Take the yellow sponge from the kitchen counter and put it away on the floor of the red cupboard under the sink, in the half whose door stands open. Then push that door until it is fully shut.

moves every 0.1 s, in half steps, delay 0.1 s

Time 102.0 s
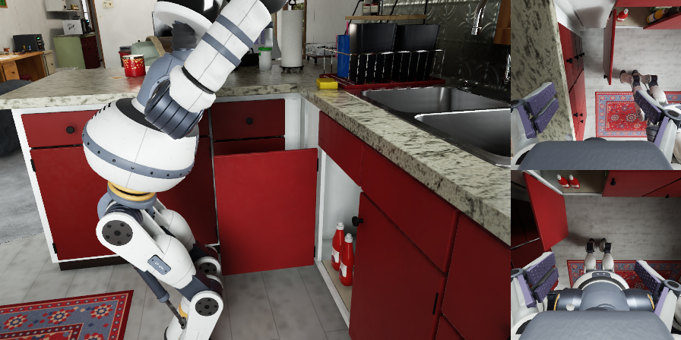C522 R506521512500600500515500401120e507491451 L496521623500600500515500401120e490491562

hold
R505508494503500500500 L518508503501502496500
R512520481506500502500 L544522511500504490500
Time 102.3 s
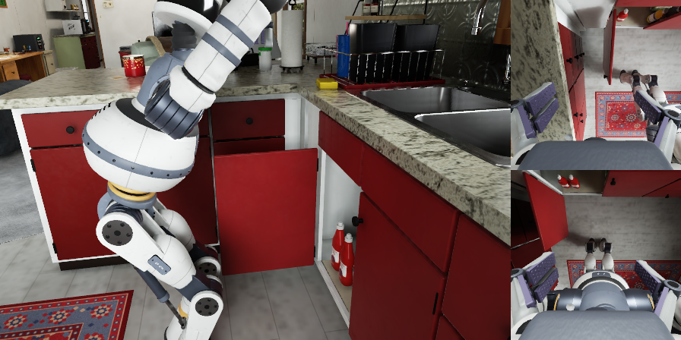C522 R506521512500600500515500401120e507491451 L496521623500600500515500401120e490491562

R523534467510502503500 L575536517499506482500
R531542456512502504500 L593546524501508476500e518520516
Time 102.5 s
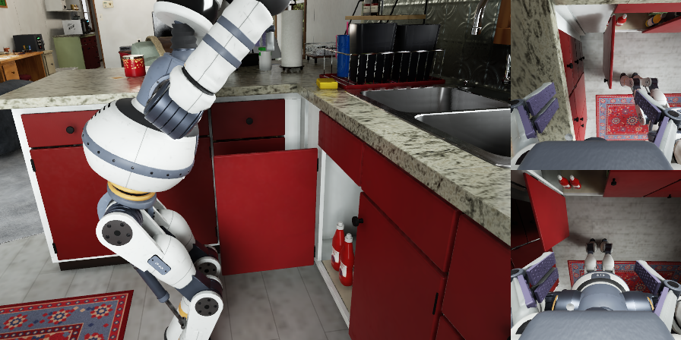C522 R508523510500600503515503401120e508491448 L501523625504600500513499401120e490491562

R536546447512502504500 L604550525502508471500
R538546444512500504500 L609552526502508471500
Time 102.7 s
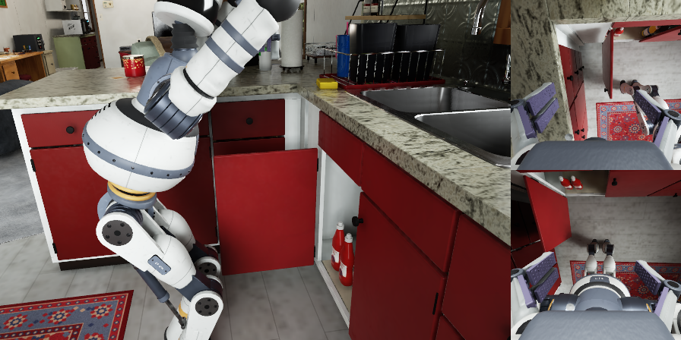C522 R511527506498600507514507401120e511494441 L511528627512599500511498401120e492493564

R541544441510500503500e524546423 L609552526502508471500
R542542439508500503500e519548426 L609554526503508470500
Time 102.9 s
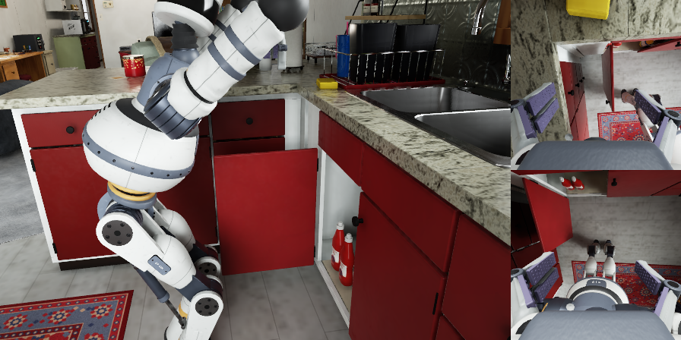C522 R515532500497599511514511402120e514498433 L521533629521598499508498400120e493495566

R544540440506500502500e513546431 L610554524503506470500
R545536439503500502500e506542436 L610554524504506468500
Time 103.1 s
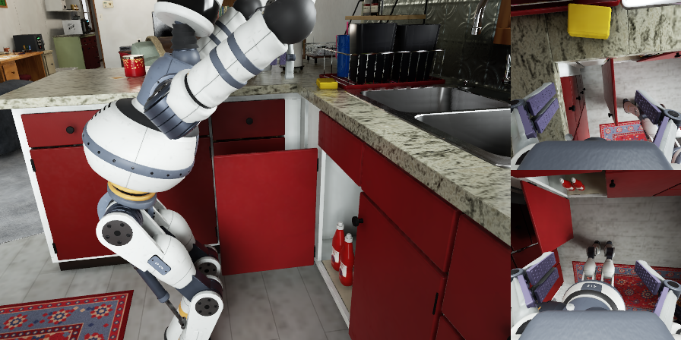C522 R519536494496599514514514402120e516503425 L532538632530595499505498400120e495498569

R545532439503500502500e503540444 L609552523504506468500
R546528440e499536449 L609554523504506468500
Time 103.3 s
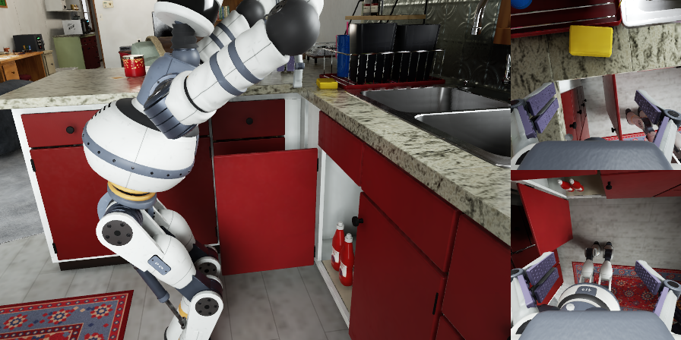C522 R523540488496599516514516402120e516507419 L542544634539592499502498400120e497501571

R540524448e498530460 L597548519504506472500
R532516459 L579540518503504477500
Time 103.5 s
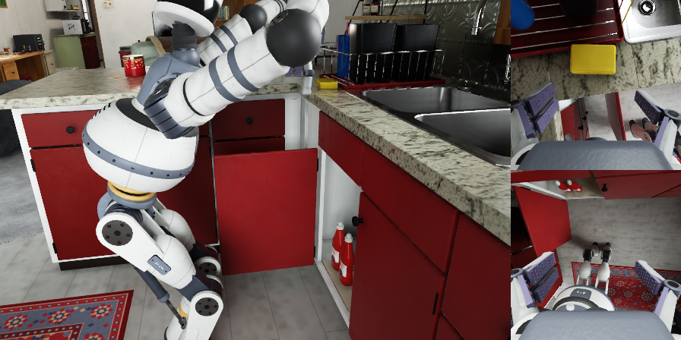C522 R528542482495598517514517403120e516511413 L552549636547588499500499400120e499505574

R520510475 L551526512501502483500
L525512507
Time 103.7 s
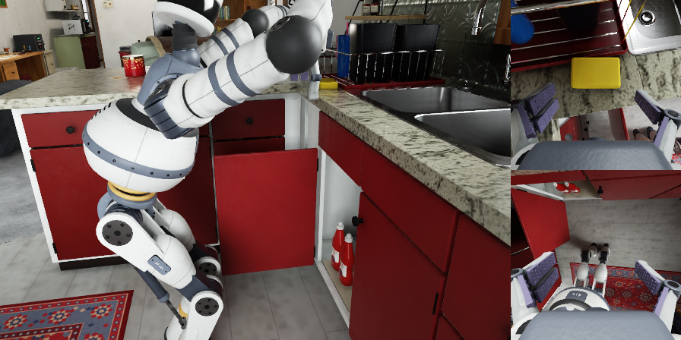C522 R530544479495598517514517402120e516513410 L559552638553585499498499400120e500508577

hold
hold
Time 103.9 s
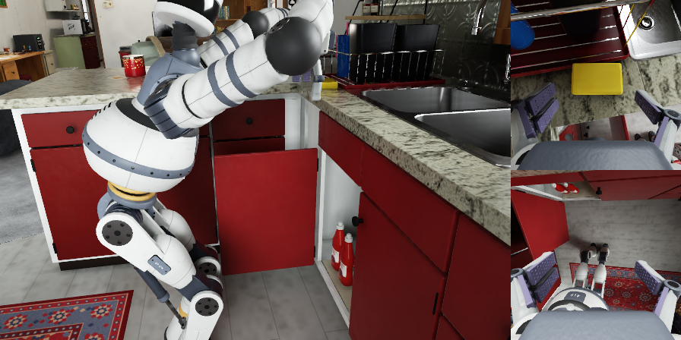C522 R531544478495599516514517402120e516514409 L561553638555584498498499400120e500510578

hold
L514516498501500498500
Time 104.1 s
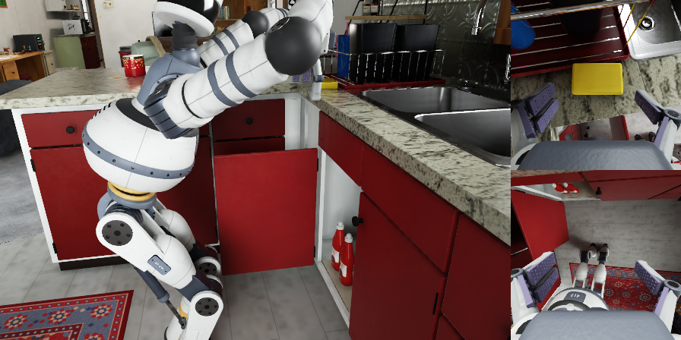C522 R531544478495599516514517402120e516514409 L561553638555583499498499400120e500510578

L527534498
L532546497
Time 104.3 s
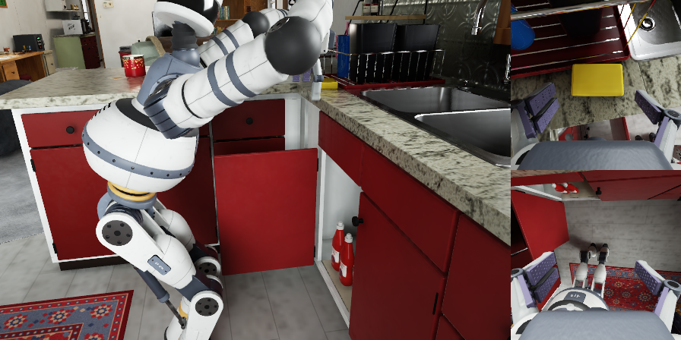C522 R531544478495599516514517402120e516514409 L563555638556583499498500400120e500510578

R500500500 L530544500503500500500
L526536500e516530502
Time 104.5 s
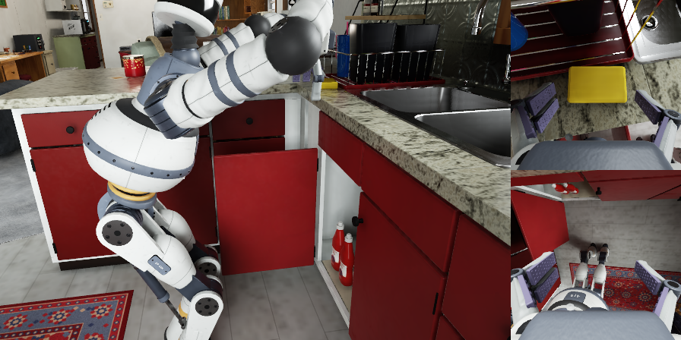C522 R531544478495599516514517402120e516514409 L566560638555583499498500400120e502513579

L521532499
L518530499500500500500
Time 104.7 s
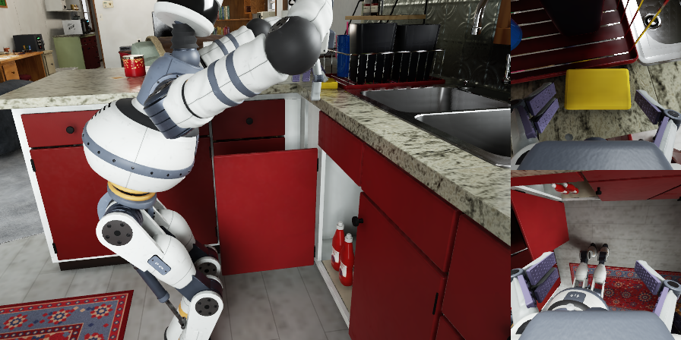C522 R531544478495599516514517402120e516514409 L568563638555583500498501400120e503515579

L517526501
L512516501
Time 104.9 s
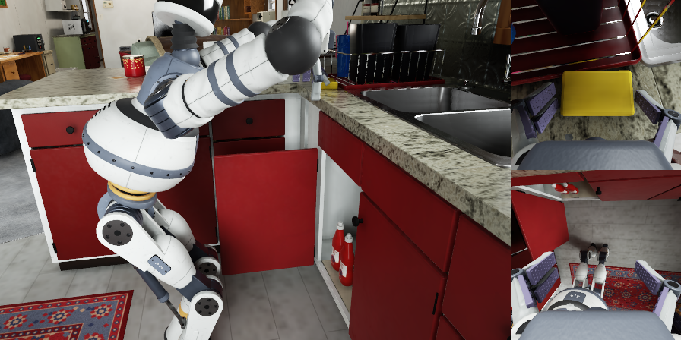C522 R531544478495599516514517402120e516514409 L570566637555583499498501400120e504518579

hold
hold
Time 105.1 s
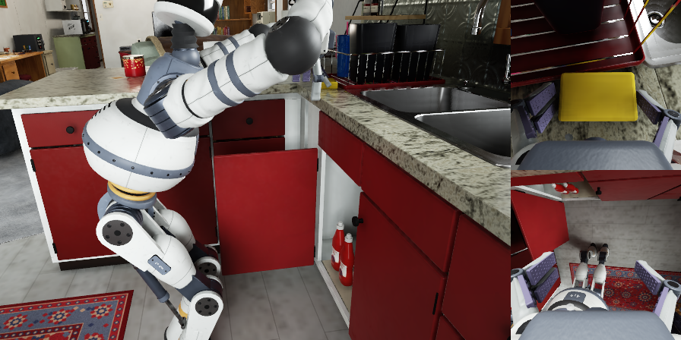C522 R531544478495599516514517402120e516514409 L571567638555583499498501400120e504519580

L498500499500500500480
hold
L500500500
hold
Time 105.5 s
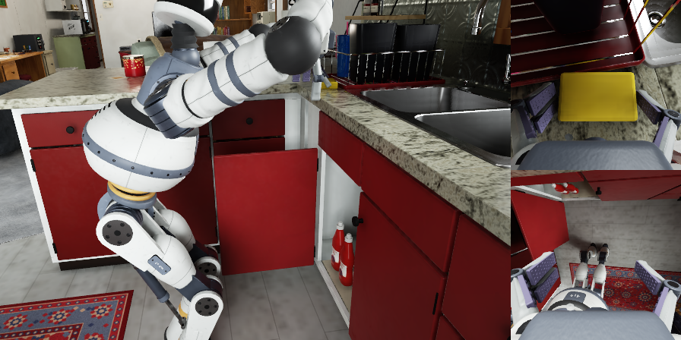C522 R531544478495599516514517402120e516514409 L571567637556583499498501400120e504519580

hold
hold
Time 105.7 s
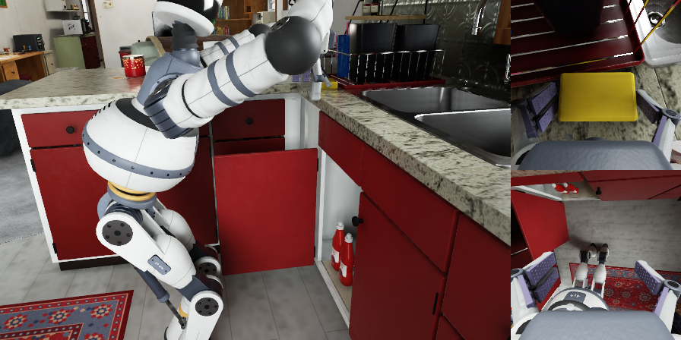C522 R531544478495599516514517402120e516514409 L571567638556583500498501400112e504519580

L502504494
L499488494
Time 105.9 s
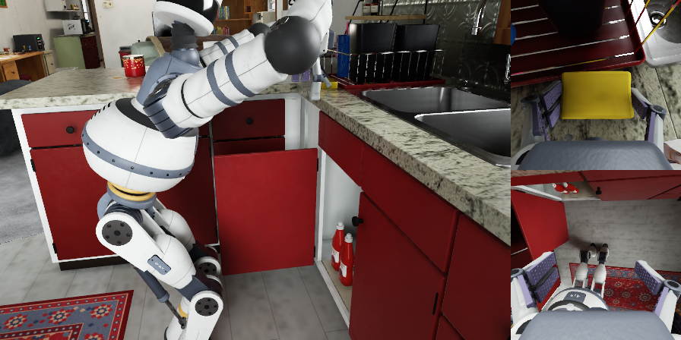C522 R531544478495599516514517402120e516514409 L571566638556583501498502400102e504519579

L492470494
L475450496
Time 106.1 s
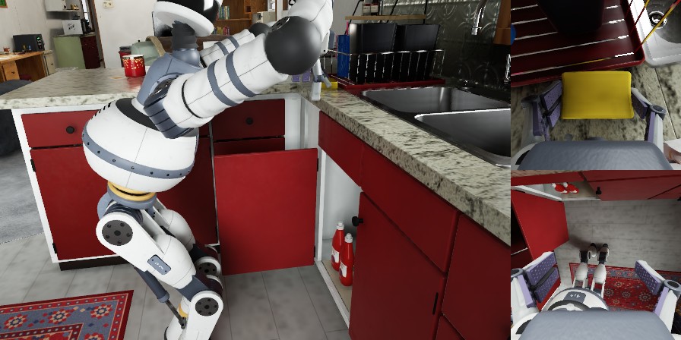C522 R531544478495599516514517402120e516514409 L571566638555583500498502400101e504519579

L458444498
L457456497
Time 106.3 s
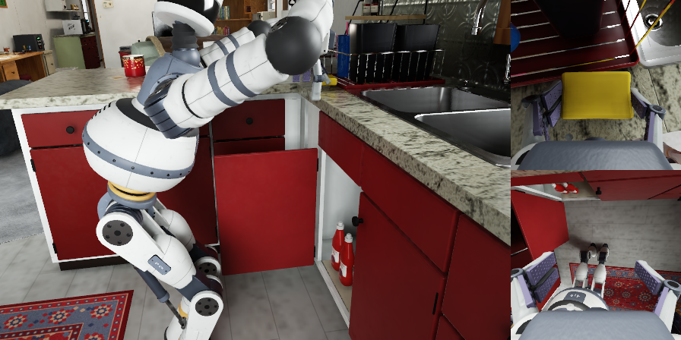C522 R531544478495599516514517402120e516514409 L569562637556583500498501400101e503516579

L463470499
L478486499
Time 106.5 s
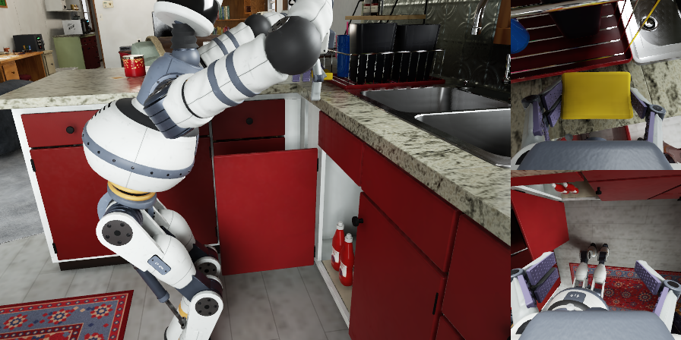C522 R531544478495599516514517402120e516514409 L564557637556583500498501400101e502511577

hold
hold
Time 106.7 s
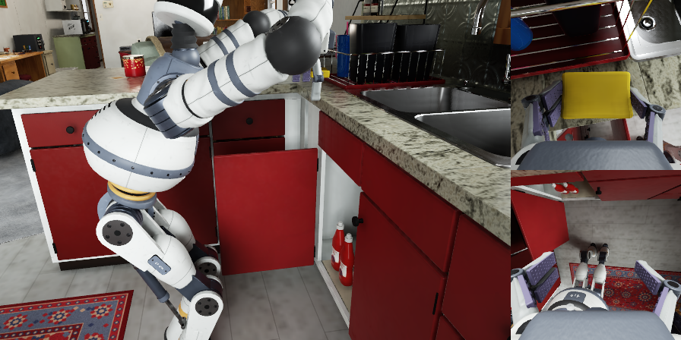C522 R531544478495599516514517402120e516514409 L562555637556583500498501400101e501509576

hold
L467496497499500502500e499490484
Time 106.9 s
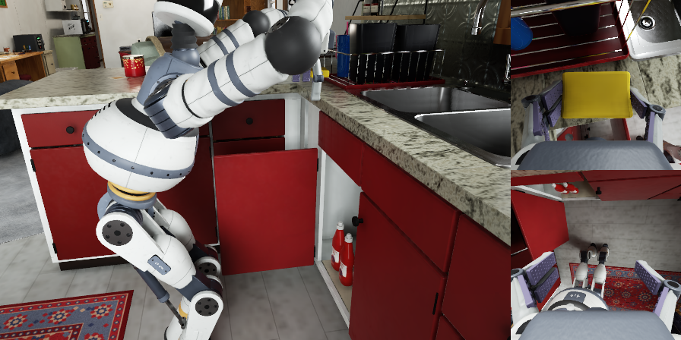C522 R531544478495599516514517402120e516514409 L562555637556583500498501400101e501509576

L435494493499500504500
L403496481500500507500
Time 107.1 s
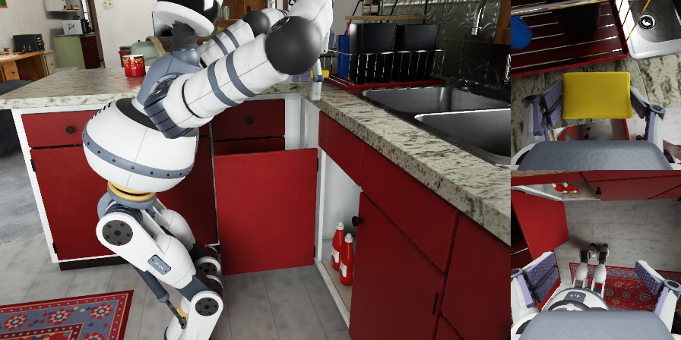C522 R531544478495599516514517402120e516514409 L560555637555583499498501400101e501509575

L392508473499500512500
L391526459496500515500e496474446
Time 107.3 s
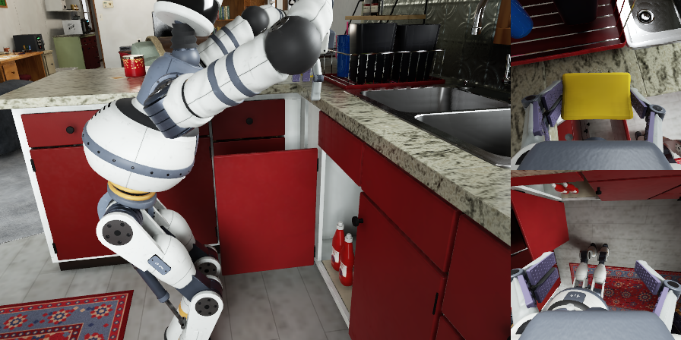C522 R531544478495599516514516402120e516514409 L551554636554584500498501400101e500505571

L402544447494500521500
L424564434493500525500
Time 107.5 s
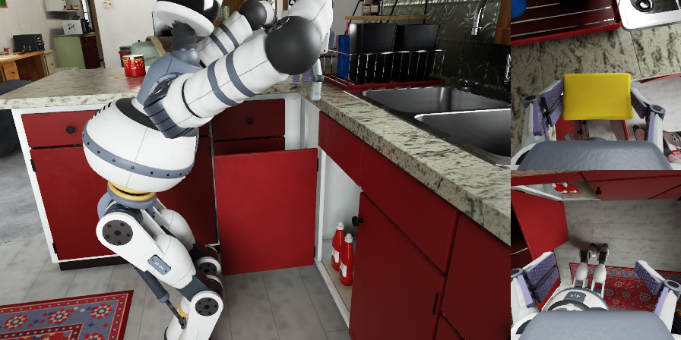C522 R531544478495599516514516402120e516514409 L540556632551586499498500400101e499502566

L444580429492500527500
L466592423492500527500e528534444
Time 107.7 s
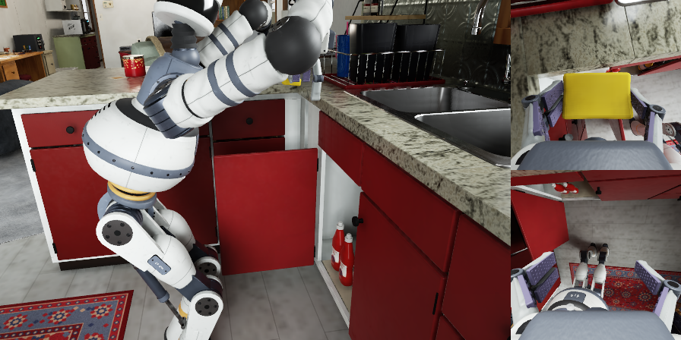C522 R531544478495599516514516402120e516514409 L533561626545589498499498400101e500501561

L481596423492502527500e533546444
L497600422493502525500e532552446
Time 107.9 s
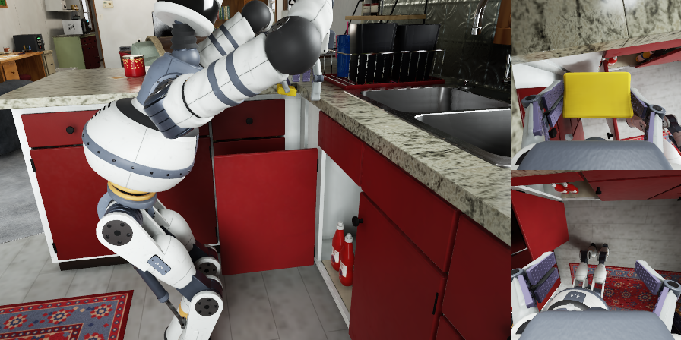C522 R531544478495599516514516402120e516514409 L529570619538593496499496400101e502504555

L506600424493502522500
L511598423493500520500e515532458
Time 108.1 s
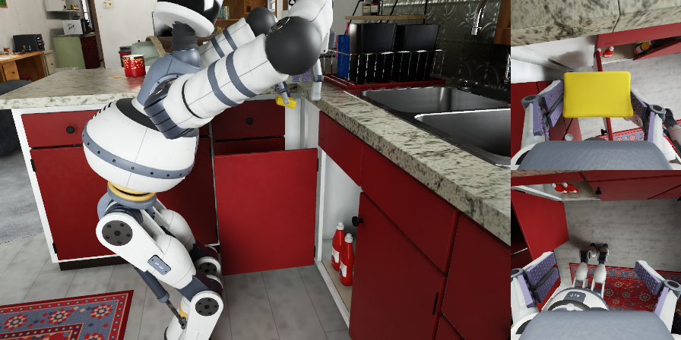C522 R531544478495599516514516402120e516514409 L528580612530595494499494400101e506509550

L517592422495498516500e503510467
L521590420497498513500e495496474
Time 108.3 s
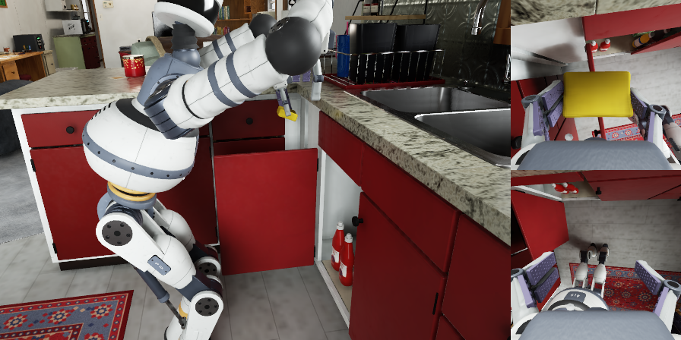C522 R531544478495599516514516402120e516514409 L529589604523597492500491400101e507513545

L522588419498498509500e493492482
L526586417500498507500e496496489
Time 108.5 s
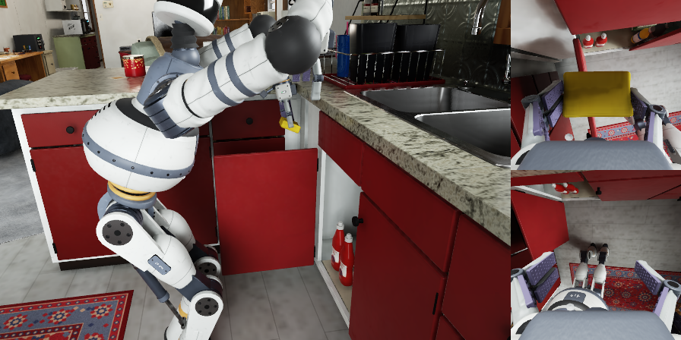C522 R531544478495599516514516402120e516514409 L531598596519598491501491400101e507513542

L529584416e498498496
L532582419502498501500e502502501
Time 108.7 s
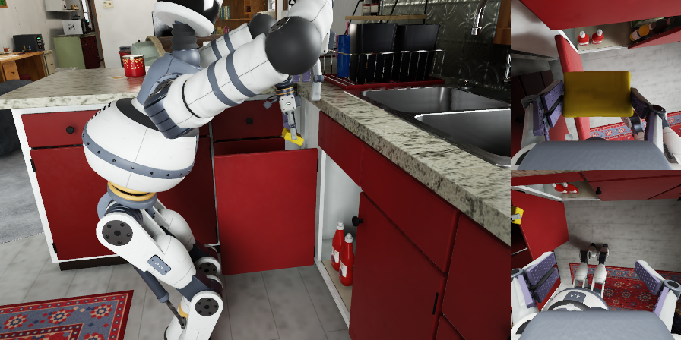C522 R531544478495599516514516402120e516514409 L534607588516598491502490401101e507512541

L534582417503498500500e504506508
L536578417504498498500e507510510
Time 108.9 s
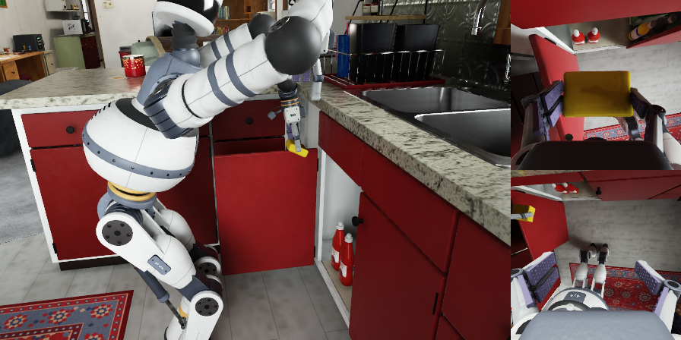C522 R531544478495599516514517402120e516514409 L537616580515598491503491400101e507513541

L536578414504496495500e511518516
L539576414503496492500e514526518
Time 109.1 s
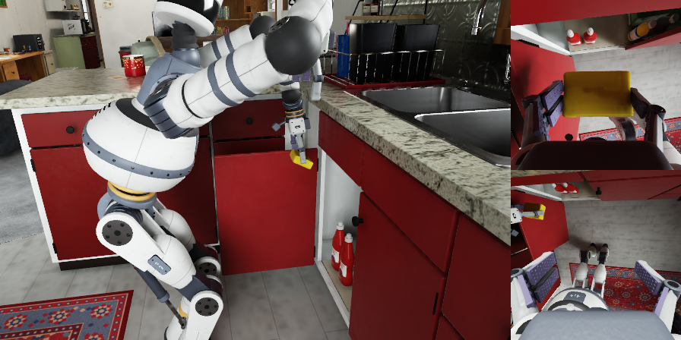C522 R531544478495599516514517402120e516514409 L540624572515599493503492400101e507514541

L540576415503496492500e518538519
L543574415505496491500e519546515
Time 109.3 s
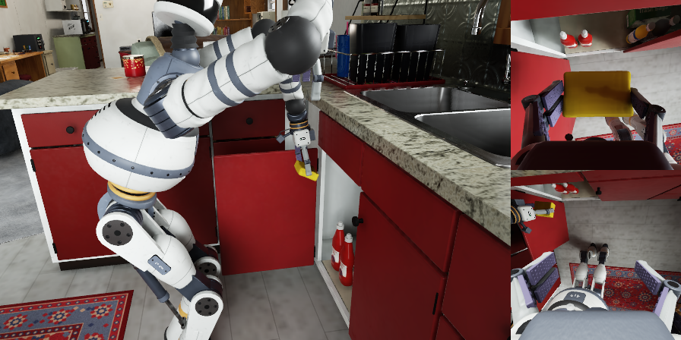C522 R531544478495599516514517402120e516514409 L544631564517598495505494400101e509517543

L544570417506496489500e519554505
L538562428506496489500e517556485
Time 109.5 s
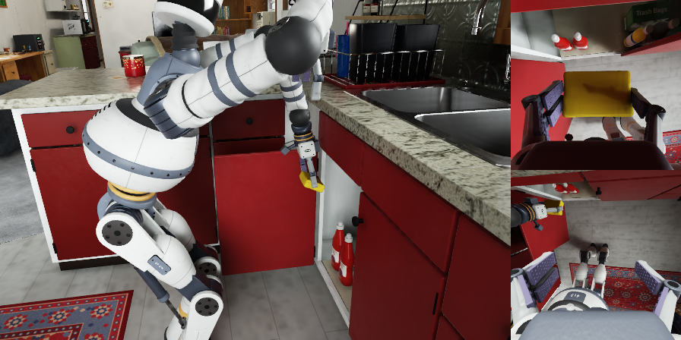C522 R531544478495599516514517402120e516514409 L548638555520598496506495400101e511521543

L533544444505498491500e509546479
L520528467502498494500e504528485
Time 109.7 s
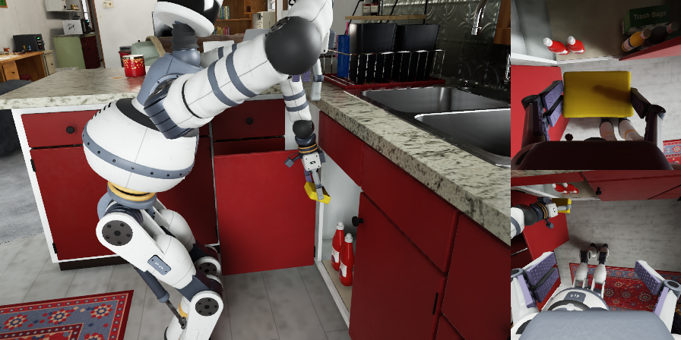C522 R531544478495599516514517402120e516514409 L551645548523597499507497400101e512527541

hold
hold
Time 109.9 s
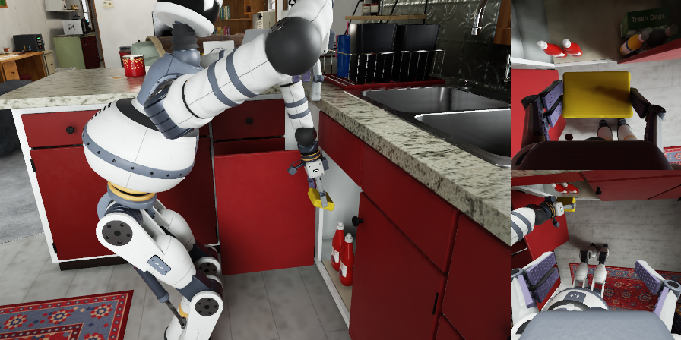C522 R531544478495599516514517402120e516514409 L553648544525597500507498400101e513530539

L499502502
hold
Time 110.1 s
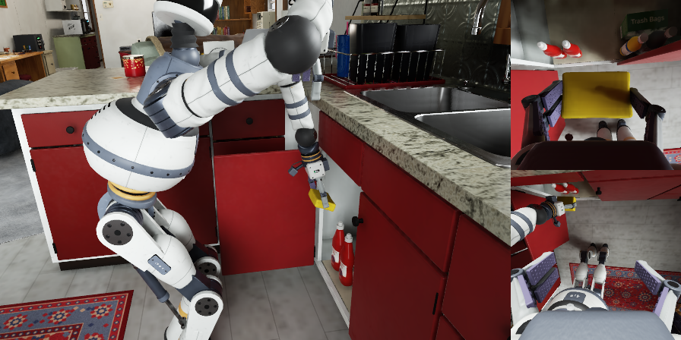C522 R531544478495599516514516402120e516514409 L554648544525597500508498400101e513531539

R500502500 L499502502
R500508500e496500499 L499510502e504508505
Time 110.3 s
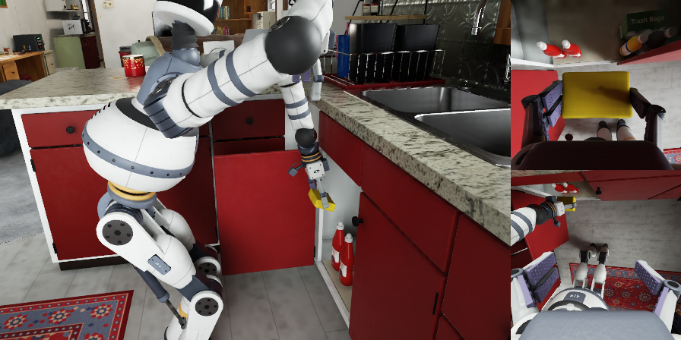C522 R531544478495599516514517402120e516514409 L554648544525597500508498400101e513531539

R502518501499500502500e490500497 L497520500e505516509
R503528500e488504496 L498528499499500502500e507524513
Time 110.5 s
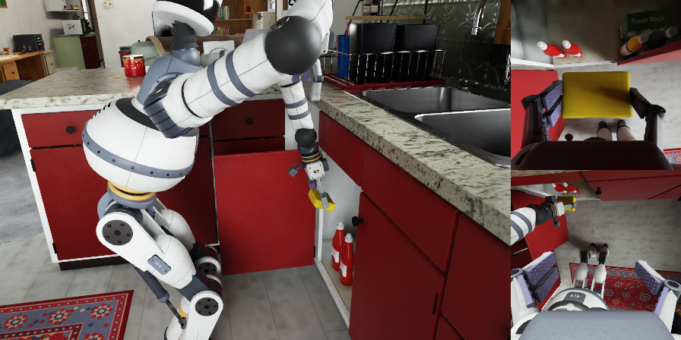C522 R531545478495599516514517402120e516514409 L554649544526597500508498400101e513531540

R501532498e489512494 L500532500e508528516
R500540500502500501500e492522494 L499540502e509536517
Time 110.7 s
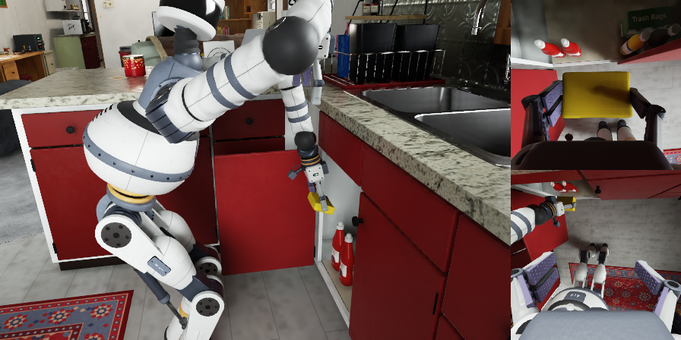C522 R531548478494599515514516402120e514514409 L553652544525597500508498400101e514533541

R500548500e492528494 L497548500e511544516
R500554500e491530495 L500554500e509550517
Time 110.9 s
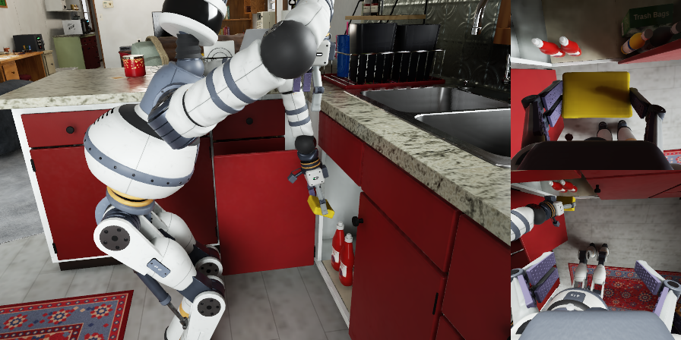C522 R531551478494599516514516402120e514516408 L553656544525597500508498400101e515537543

R500556500e491532495 L503556500e511554519
R500552500e494534498 L501554498e509550515
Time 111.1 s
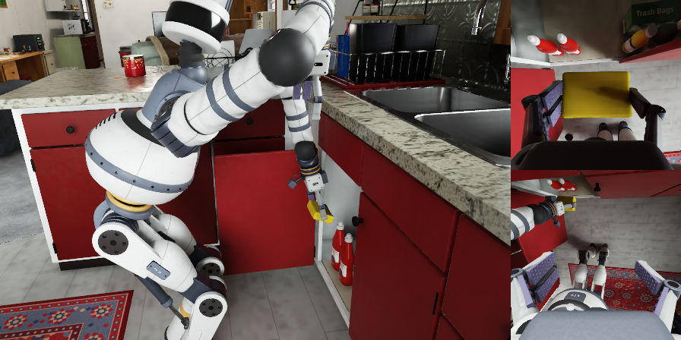C522 R531557478494598516514517402120e513519408 L553661544524597500508498400101e516542544

R500548500e497536498 L503548500e508546509
R500546500e498536499 L500546500e507544508
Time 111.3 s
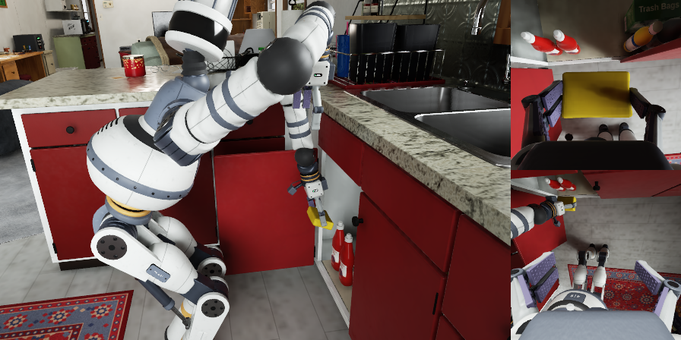C522 R531562478494598516514517402120e512522407 L553667544524597500508498400101e517547546

R500548500e501538498 L500546500500500500500e507544508
R500544500e504540498 L500544500e507542508
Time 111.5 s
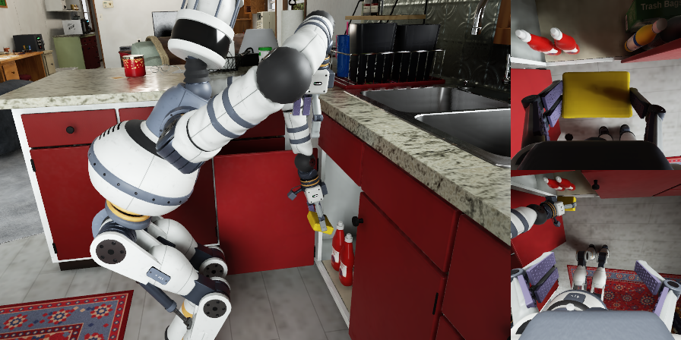C522 R531567478494598516514517402120e512526407 L553671544525597500508498400101e517552546

R500542500e506542499 L502542501e507540508
R500544500e508548499 L502544501e508542509
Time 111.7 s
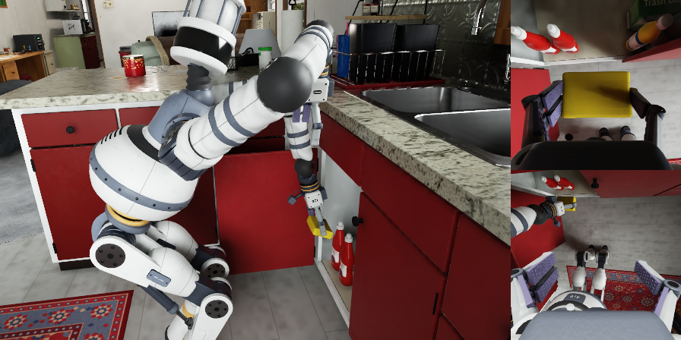C522 R531571478494599516514517402120e512530407 L553676544524597500508498400101e518556547

R500548500e511554499 L500548500e508546509
R500552500e514558498 L500552500e511548509
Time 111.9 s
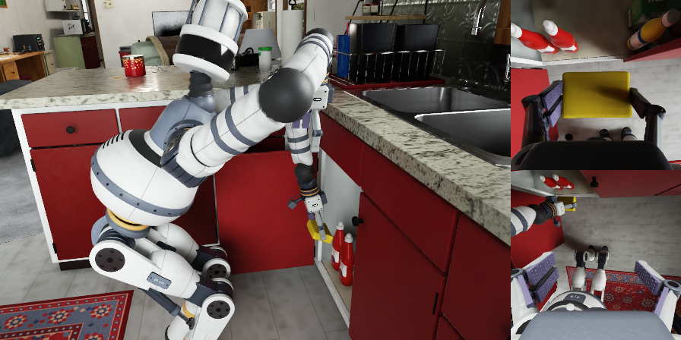C522 R531576478494598516514517402120e513534407 L553680544524597500508498400101e519560548

R500548500e516558499 L500550500e510546507
R500550500e517558498 L500550500e511548509
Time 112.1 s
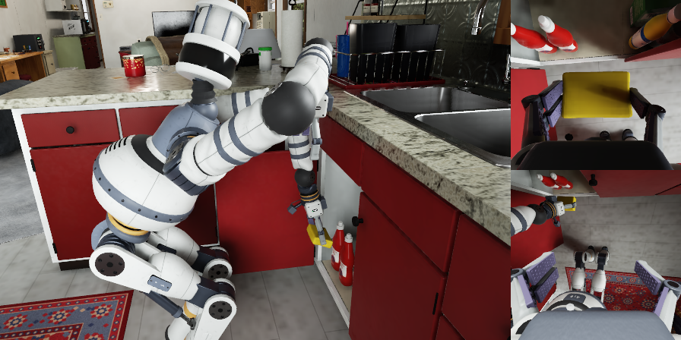C522 R531581478494599516514517402120e514540407 L553685544524597500508498400101e520565549

R503544500e516554499 L503542500e510540507
R503546500e516554499 L500546500e511544509
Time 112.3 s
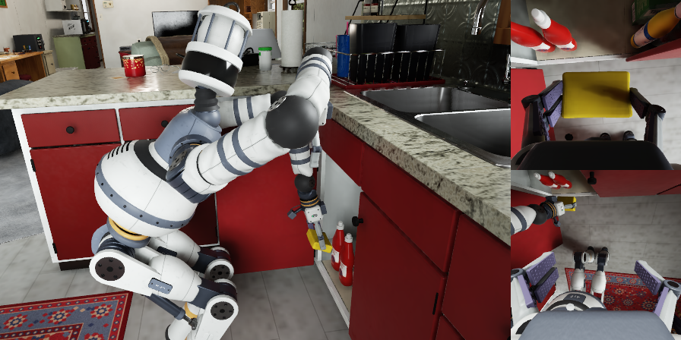C522 R531585478494598516514517402120e516545406 L553690544525597500508498400101e521569549

R500544500e517556501 L500546500e511544509
R500544500e517556501 L500546500e511544509
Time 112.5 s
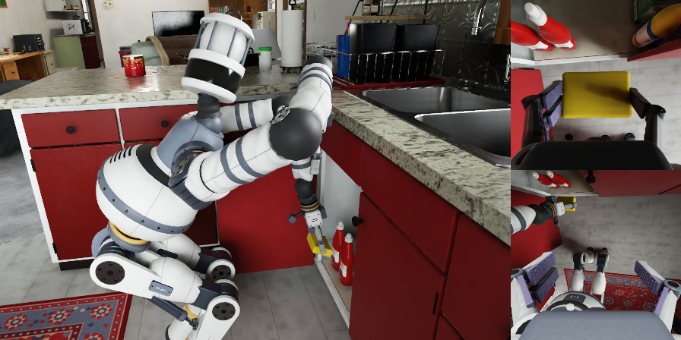C522 R532590478494598516514517402120e517551406 L553694544524597500508498400101e522573550

R500542500e517556501 L500542500e511540509
R500546500e519558502 L500546500e511544509
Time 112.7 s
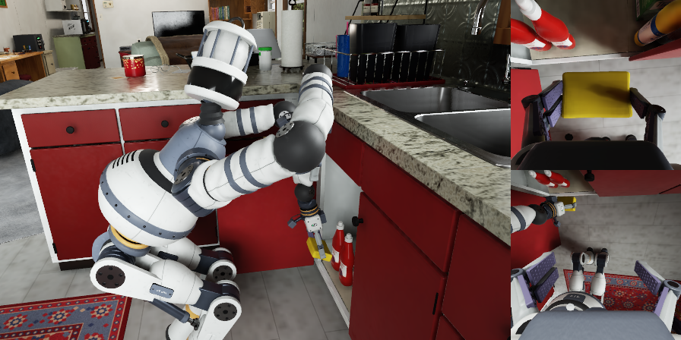C522 R532594478494599516514517402120e519556406 L553699544525597500508498400101e523578551

R500546500e519558502 L502544501e511542509
R500546500e519558502 L500546500e512544507
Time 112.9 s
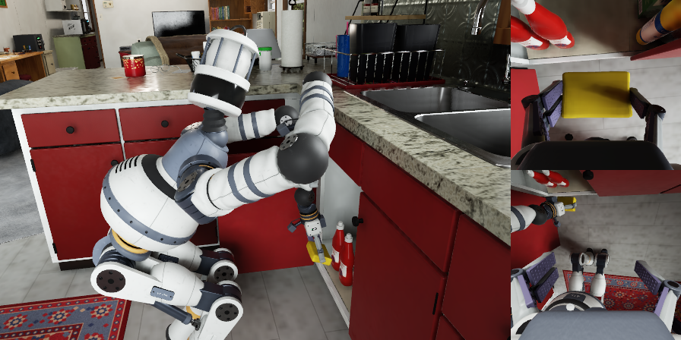C522 R532598478494599516514517402120e521562406 L553703544525597500508498400101e524582552

R500542500e518556503 L500542500e512540507
R500546500e520560503 L500546500e512544507
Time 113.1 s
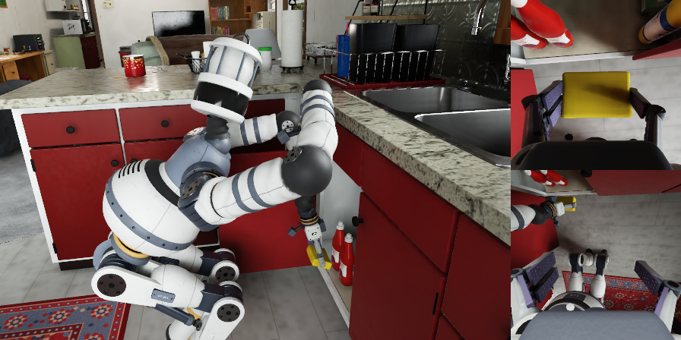C522 R532603478494599516514517402120e522567406 L553707544525597500508498400101e525586552

R500544500e520560503 L503544500e512542507
R500546500e520560503 L500546500e512544507
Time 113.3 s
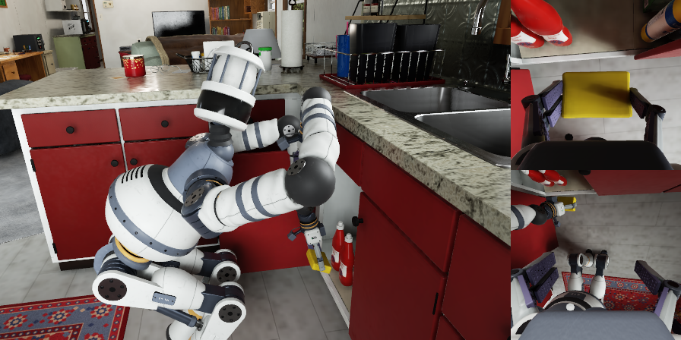C522 R532607478494599516514517402120e524573406 L553711544525597500508498400101e526590553

R500544500e519558505 L502542501e512542507
R500546500e520560503 L500546500e514544505
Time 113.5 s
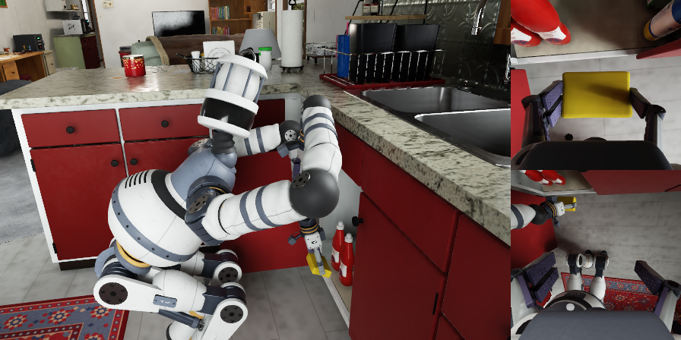C522 R532611478494598516514517402120e526579406 L554716544525597500508498400101e528594554

R498544499e519556505 L503542500e512542504
R497542500500500500500e518552503 L501542498e512542504
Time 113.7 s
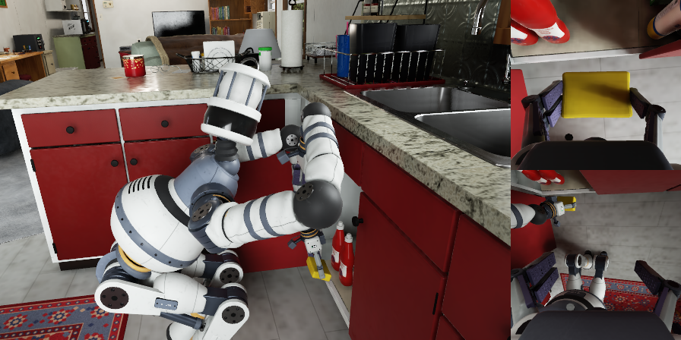C522 R532616478494599516513517402120e528585407 L554720544525597500508498400101e529599554

R497540500e515546504 L503538500501500498500e510538503
R500534500e512540504 L500534500e509534502
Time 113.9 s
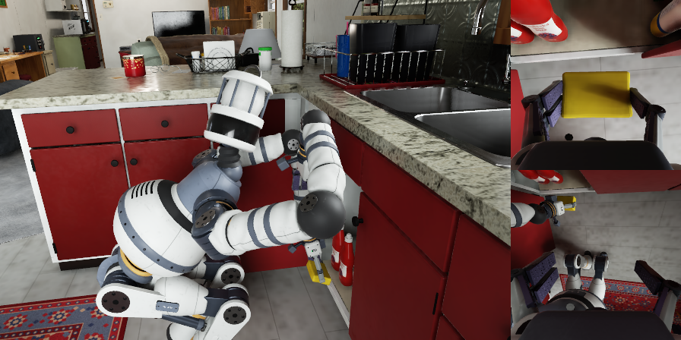C522 R531620478494599516514517402120e530590407 L554724544525597500508498400101e530602555

R498528499e509534502 L502526501e506526499
R498520499e506524502 L502518501e504518498
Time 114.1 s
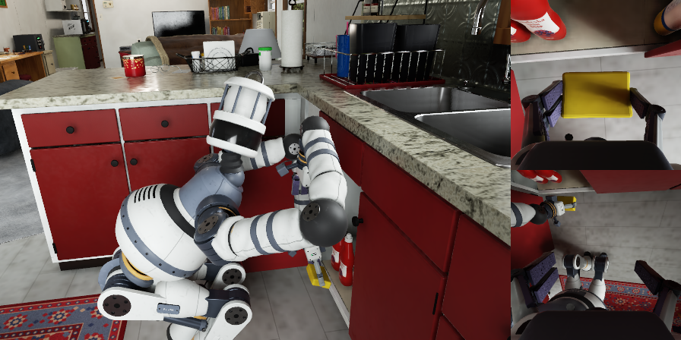C522 R531624478494599516513517402120e531594407 L554728544525597500508498400101e531606555

R497512500500500500500 L500512500e502508494
L500504500e501504496
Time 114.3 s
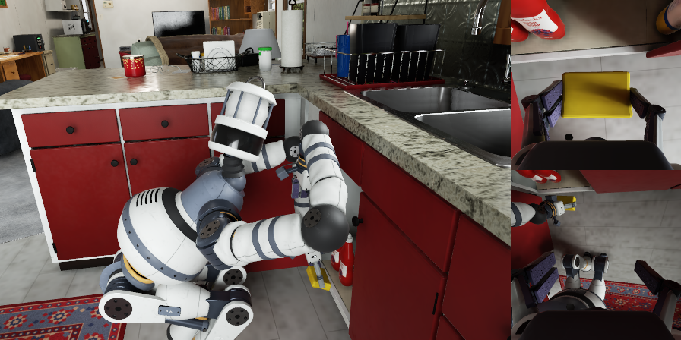C522 R531626478494599516513517402120e531597407 L554730544525597500508498400101e531608555

Le500500500
hold
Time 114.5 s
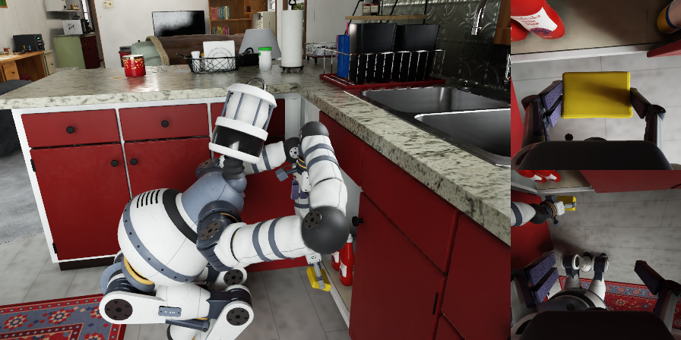C522 R531626478495599516513517402120e531597407 L554730544525597500508498400101e531608554

hold
hold
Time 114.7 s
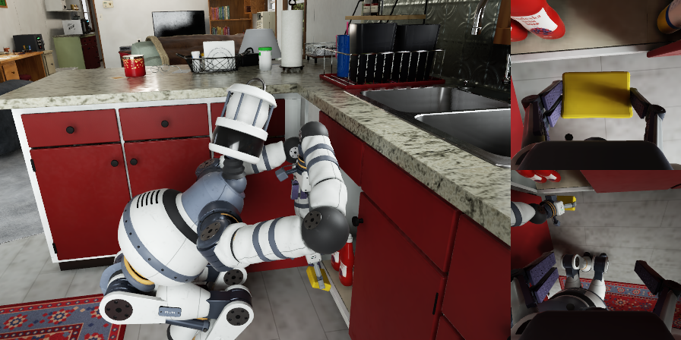C522 R531626478494599516513517402120e532597407 L554730544525597500508498400101e531608554

L528514496499500492500
L560526494499498484500
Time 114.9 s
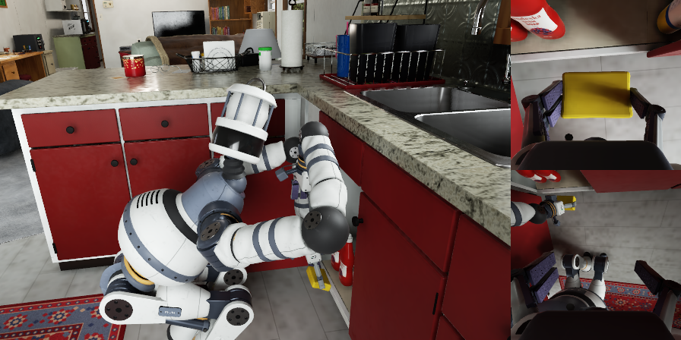C522 R531626478494599516513517402120e532597407 L554730544525597500508498400101e531608554

L590538491498498476500
L604544489499498472500
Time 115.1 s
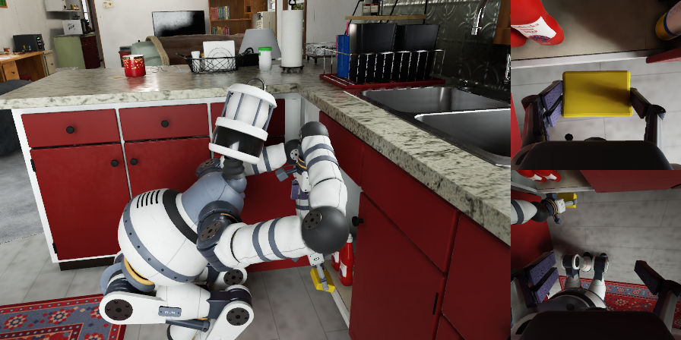C522 R531626478494599516513517402120e532597407 L559732543530596500508497400101e532612555

L610550489502498468500
L608554487503498470500
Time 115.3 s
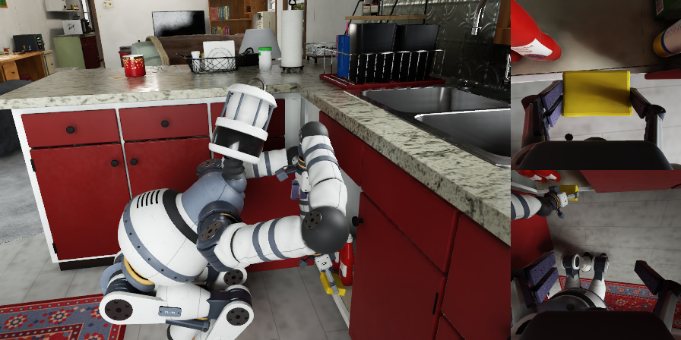C522 R531626478494599516513517402120e532597407 L569737542538593500508496400101e534618555

L600560489506500472500
L589564490507500475500
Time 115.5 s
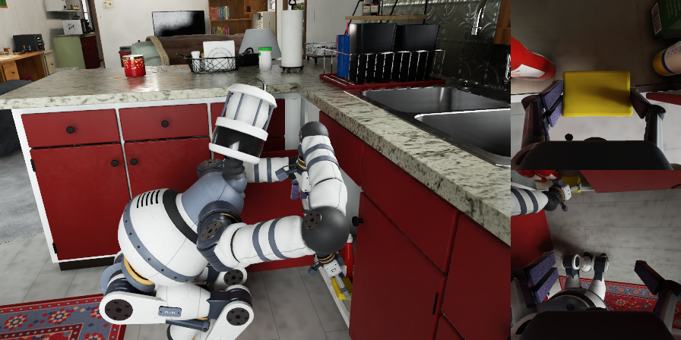C522 R531626478495599516513517402120e532597407 L580742541546589501509497400101e534627553

L566556490506500482500
L540544493504500488500
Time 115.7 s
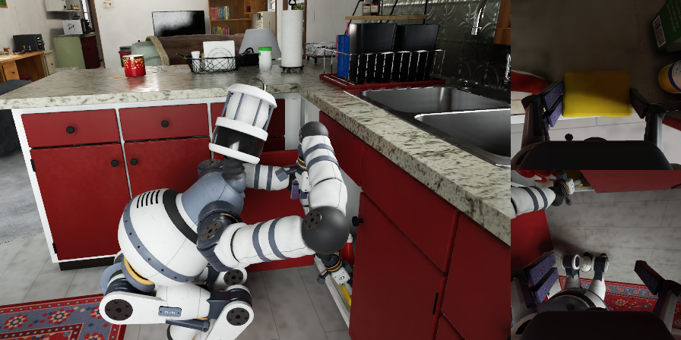C522 R531626478495599516513517402120e532597407 L589748540553585503508499400101e534637550

L524534496
L514532498501500496519
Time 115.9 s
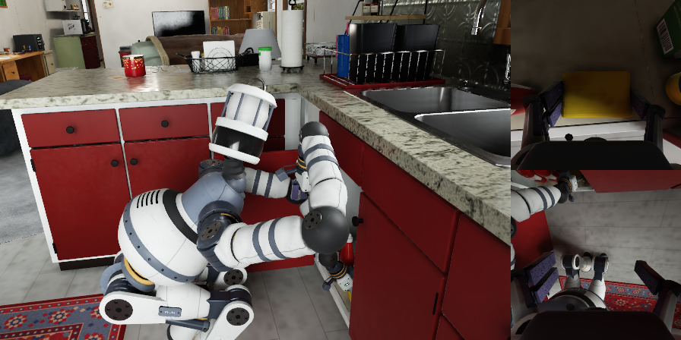C522 R531626478494599516513517402120e532597407 L593753540557582504508500400101e533645547

L507520498
hold
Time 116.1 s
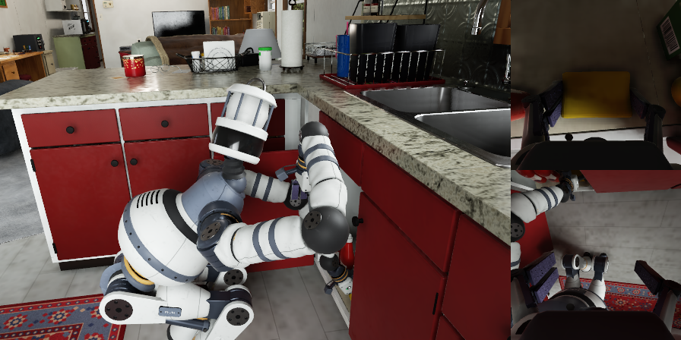C522 R531626478494599516513517402120e532597407 L595756539558582505508500400101e531649546

hold
hold
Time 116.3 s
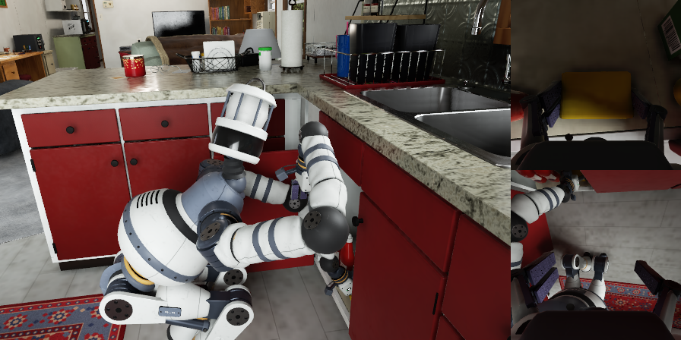C522 R531626478494599516513517402120e532597407 L595756539558581505508501400109e531650546

hold
L497498500
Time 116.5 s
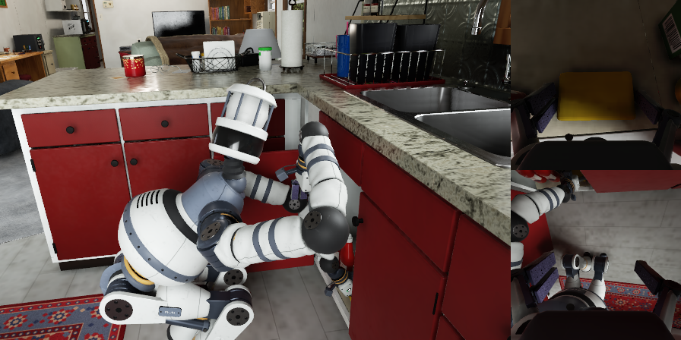C522 R531626478494599516513517402120e532597407 L595757539558581505508500400120e531651546

L482480501499500502500
L464458500499500504500
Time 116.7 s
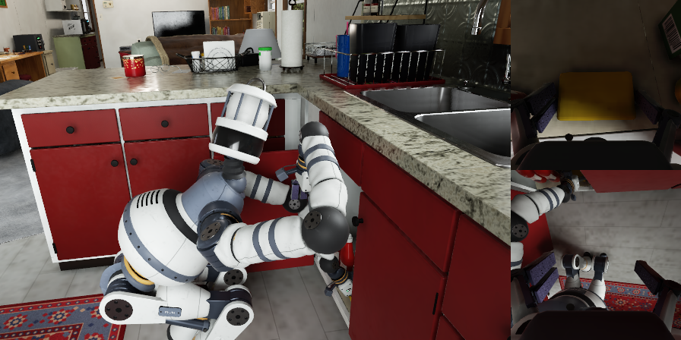C522 R531626478494599516513517402120e532597407 L595757539558581505508500400120e531650546

L440438499498502509500
L422432500496502512500
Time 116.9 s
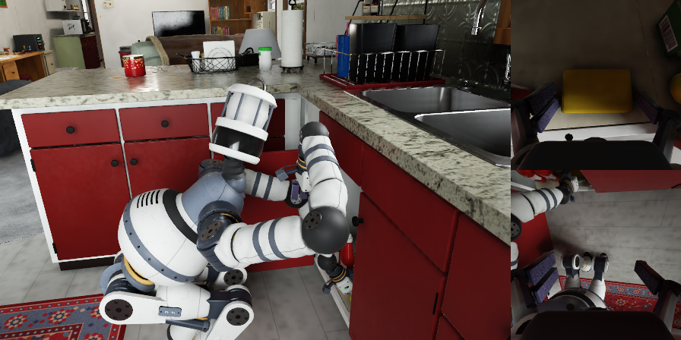C522 R531626478494599516513517402120e532597407 L592753539557582505508500400120e533645548

L409432500494502518500
L405438502492502524500
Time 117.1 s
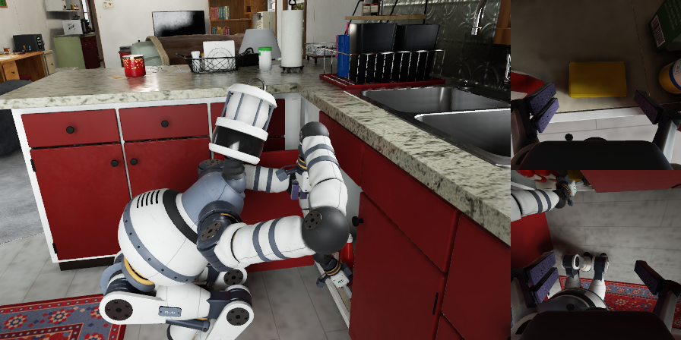C522 R531626478494599516513517402120e532597407 L585746539555584503508499400120e534635551

L401446507491504528500
L400452509492504530500
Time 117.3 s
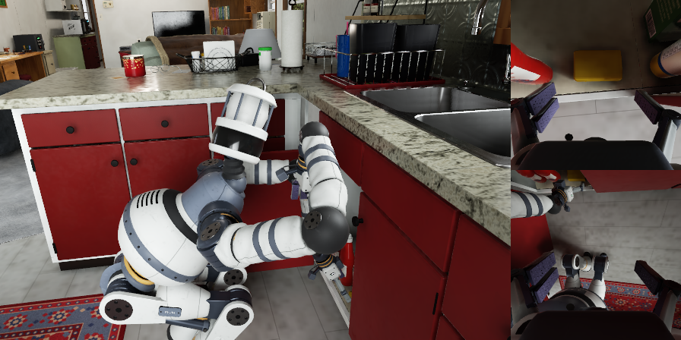C522 R531626478494599516513517402120e532597407 L576740539549587501507497400120e534625554

L411462507492504527500
L431472505493502522500
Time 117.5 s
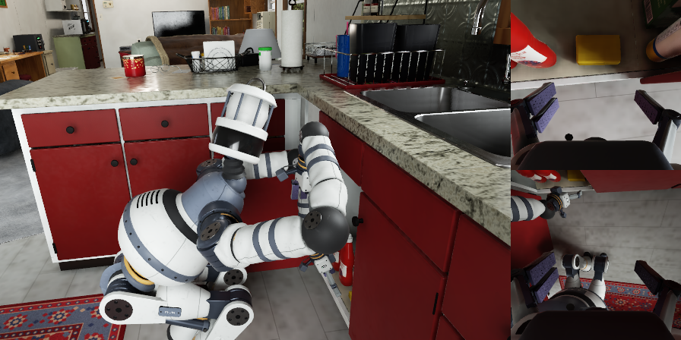C522 R531626478494599516513517402120e532597407 L566735540541591498506495400120e534617557

L459486504496502515500
hold
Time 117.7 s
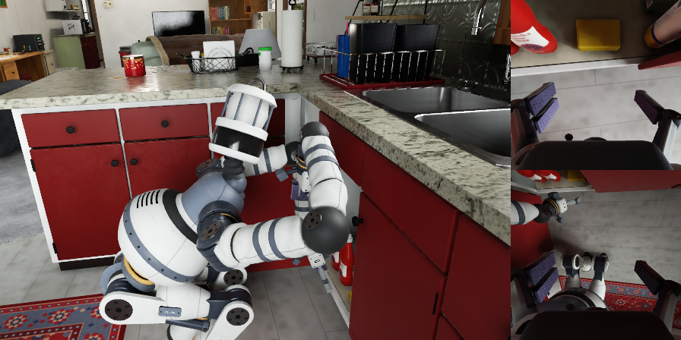C522 R531626478494599516513517402120e532597407 L559732541534594495505493400120e532613560

L494500501
hold
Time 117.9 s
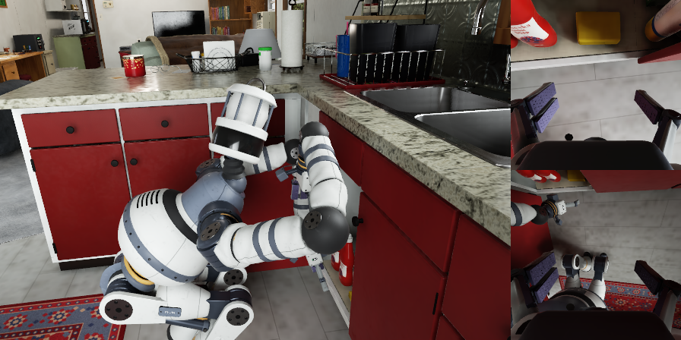C522 R531626478494599516513517402120e532597407 L557731541532595494505493400120e532611560

hold
R500498500 L500498500
R500492500e497490500 L500492500e498492499
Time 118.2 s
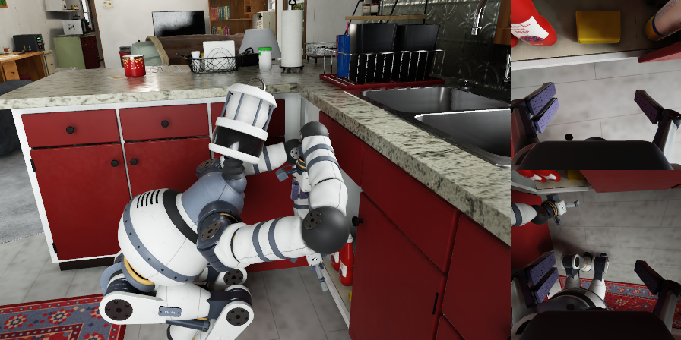C522 R531626478494599516513517402120e532597407 L557731541531595495505493400120e532611559

R500484500e496482499 L500484500e495484496
R500474500e493474500 L500474500e493472492
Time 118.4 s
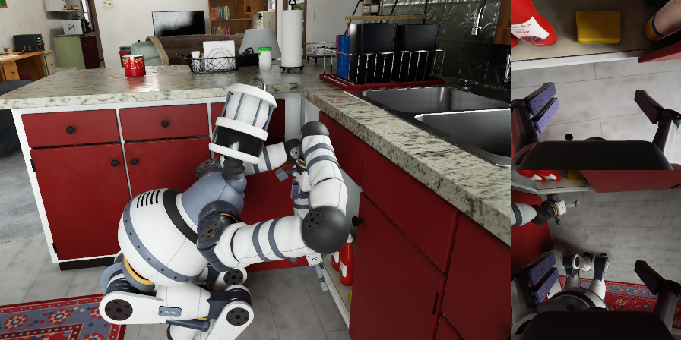C522 R531626478494599516513517402120e531597407 L557731541531595495505493400120e532611559

R498464499500500497500e492466501 L500464500e492464491
R498454499e487454500 L500454500e487454490
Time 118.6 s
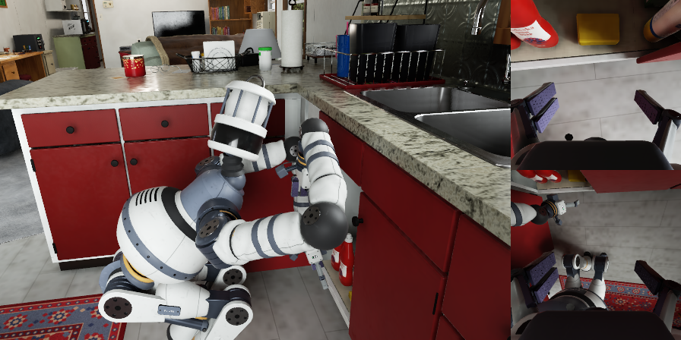C522 R531623478494599516513517402120e531594407 L557728541531595495505493400120e531608559

R497444500e483442499 L502444501e485444491
R497438500e478436499 L502438501e483438489
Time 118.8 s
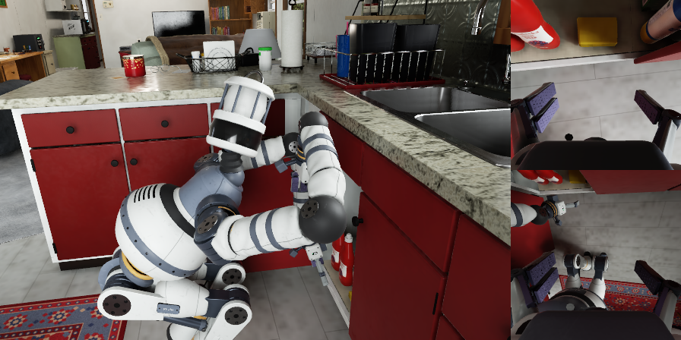C522 R531619478495599516514516402120e530590407 L557724541531595495505493400120e530604558

R499440502e478436499 L502438501498500499500e483440489
R500448500e478440499 L500446500e486448489
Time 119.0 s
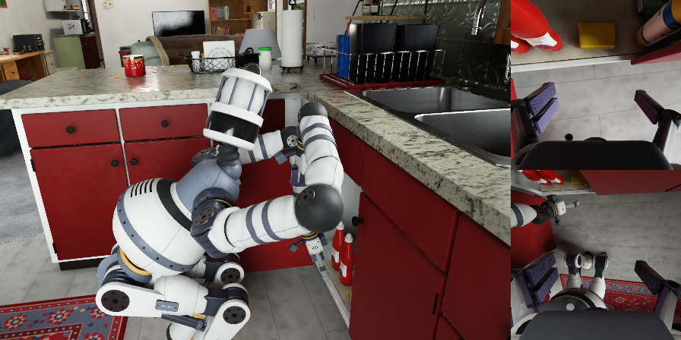C522 R530613478495599516514516402120e528584407 L557718541531595495505493400120e529598557

R500454500e480442497 L500454500e487454490
R500452500e478442496 L500454500e488456493
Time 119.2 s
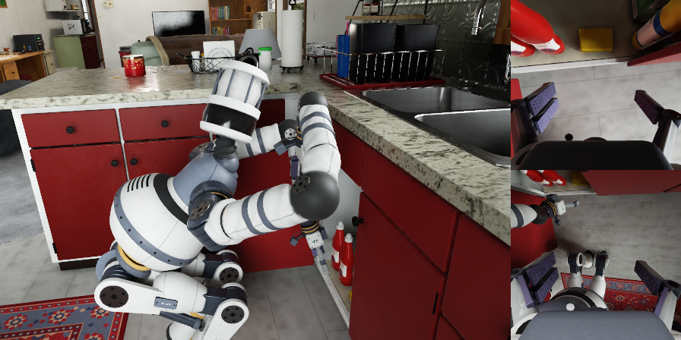C522 R530608478495599516514516402120e526578407 L557712541532595494505492400120e527592556

R500454500e478442496 L503454500e488456493
R500454500e478440496 L500452500e488454493
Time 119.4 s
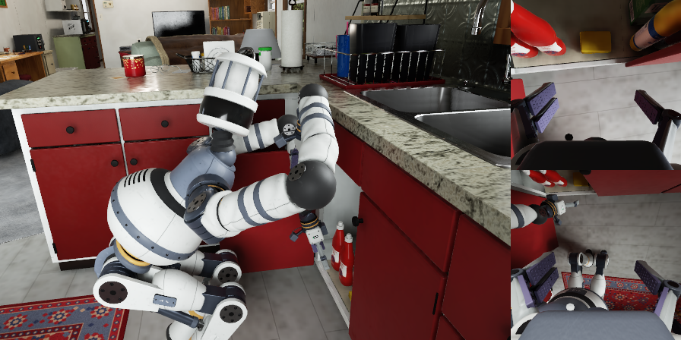C522 R530603478495599516514517402120e524572407 L557708541532595494505492400120e526588555

R500452500e480440497 L500452500e488454493
R500452500e480440497 L500454500e488456493
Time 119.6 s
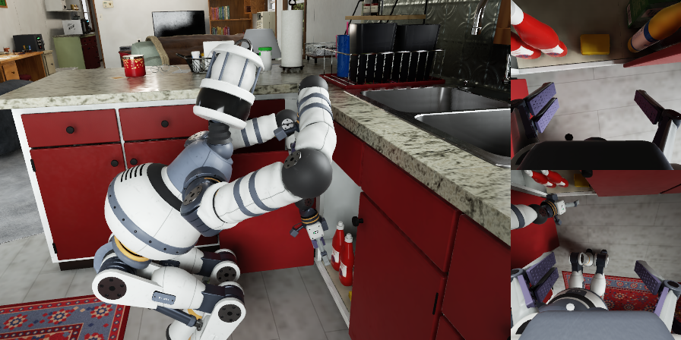C522 R530598478495599516514516402120e522566407 L557703541532595494505492400120e525583554

R500456500e480442497 L500456500501500498500e489458494
R500460500e480444497 L500458500e489460494
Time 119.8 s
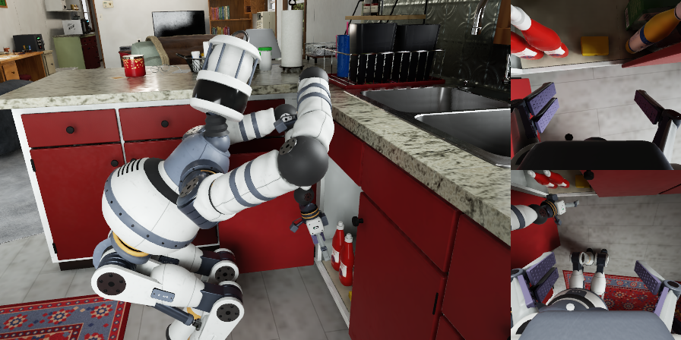C522 R530593478495599516514516402120e520560407 L557698541532595494505492400120e523579554

R500456500e481444498 L500454500e489458494
R500454500e483444499 L500456500e489458494
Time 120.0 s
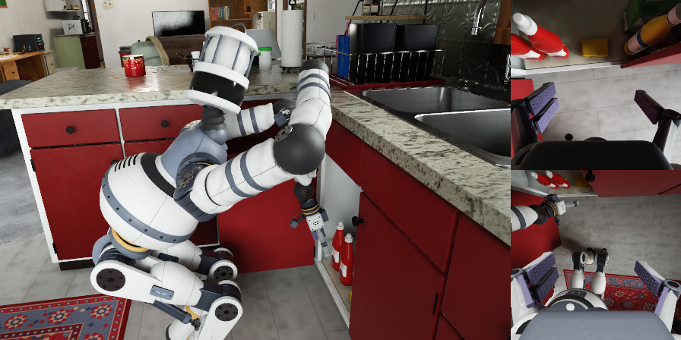C522 R530590478495599516514517402120e518555407 L557694541532594494505492400120e522575553

R500456500e483446499 L500458500e489460494
R502456501e484446501 L500456500e490458493
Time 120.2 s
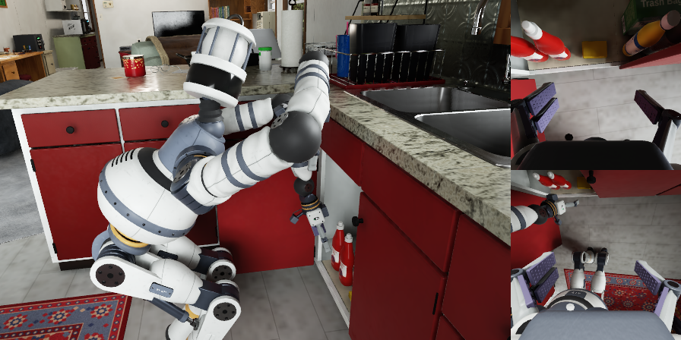C522 R530585478495599516514516402120e516549407 L557690541532594494505492400120e521571553

R503458500e486448499 L500456500e491458495
R501456498e486446499 L500456500e491458495
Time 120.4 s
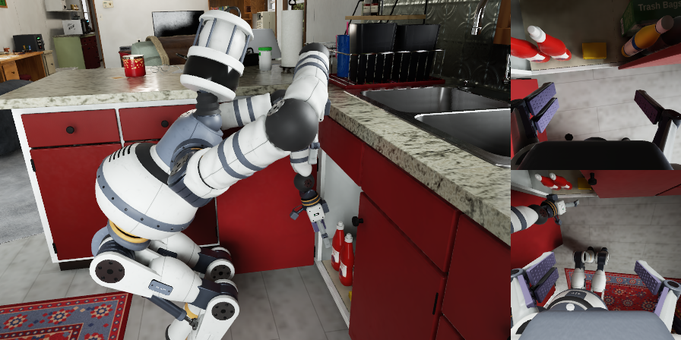C522 R530581478495599516514517402120e515544407 L557686541533594494505492400120e520567552

R501452498e484444501 L500454500e491456495
R500452500e486446502 L500454500e491456495
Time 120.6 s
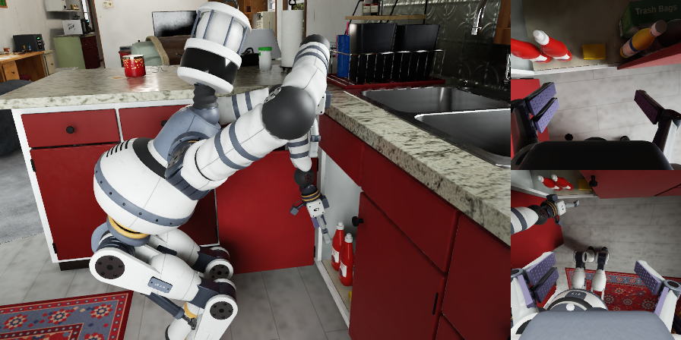C522 R530577478495599516514516402120e514539407 L557681541532594494505492400120e519563552

R502454501e486448502 L500456500e492458497
R502460501e489450501 L500460500e494460495
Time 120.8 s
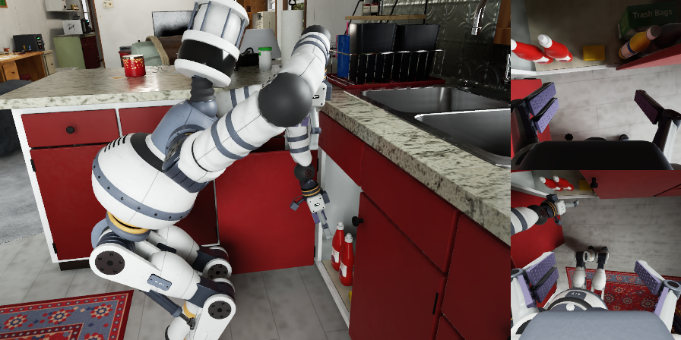C522 R530572478495599516514517402120e512534407 L557677541533594494505492400120e519558551

R502456501e488448503 L500456500e494458495
R500454500e488448503 L500454500e492456497
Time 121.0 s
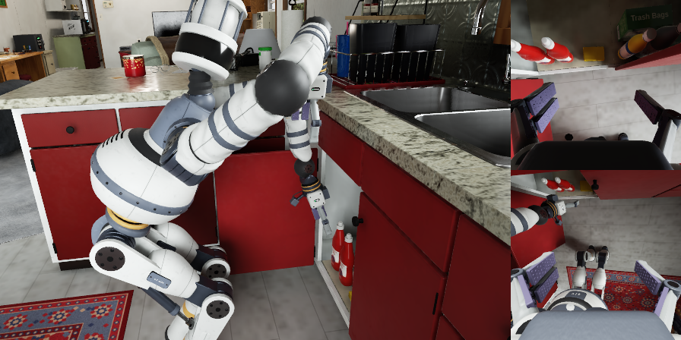C522 R531568478495599516514517402120e511529407 L557673541532594494505492400120e518554551

R500456500e486448502 L500456500499500502500e492458497
R500458500e487448500 L500458500e494460495
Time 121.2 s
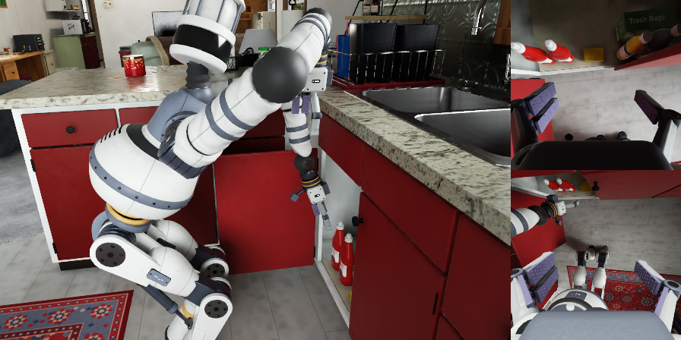C522 R531563478495599516514516402120e510524408 L557668541533594494505492400120e517550551

R500462500e489448501 L498462499e495464496
R500468500e490452500 L498468499502500501500e497470498
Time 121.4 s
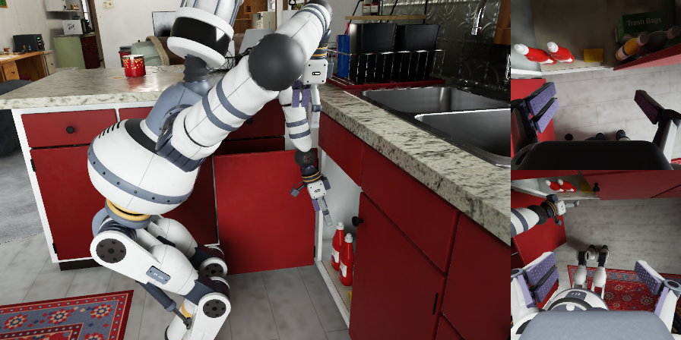C522 R531559478495599516514516402120e509519408 L557664541532595494505492400120e517546550

R500480500e493466500 L497480500e498480499
R503490500e497482500 Le498490499
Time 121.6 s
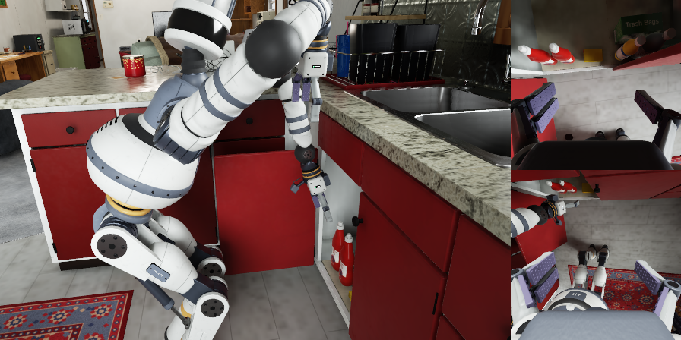C522 R531556478495599516514517402120e508514408 L557661541532595494505492400120e516543550

Re499496502 L497498500
hold
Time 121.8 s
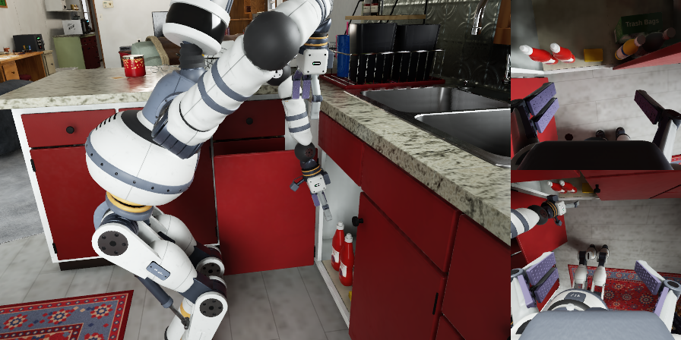C522 R531555478495599516514516402120e507512408 L557660541531595494505493400120e516542550

R498498499500500500500
hold
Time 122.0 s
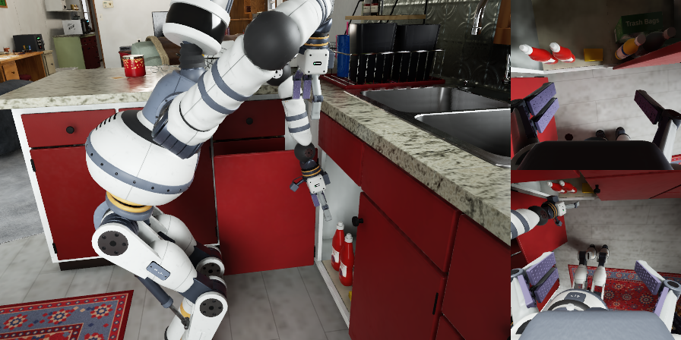C522 R531555478495599516514516402120e507512408 L556660541531595494505493400120e516542550

hold
L481484521501500508500
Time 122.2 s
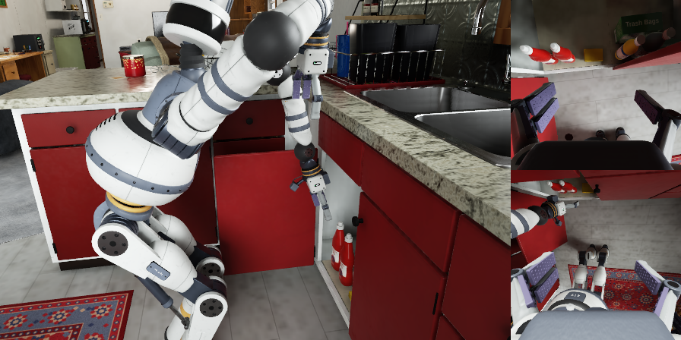C522 R531555478495599516514516402120e507512408 L557660541531595494505493400120e516542550

L460468545502498514494
R499498502 L443448567501498521500
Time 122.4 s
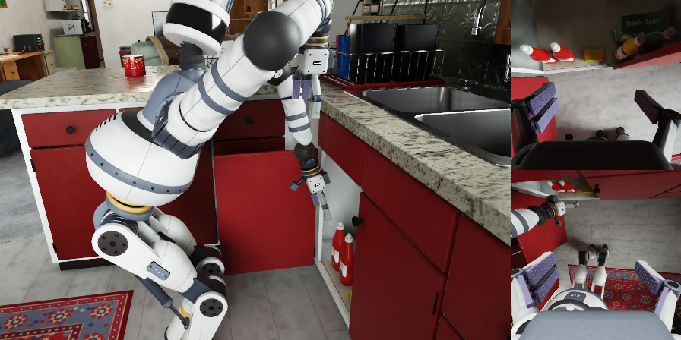C522 R531555478495599516514516402120e507512408 L556659542530595495505493400120e516541550

L435438574499498524476
L434428576496496528500
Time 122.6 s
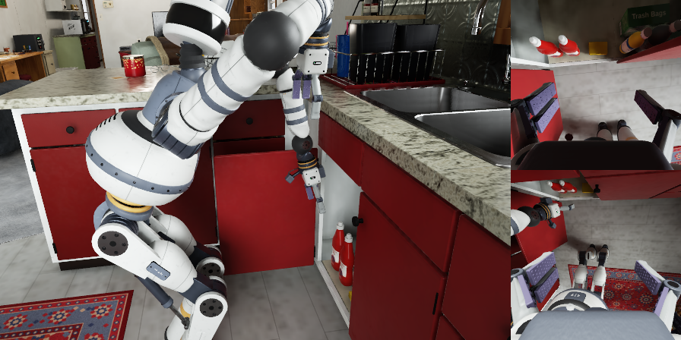C522 R531555478495599516514517402120e507512408 L550655548524597496506494400120e514535554

L435422574495496529460
L438416571492494530500
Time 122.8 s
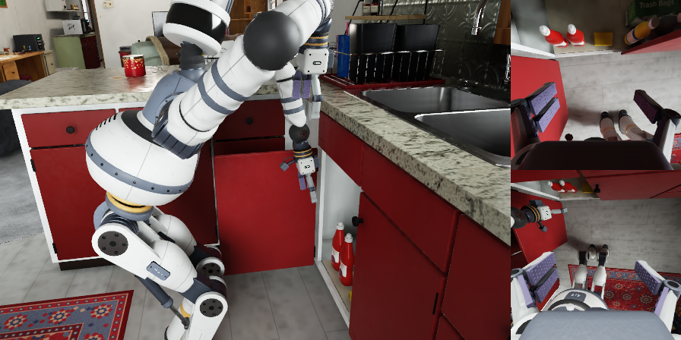C522 R531555478495599516514517402120e507512408 L544648555516599495508493401112e511528559

L440414568491494528473
L440412568489492527500
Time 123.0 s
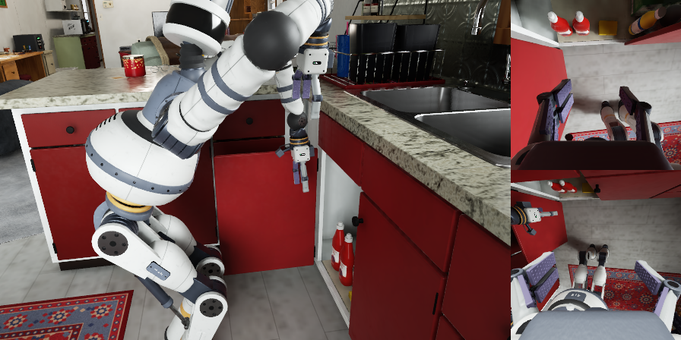C522 R531555478495599516514517402120e507512408 L538640562507599493510492401080e507521563

L440410568486492527477
L442412572488494526500
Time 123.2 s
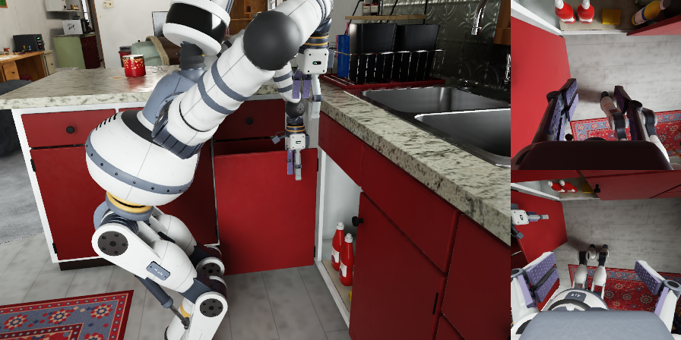C522 R531555478495599516514517402120e507512408 L533632569499599489513489401063e502515568

L446416577488494526473
L450426585490494523500
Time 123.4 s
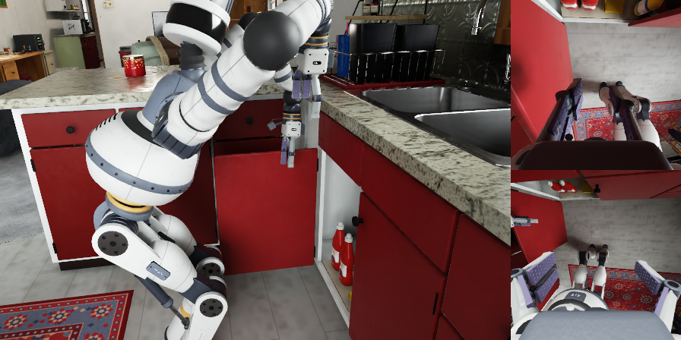C522 R531555478495599516514517402120e507512408 L527623575491598484517486402046e497510572

L452436595493494520465e477488523
L459450605495496514500e486500525
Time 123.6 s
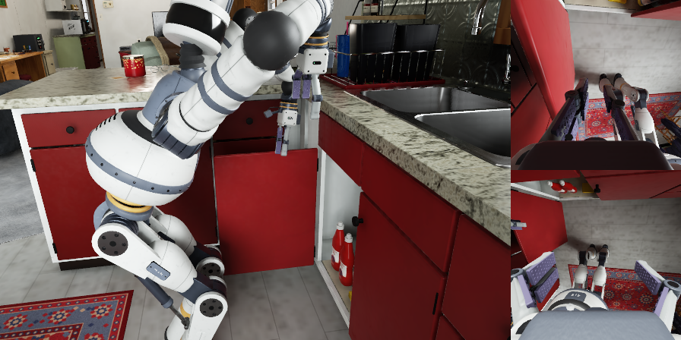C522 R531555478495599516514517402120e507512408 L522615583485597480520484403025e493507576

L466462613497498510500
L472484618499500504500
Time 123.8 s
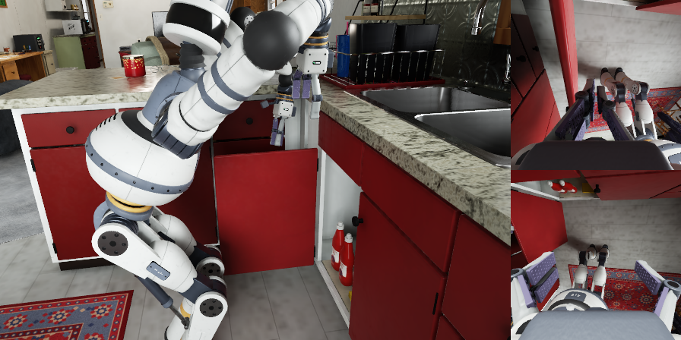C522 R531555478495599516514517402120e507512408 L518610593481596478522482404000e491507578

L476506620500500500500
L483538608
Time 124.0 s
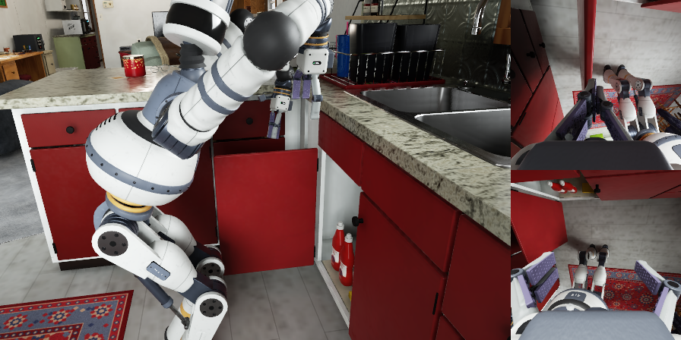C522 R531555478495599516514517402120e507512408 L515608604479595477523482404000e489508584

L486568587501500498500
L492594549
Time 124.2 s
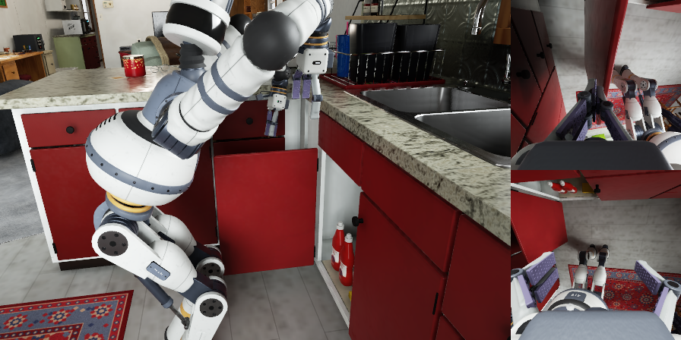C522 R531555478495599516514517402120e507512408 L513610615480595476523481405000e489513591

L496604515
L502590484
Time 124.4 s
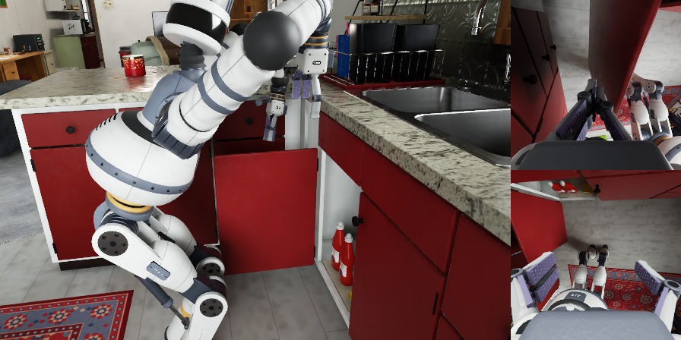C522 R531555478495599516514517402120e507512408 L512619621480595476523481405000e490520596

L505566471
L504536462
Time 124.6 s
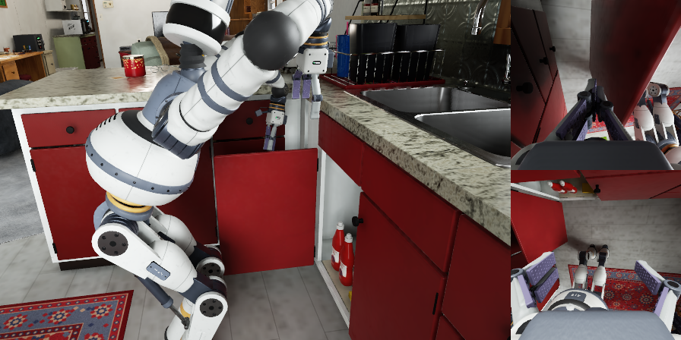C522 R531555478495599516514517402120e507512408 L512629620480595476523481404000e493526598

L501512460500500497500
L500500457497500498500
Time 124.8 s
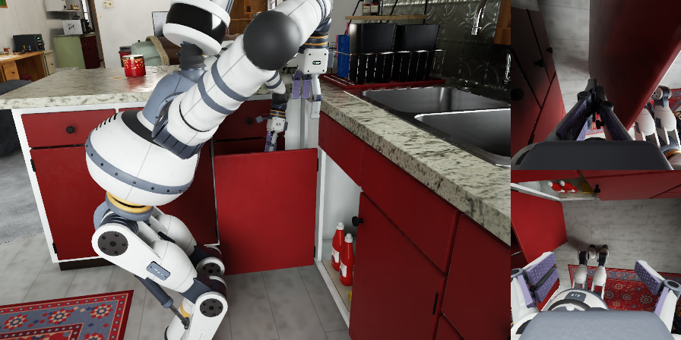C522 R531555478495599516514516402120e507512408 L513633617480595477523482404000e494528597

L500498457495498496500
L501500456
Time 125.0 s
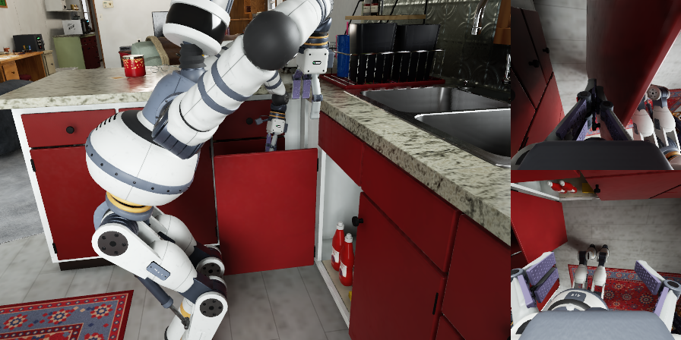C522 R531555478495599516514516402120e507512408 L513633613481595476522481404000e494526596

L499500456494500498500
L499500456492500497500
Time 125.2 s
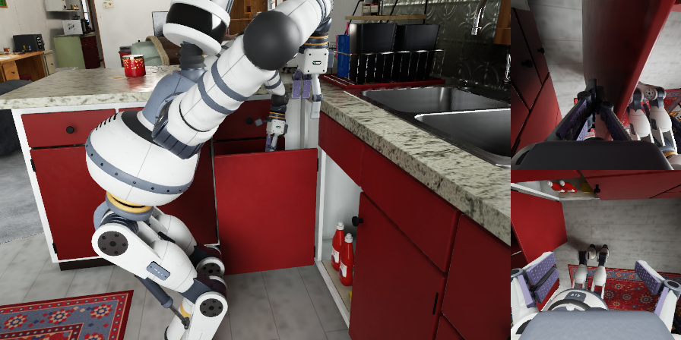C522 R531555478495599516514516402120e507512408 L513633608482595475523479405000e494524595

L497500452489500494500
L498500443488500493500
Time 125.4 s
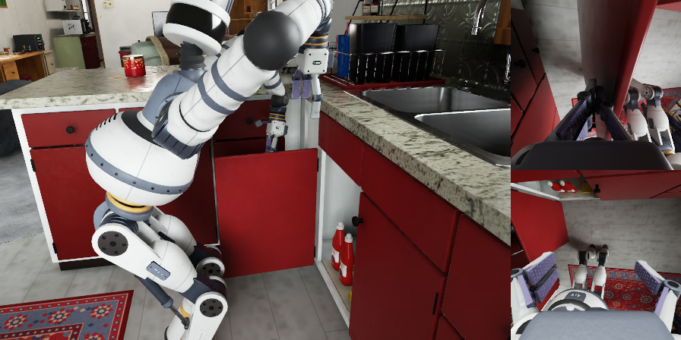C522 R531555478495599516514516402120e507512408 L513633604483595473522477405000e494523594

L501500433486500492500
L506500424487498490500
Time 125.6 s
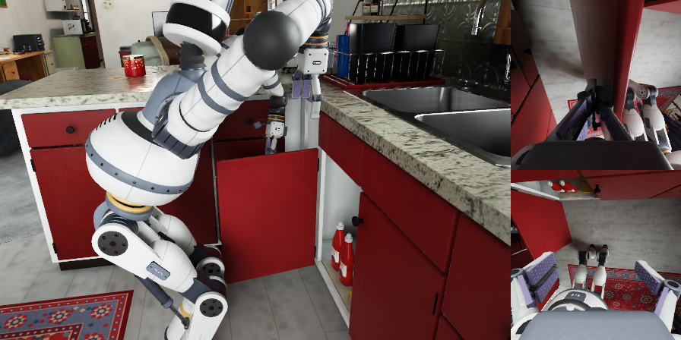C522 R531555478495599516514516402120e507512408 L512633599485594470522473406000e493522594

L511500417487498487500
L520498415488500486500
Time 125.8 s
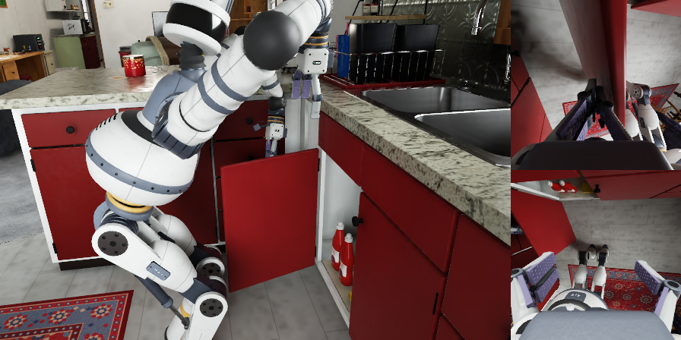C522 R531555478495599516514516402120e507512408 L513633592488593466521469407000e492521595

L528500415488500486500
L538500418489500484500
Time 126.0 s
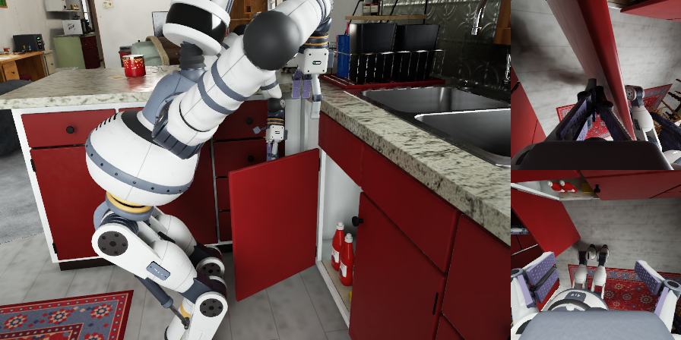C522 R531555478495599516514516402120e507512408 L515633583492592462520464409000e491520595

L545500419491500483500
L554500420493500480500
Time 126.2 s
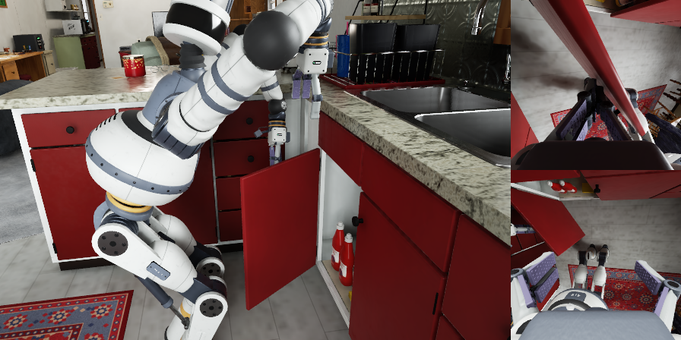C522 R531555478495599516514516402120e507512408 L518633575497591459518460410000e491520594

L561500424494498478500
L571500428496498476500
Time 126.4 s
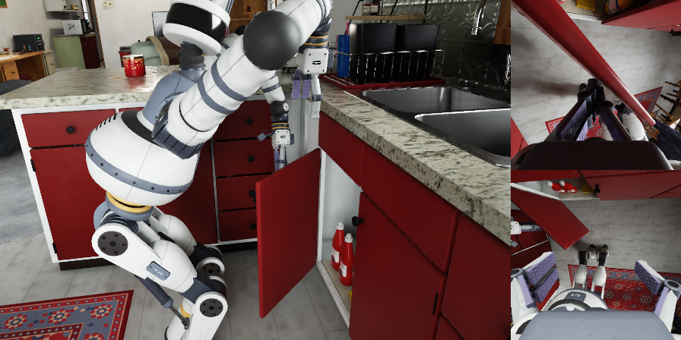C522 R531555478495599516514516402120e507512408 L523633567502590457515457411000e492521594

L575500432497496475500
L580500438498496473500
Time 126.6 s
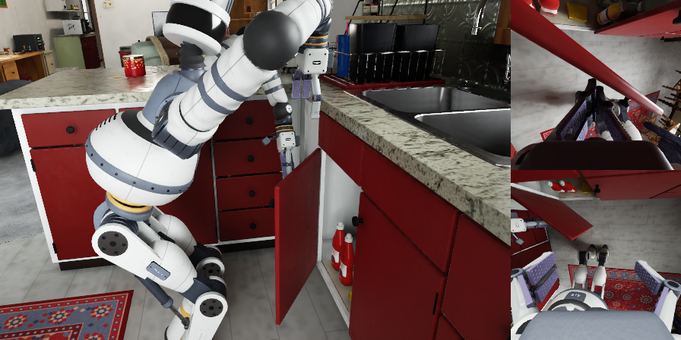C522 R531555478495599516514516402120e507512408 L529633560509589456513455412000e494522593

L579500447500494474500
L575500459501494476500
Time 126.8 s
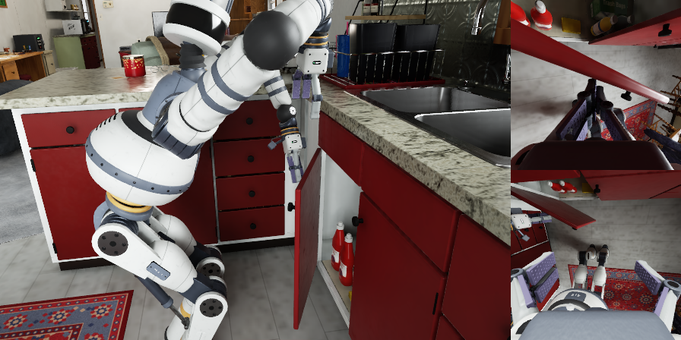C522 R531555478495599516514516402120e507512408 L537634554517588455510454412000e496524592

L567500468501494478500
L558500477502496481500
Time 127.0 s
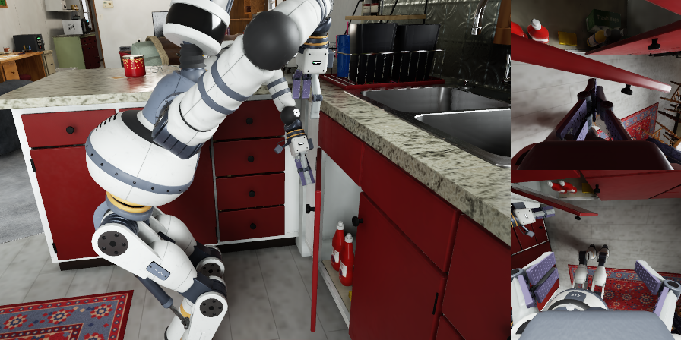C522 R531555478495599516514516402120e507512408 L544634549524587456508453412000e498527591

L552500482501496483500
L544500489502496484500
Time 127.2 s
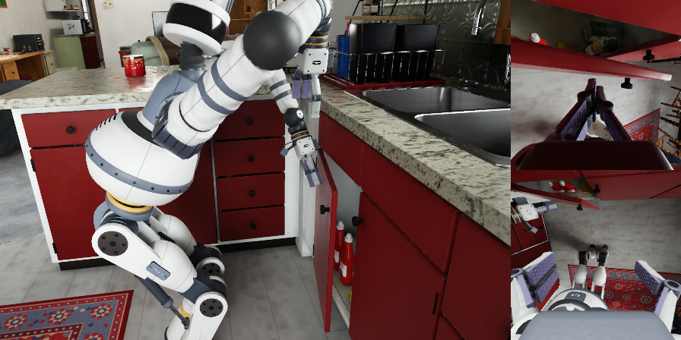C522 R531555478495599516514516402120e507512408 L550634546530585457506453412000e500529590

L537500491503496487500
L532500494501496488500
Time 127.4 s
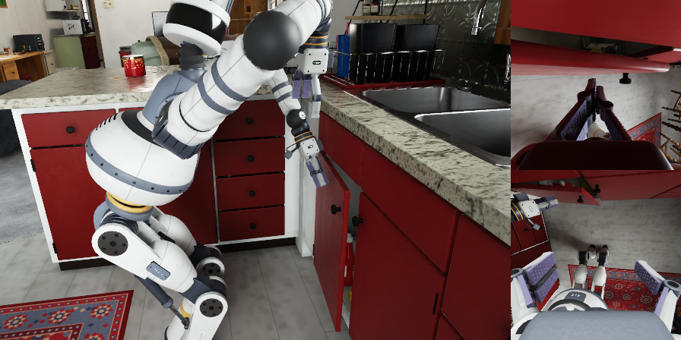C522 R531555478495599516514516402120e507512408 L554634545535584458505454412000e501531590

L526500495502498491500
L522500497500498493500
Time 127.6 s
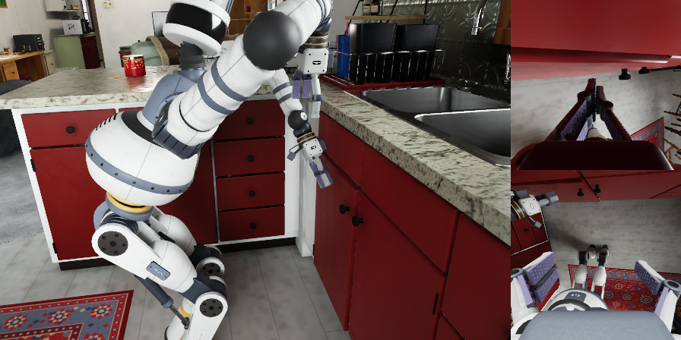C522 R531555478495599516514516402120e507512408 L557634544538583459504454411000e502532590

L518500496502498494500
L511502499
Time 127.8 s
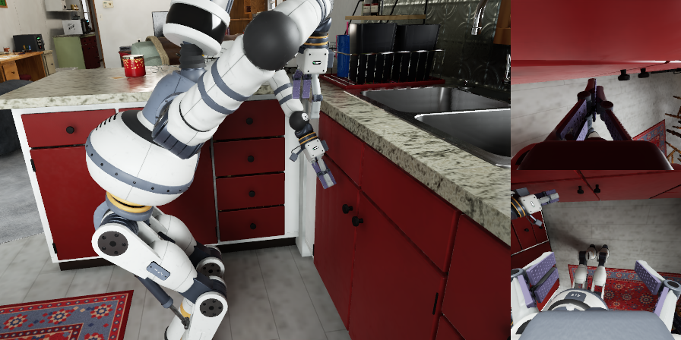C522 R531555478495599516514516402120e507512408 L560633544541582460503454411000e502533590

L504500498
L501500498498500499500
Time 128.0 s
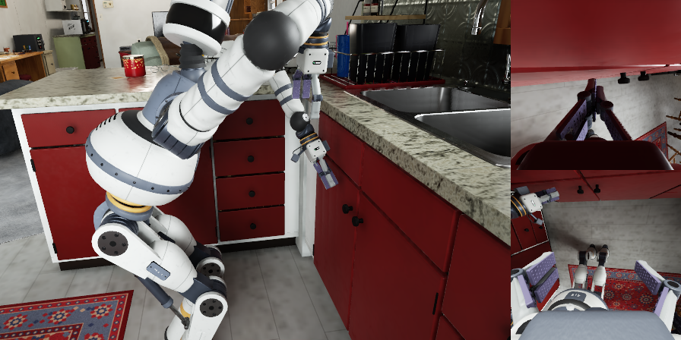C522 R531555478495599516514516402120e507512408 L561634543542582460503455411000e503533590

hold
hold
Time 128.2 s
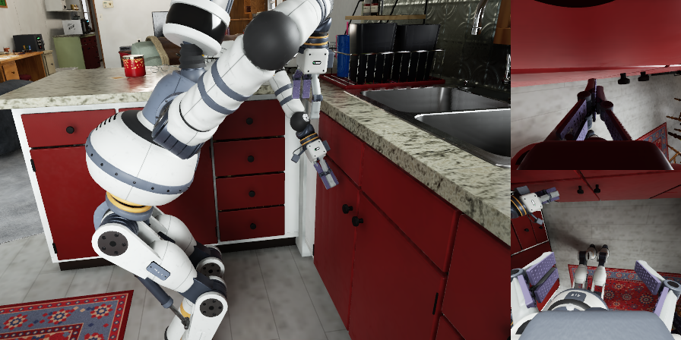C522 R531555478495599516514516402120e507512408 L561634543542581460503455411000e503534590

hold
L470500497
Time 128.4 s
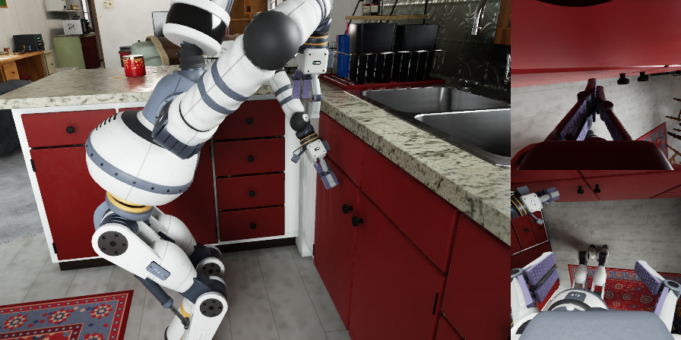C522 R531555478495599516514516402120e507512408 L561634543542581460503454411000e502534590

L441500492500500500540
L410498486500500500540
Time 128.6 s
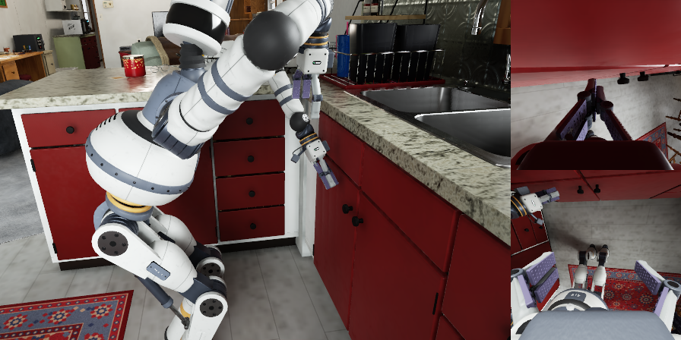C522 R531555478495599516514516402120e507512408 L560634543542581460503454411000e502534591

L398500485500500500540e463504548
L405500485500500500540e466510544
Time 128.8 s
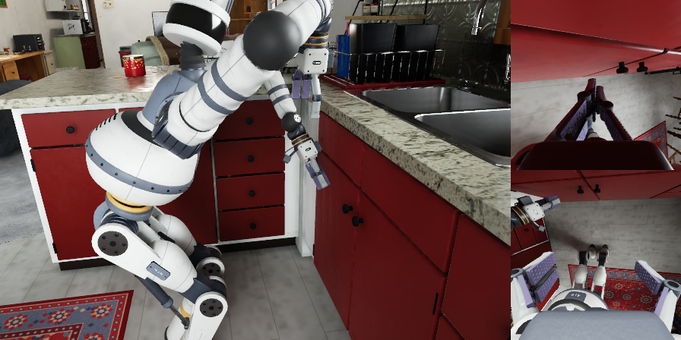C522 R531555478495599516514517402120e507512408 L552633542543581460503454411000e499533595

L427500489499500502540e473512535
L458502493500500503540
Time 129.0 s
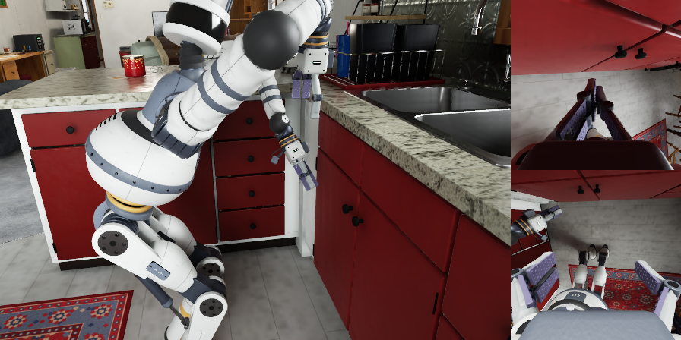C522 R531554478495599516514517402120e507511408 L542633541543581460503454411006e495534600

L482502497500502503540
L497502498500502500540
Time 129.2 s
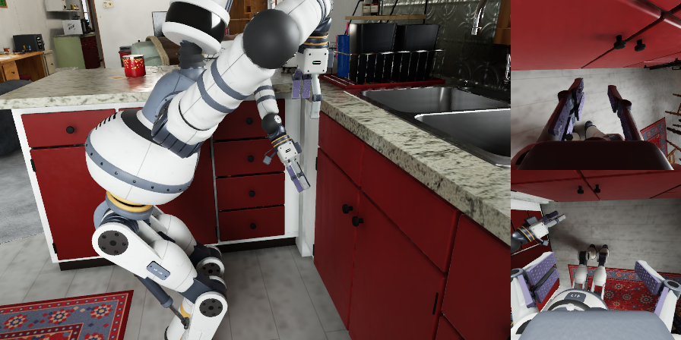C522 R531555478495599516514517402120e507511408 L537633540543581460504454411046e493535602

L502500501500500500540
L502500501500500500540
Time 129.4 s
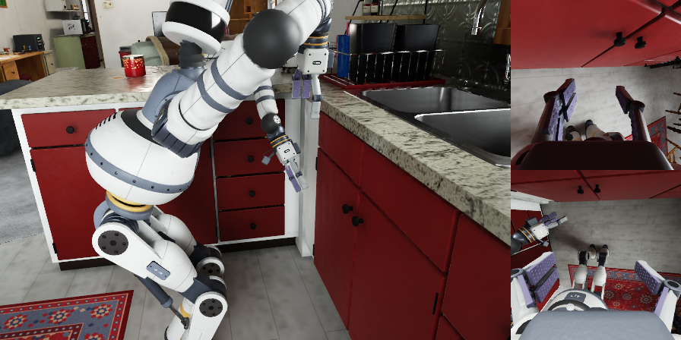C522 R531555478495599516514516402120e507511408 L536634540542581460503454411080e493535602

hold
hold
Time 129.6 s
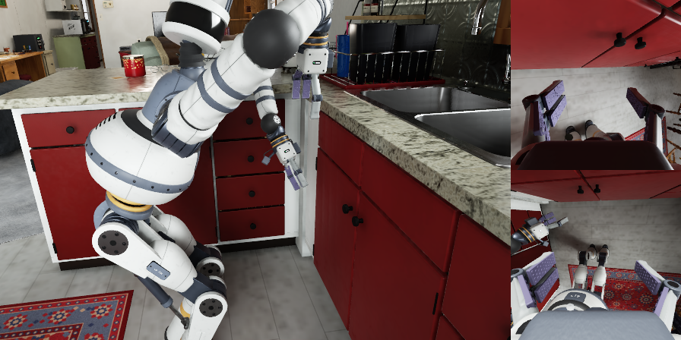C522 R531555478495599516514516402120e507511408 L536634540543581460503454411107e493535602

hold
hold
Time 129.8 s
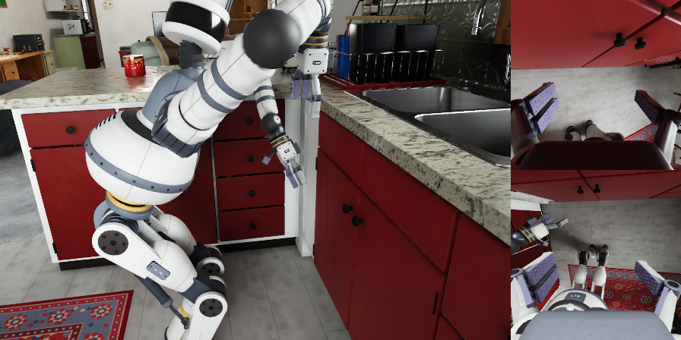C522 R531555478495599516514516402120e507511408 L537634540542581460503455411120e493535602

hold
hold
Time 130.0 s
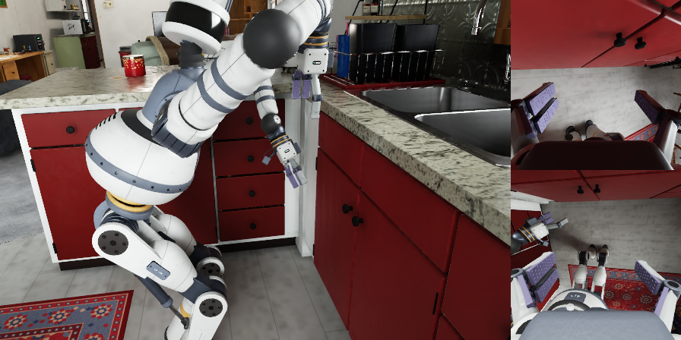C522 R531555478495599516514516402120e507511408 L537634540542581460503455411120e493535602

hold
hold
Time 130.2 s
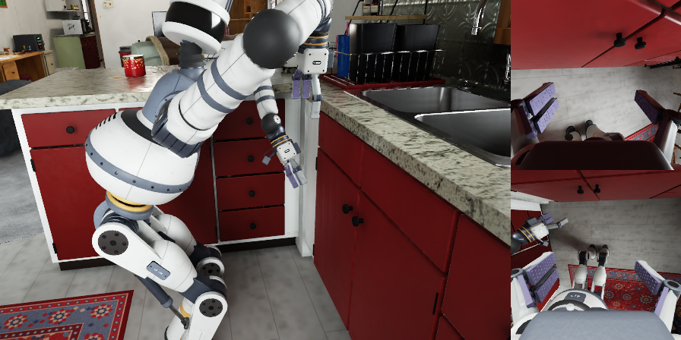C522 R531555478495599516514516402120e507511408 L537634540542581460503455411120e493535602

hold
hold
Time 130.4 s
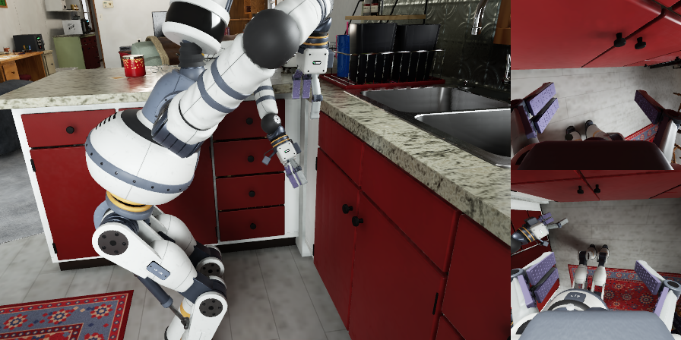C522 R531555478495599516514516402120e507511408 L537634540542581460503455411120e493535602

done
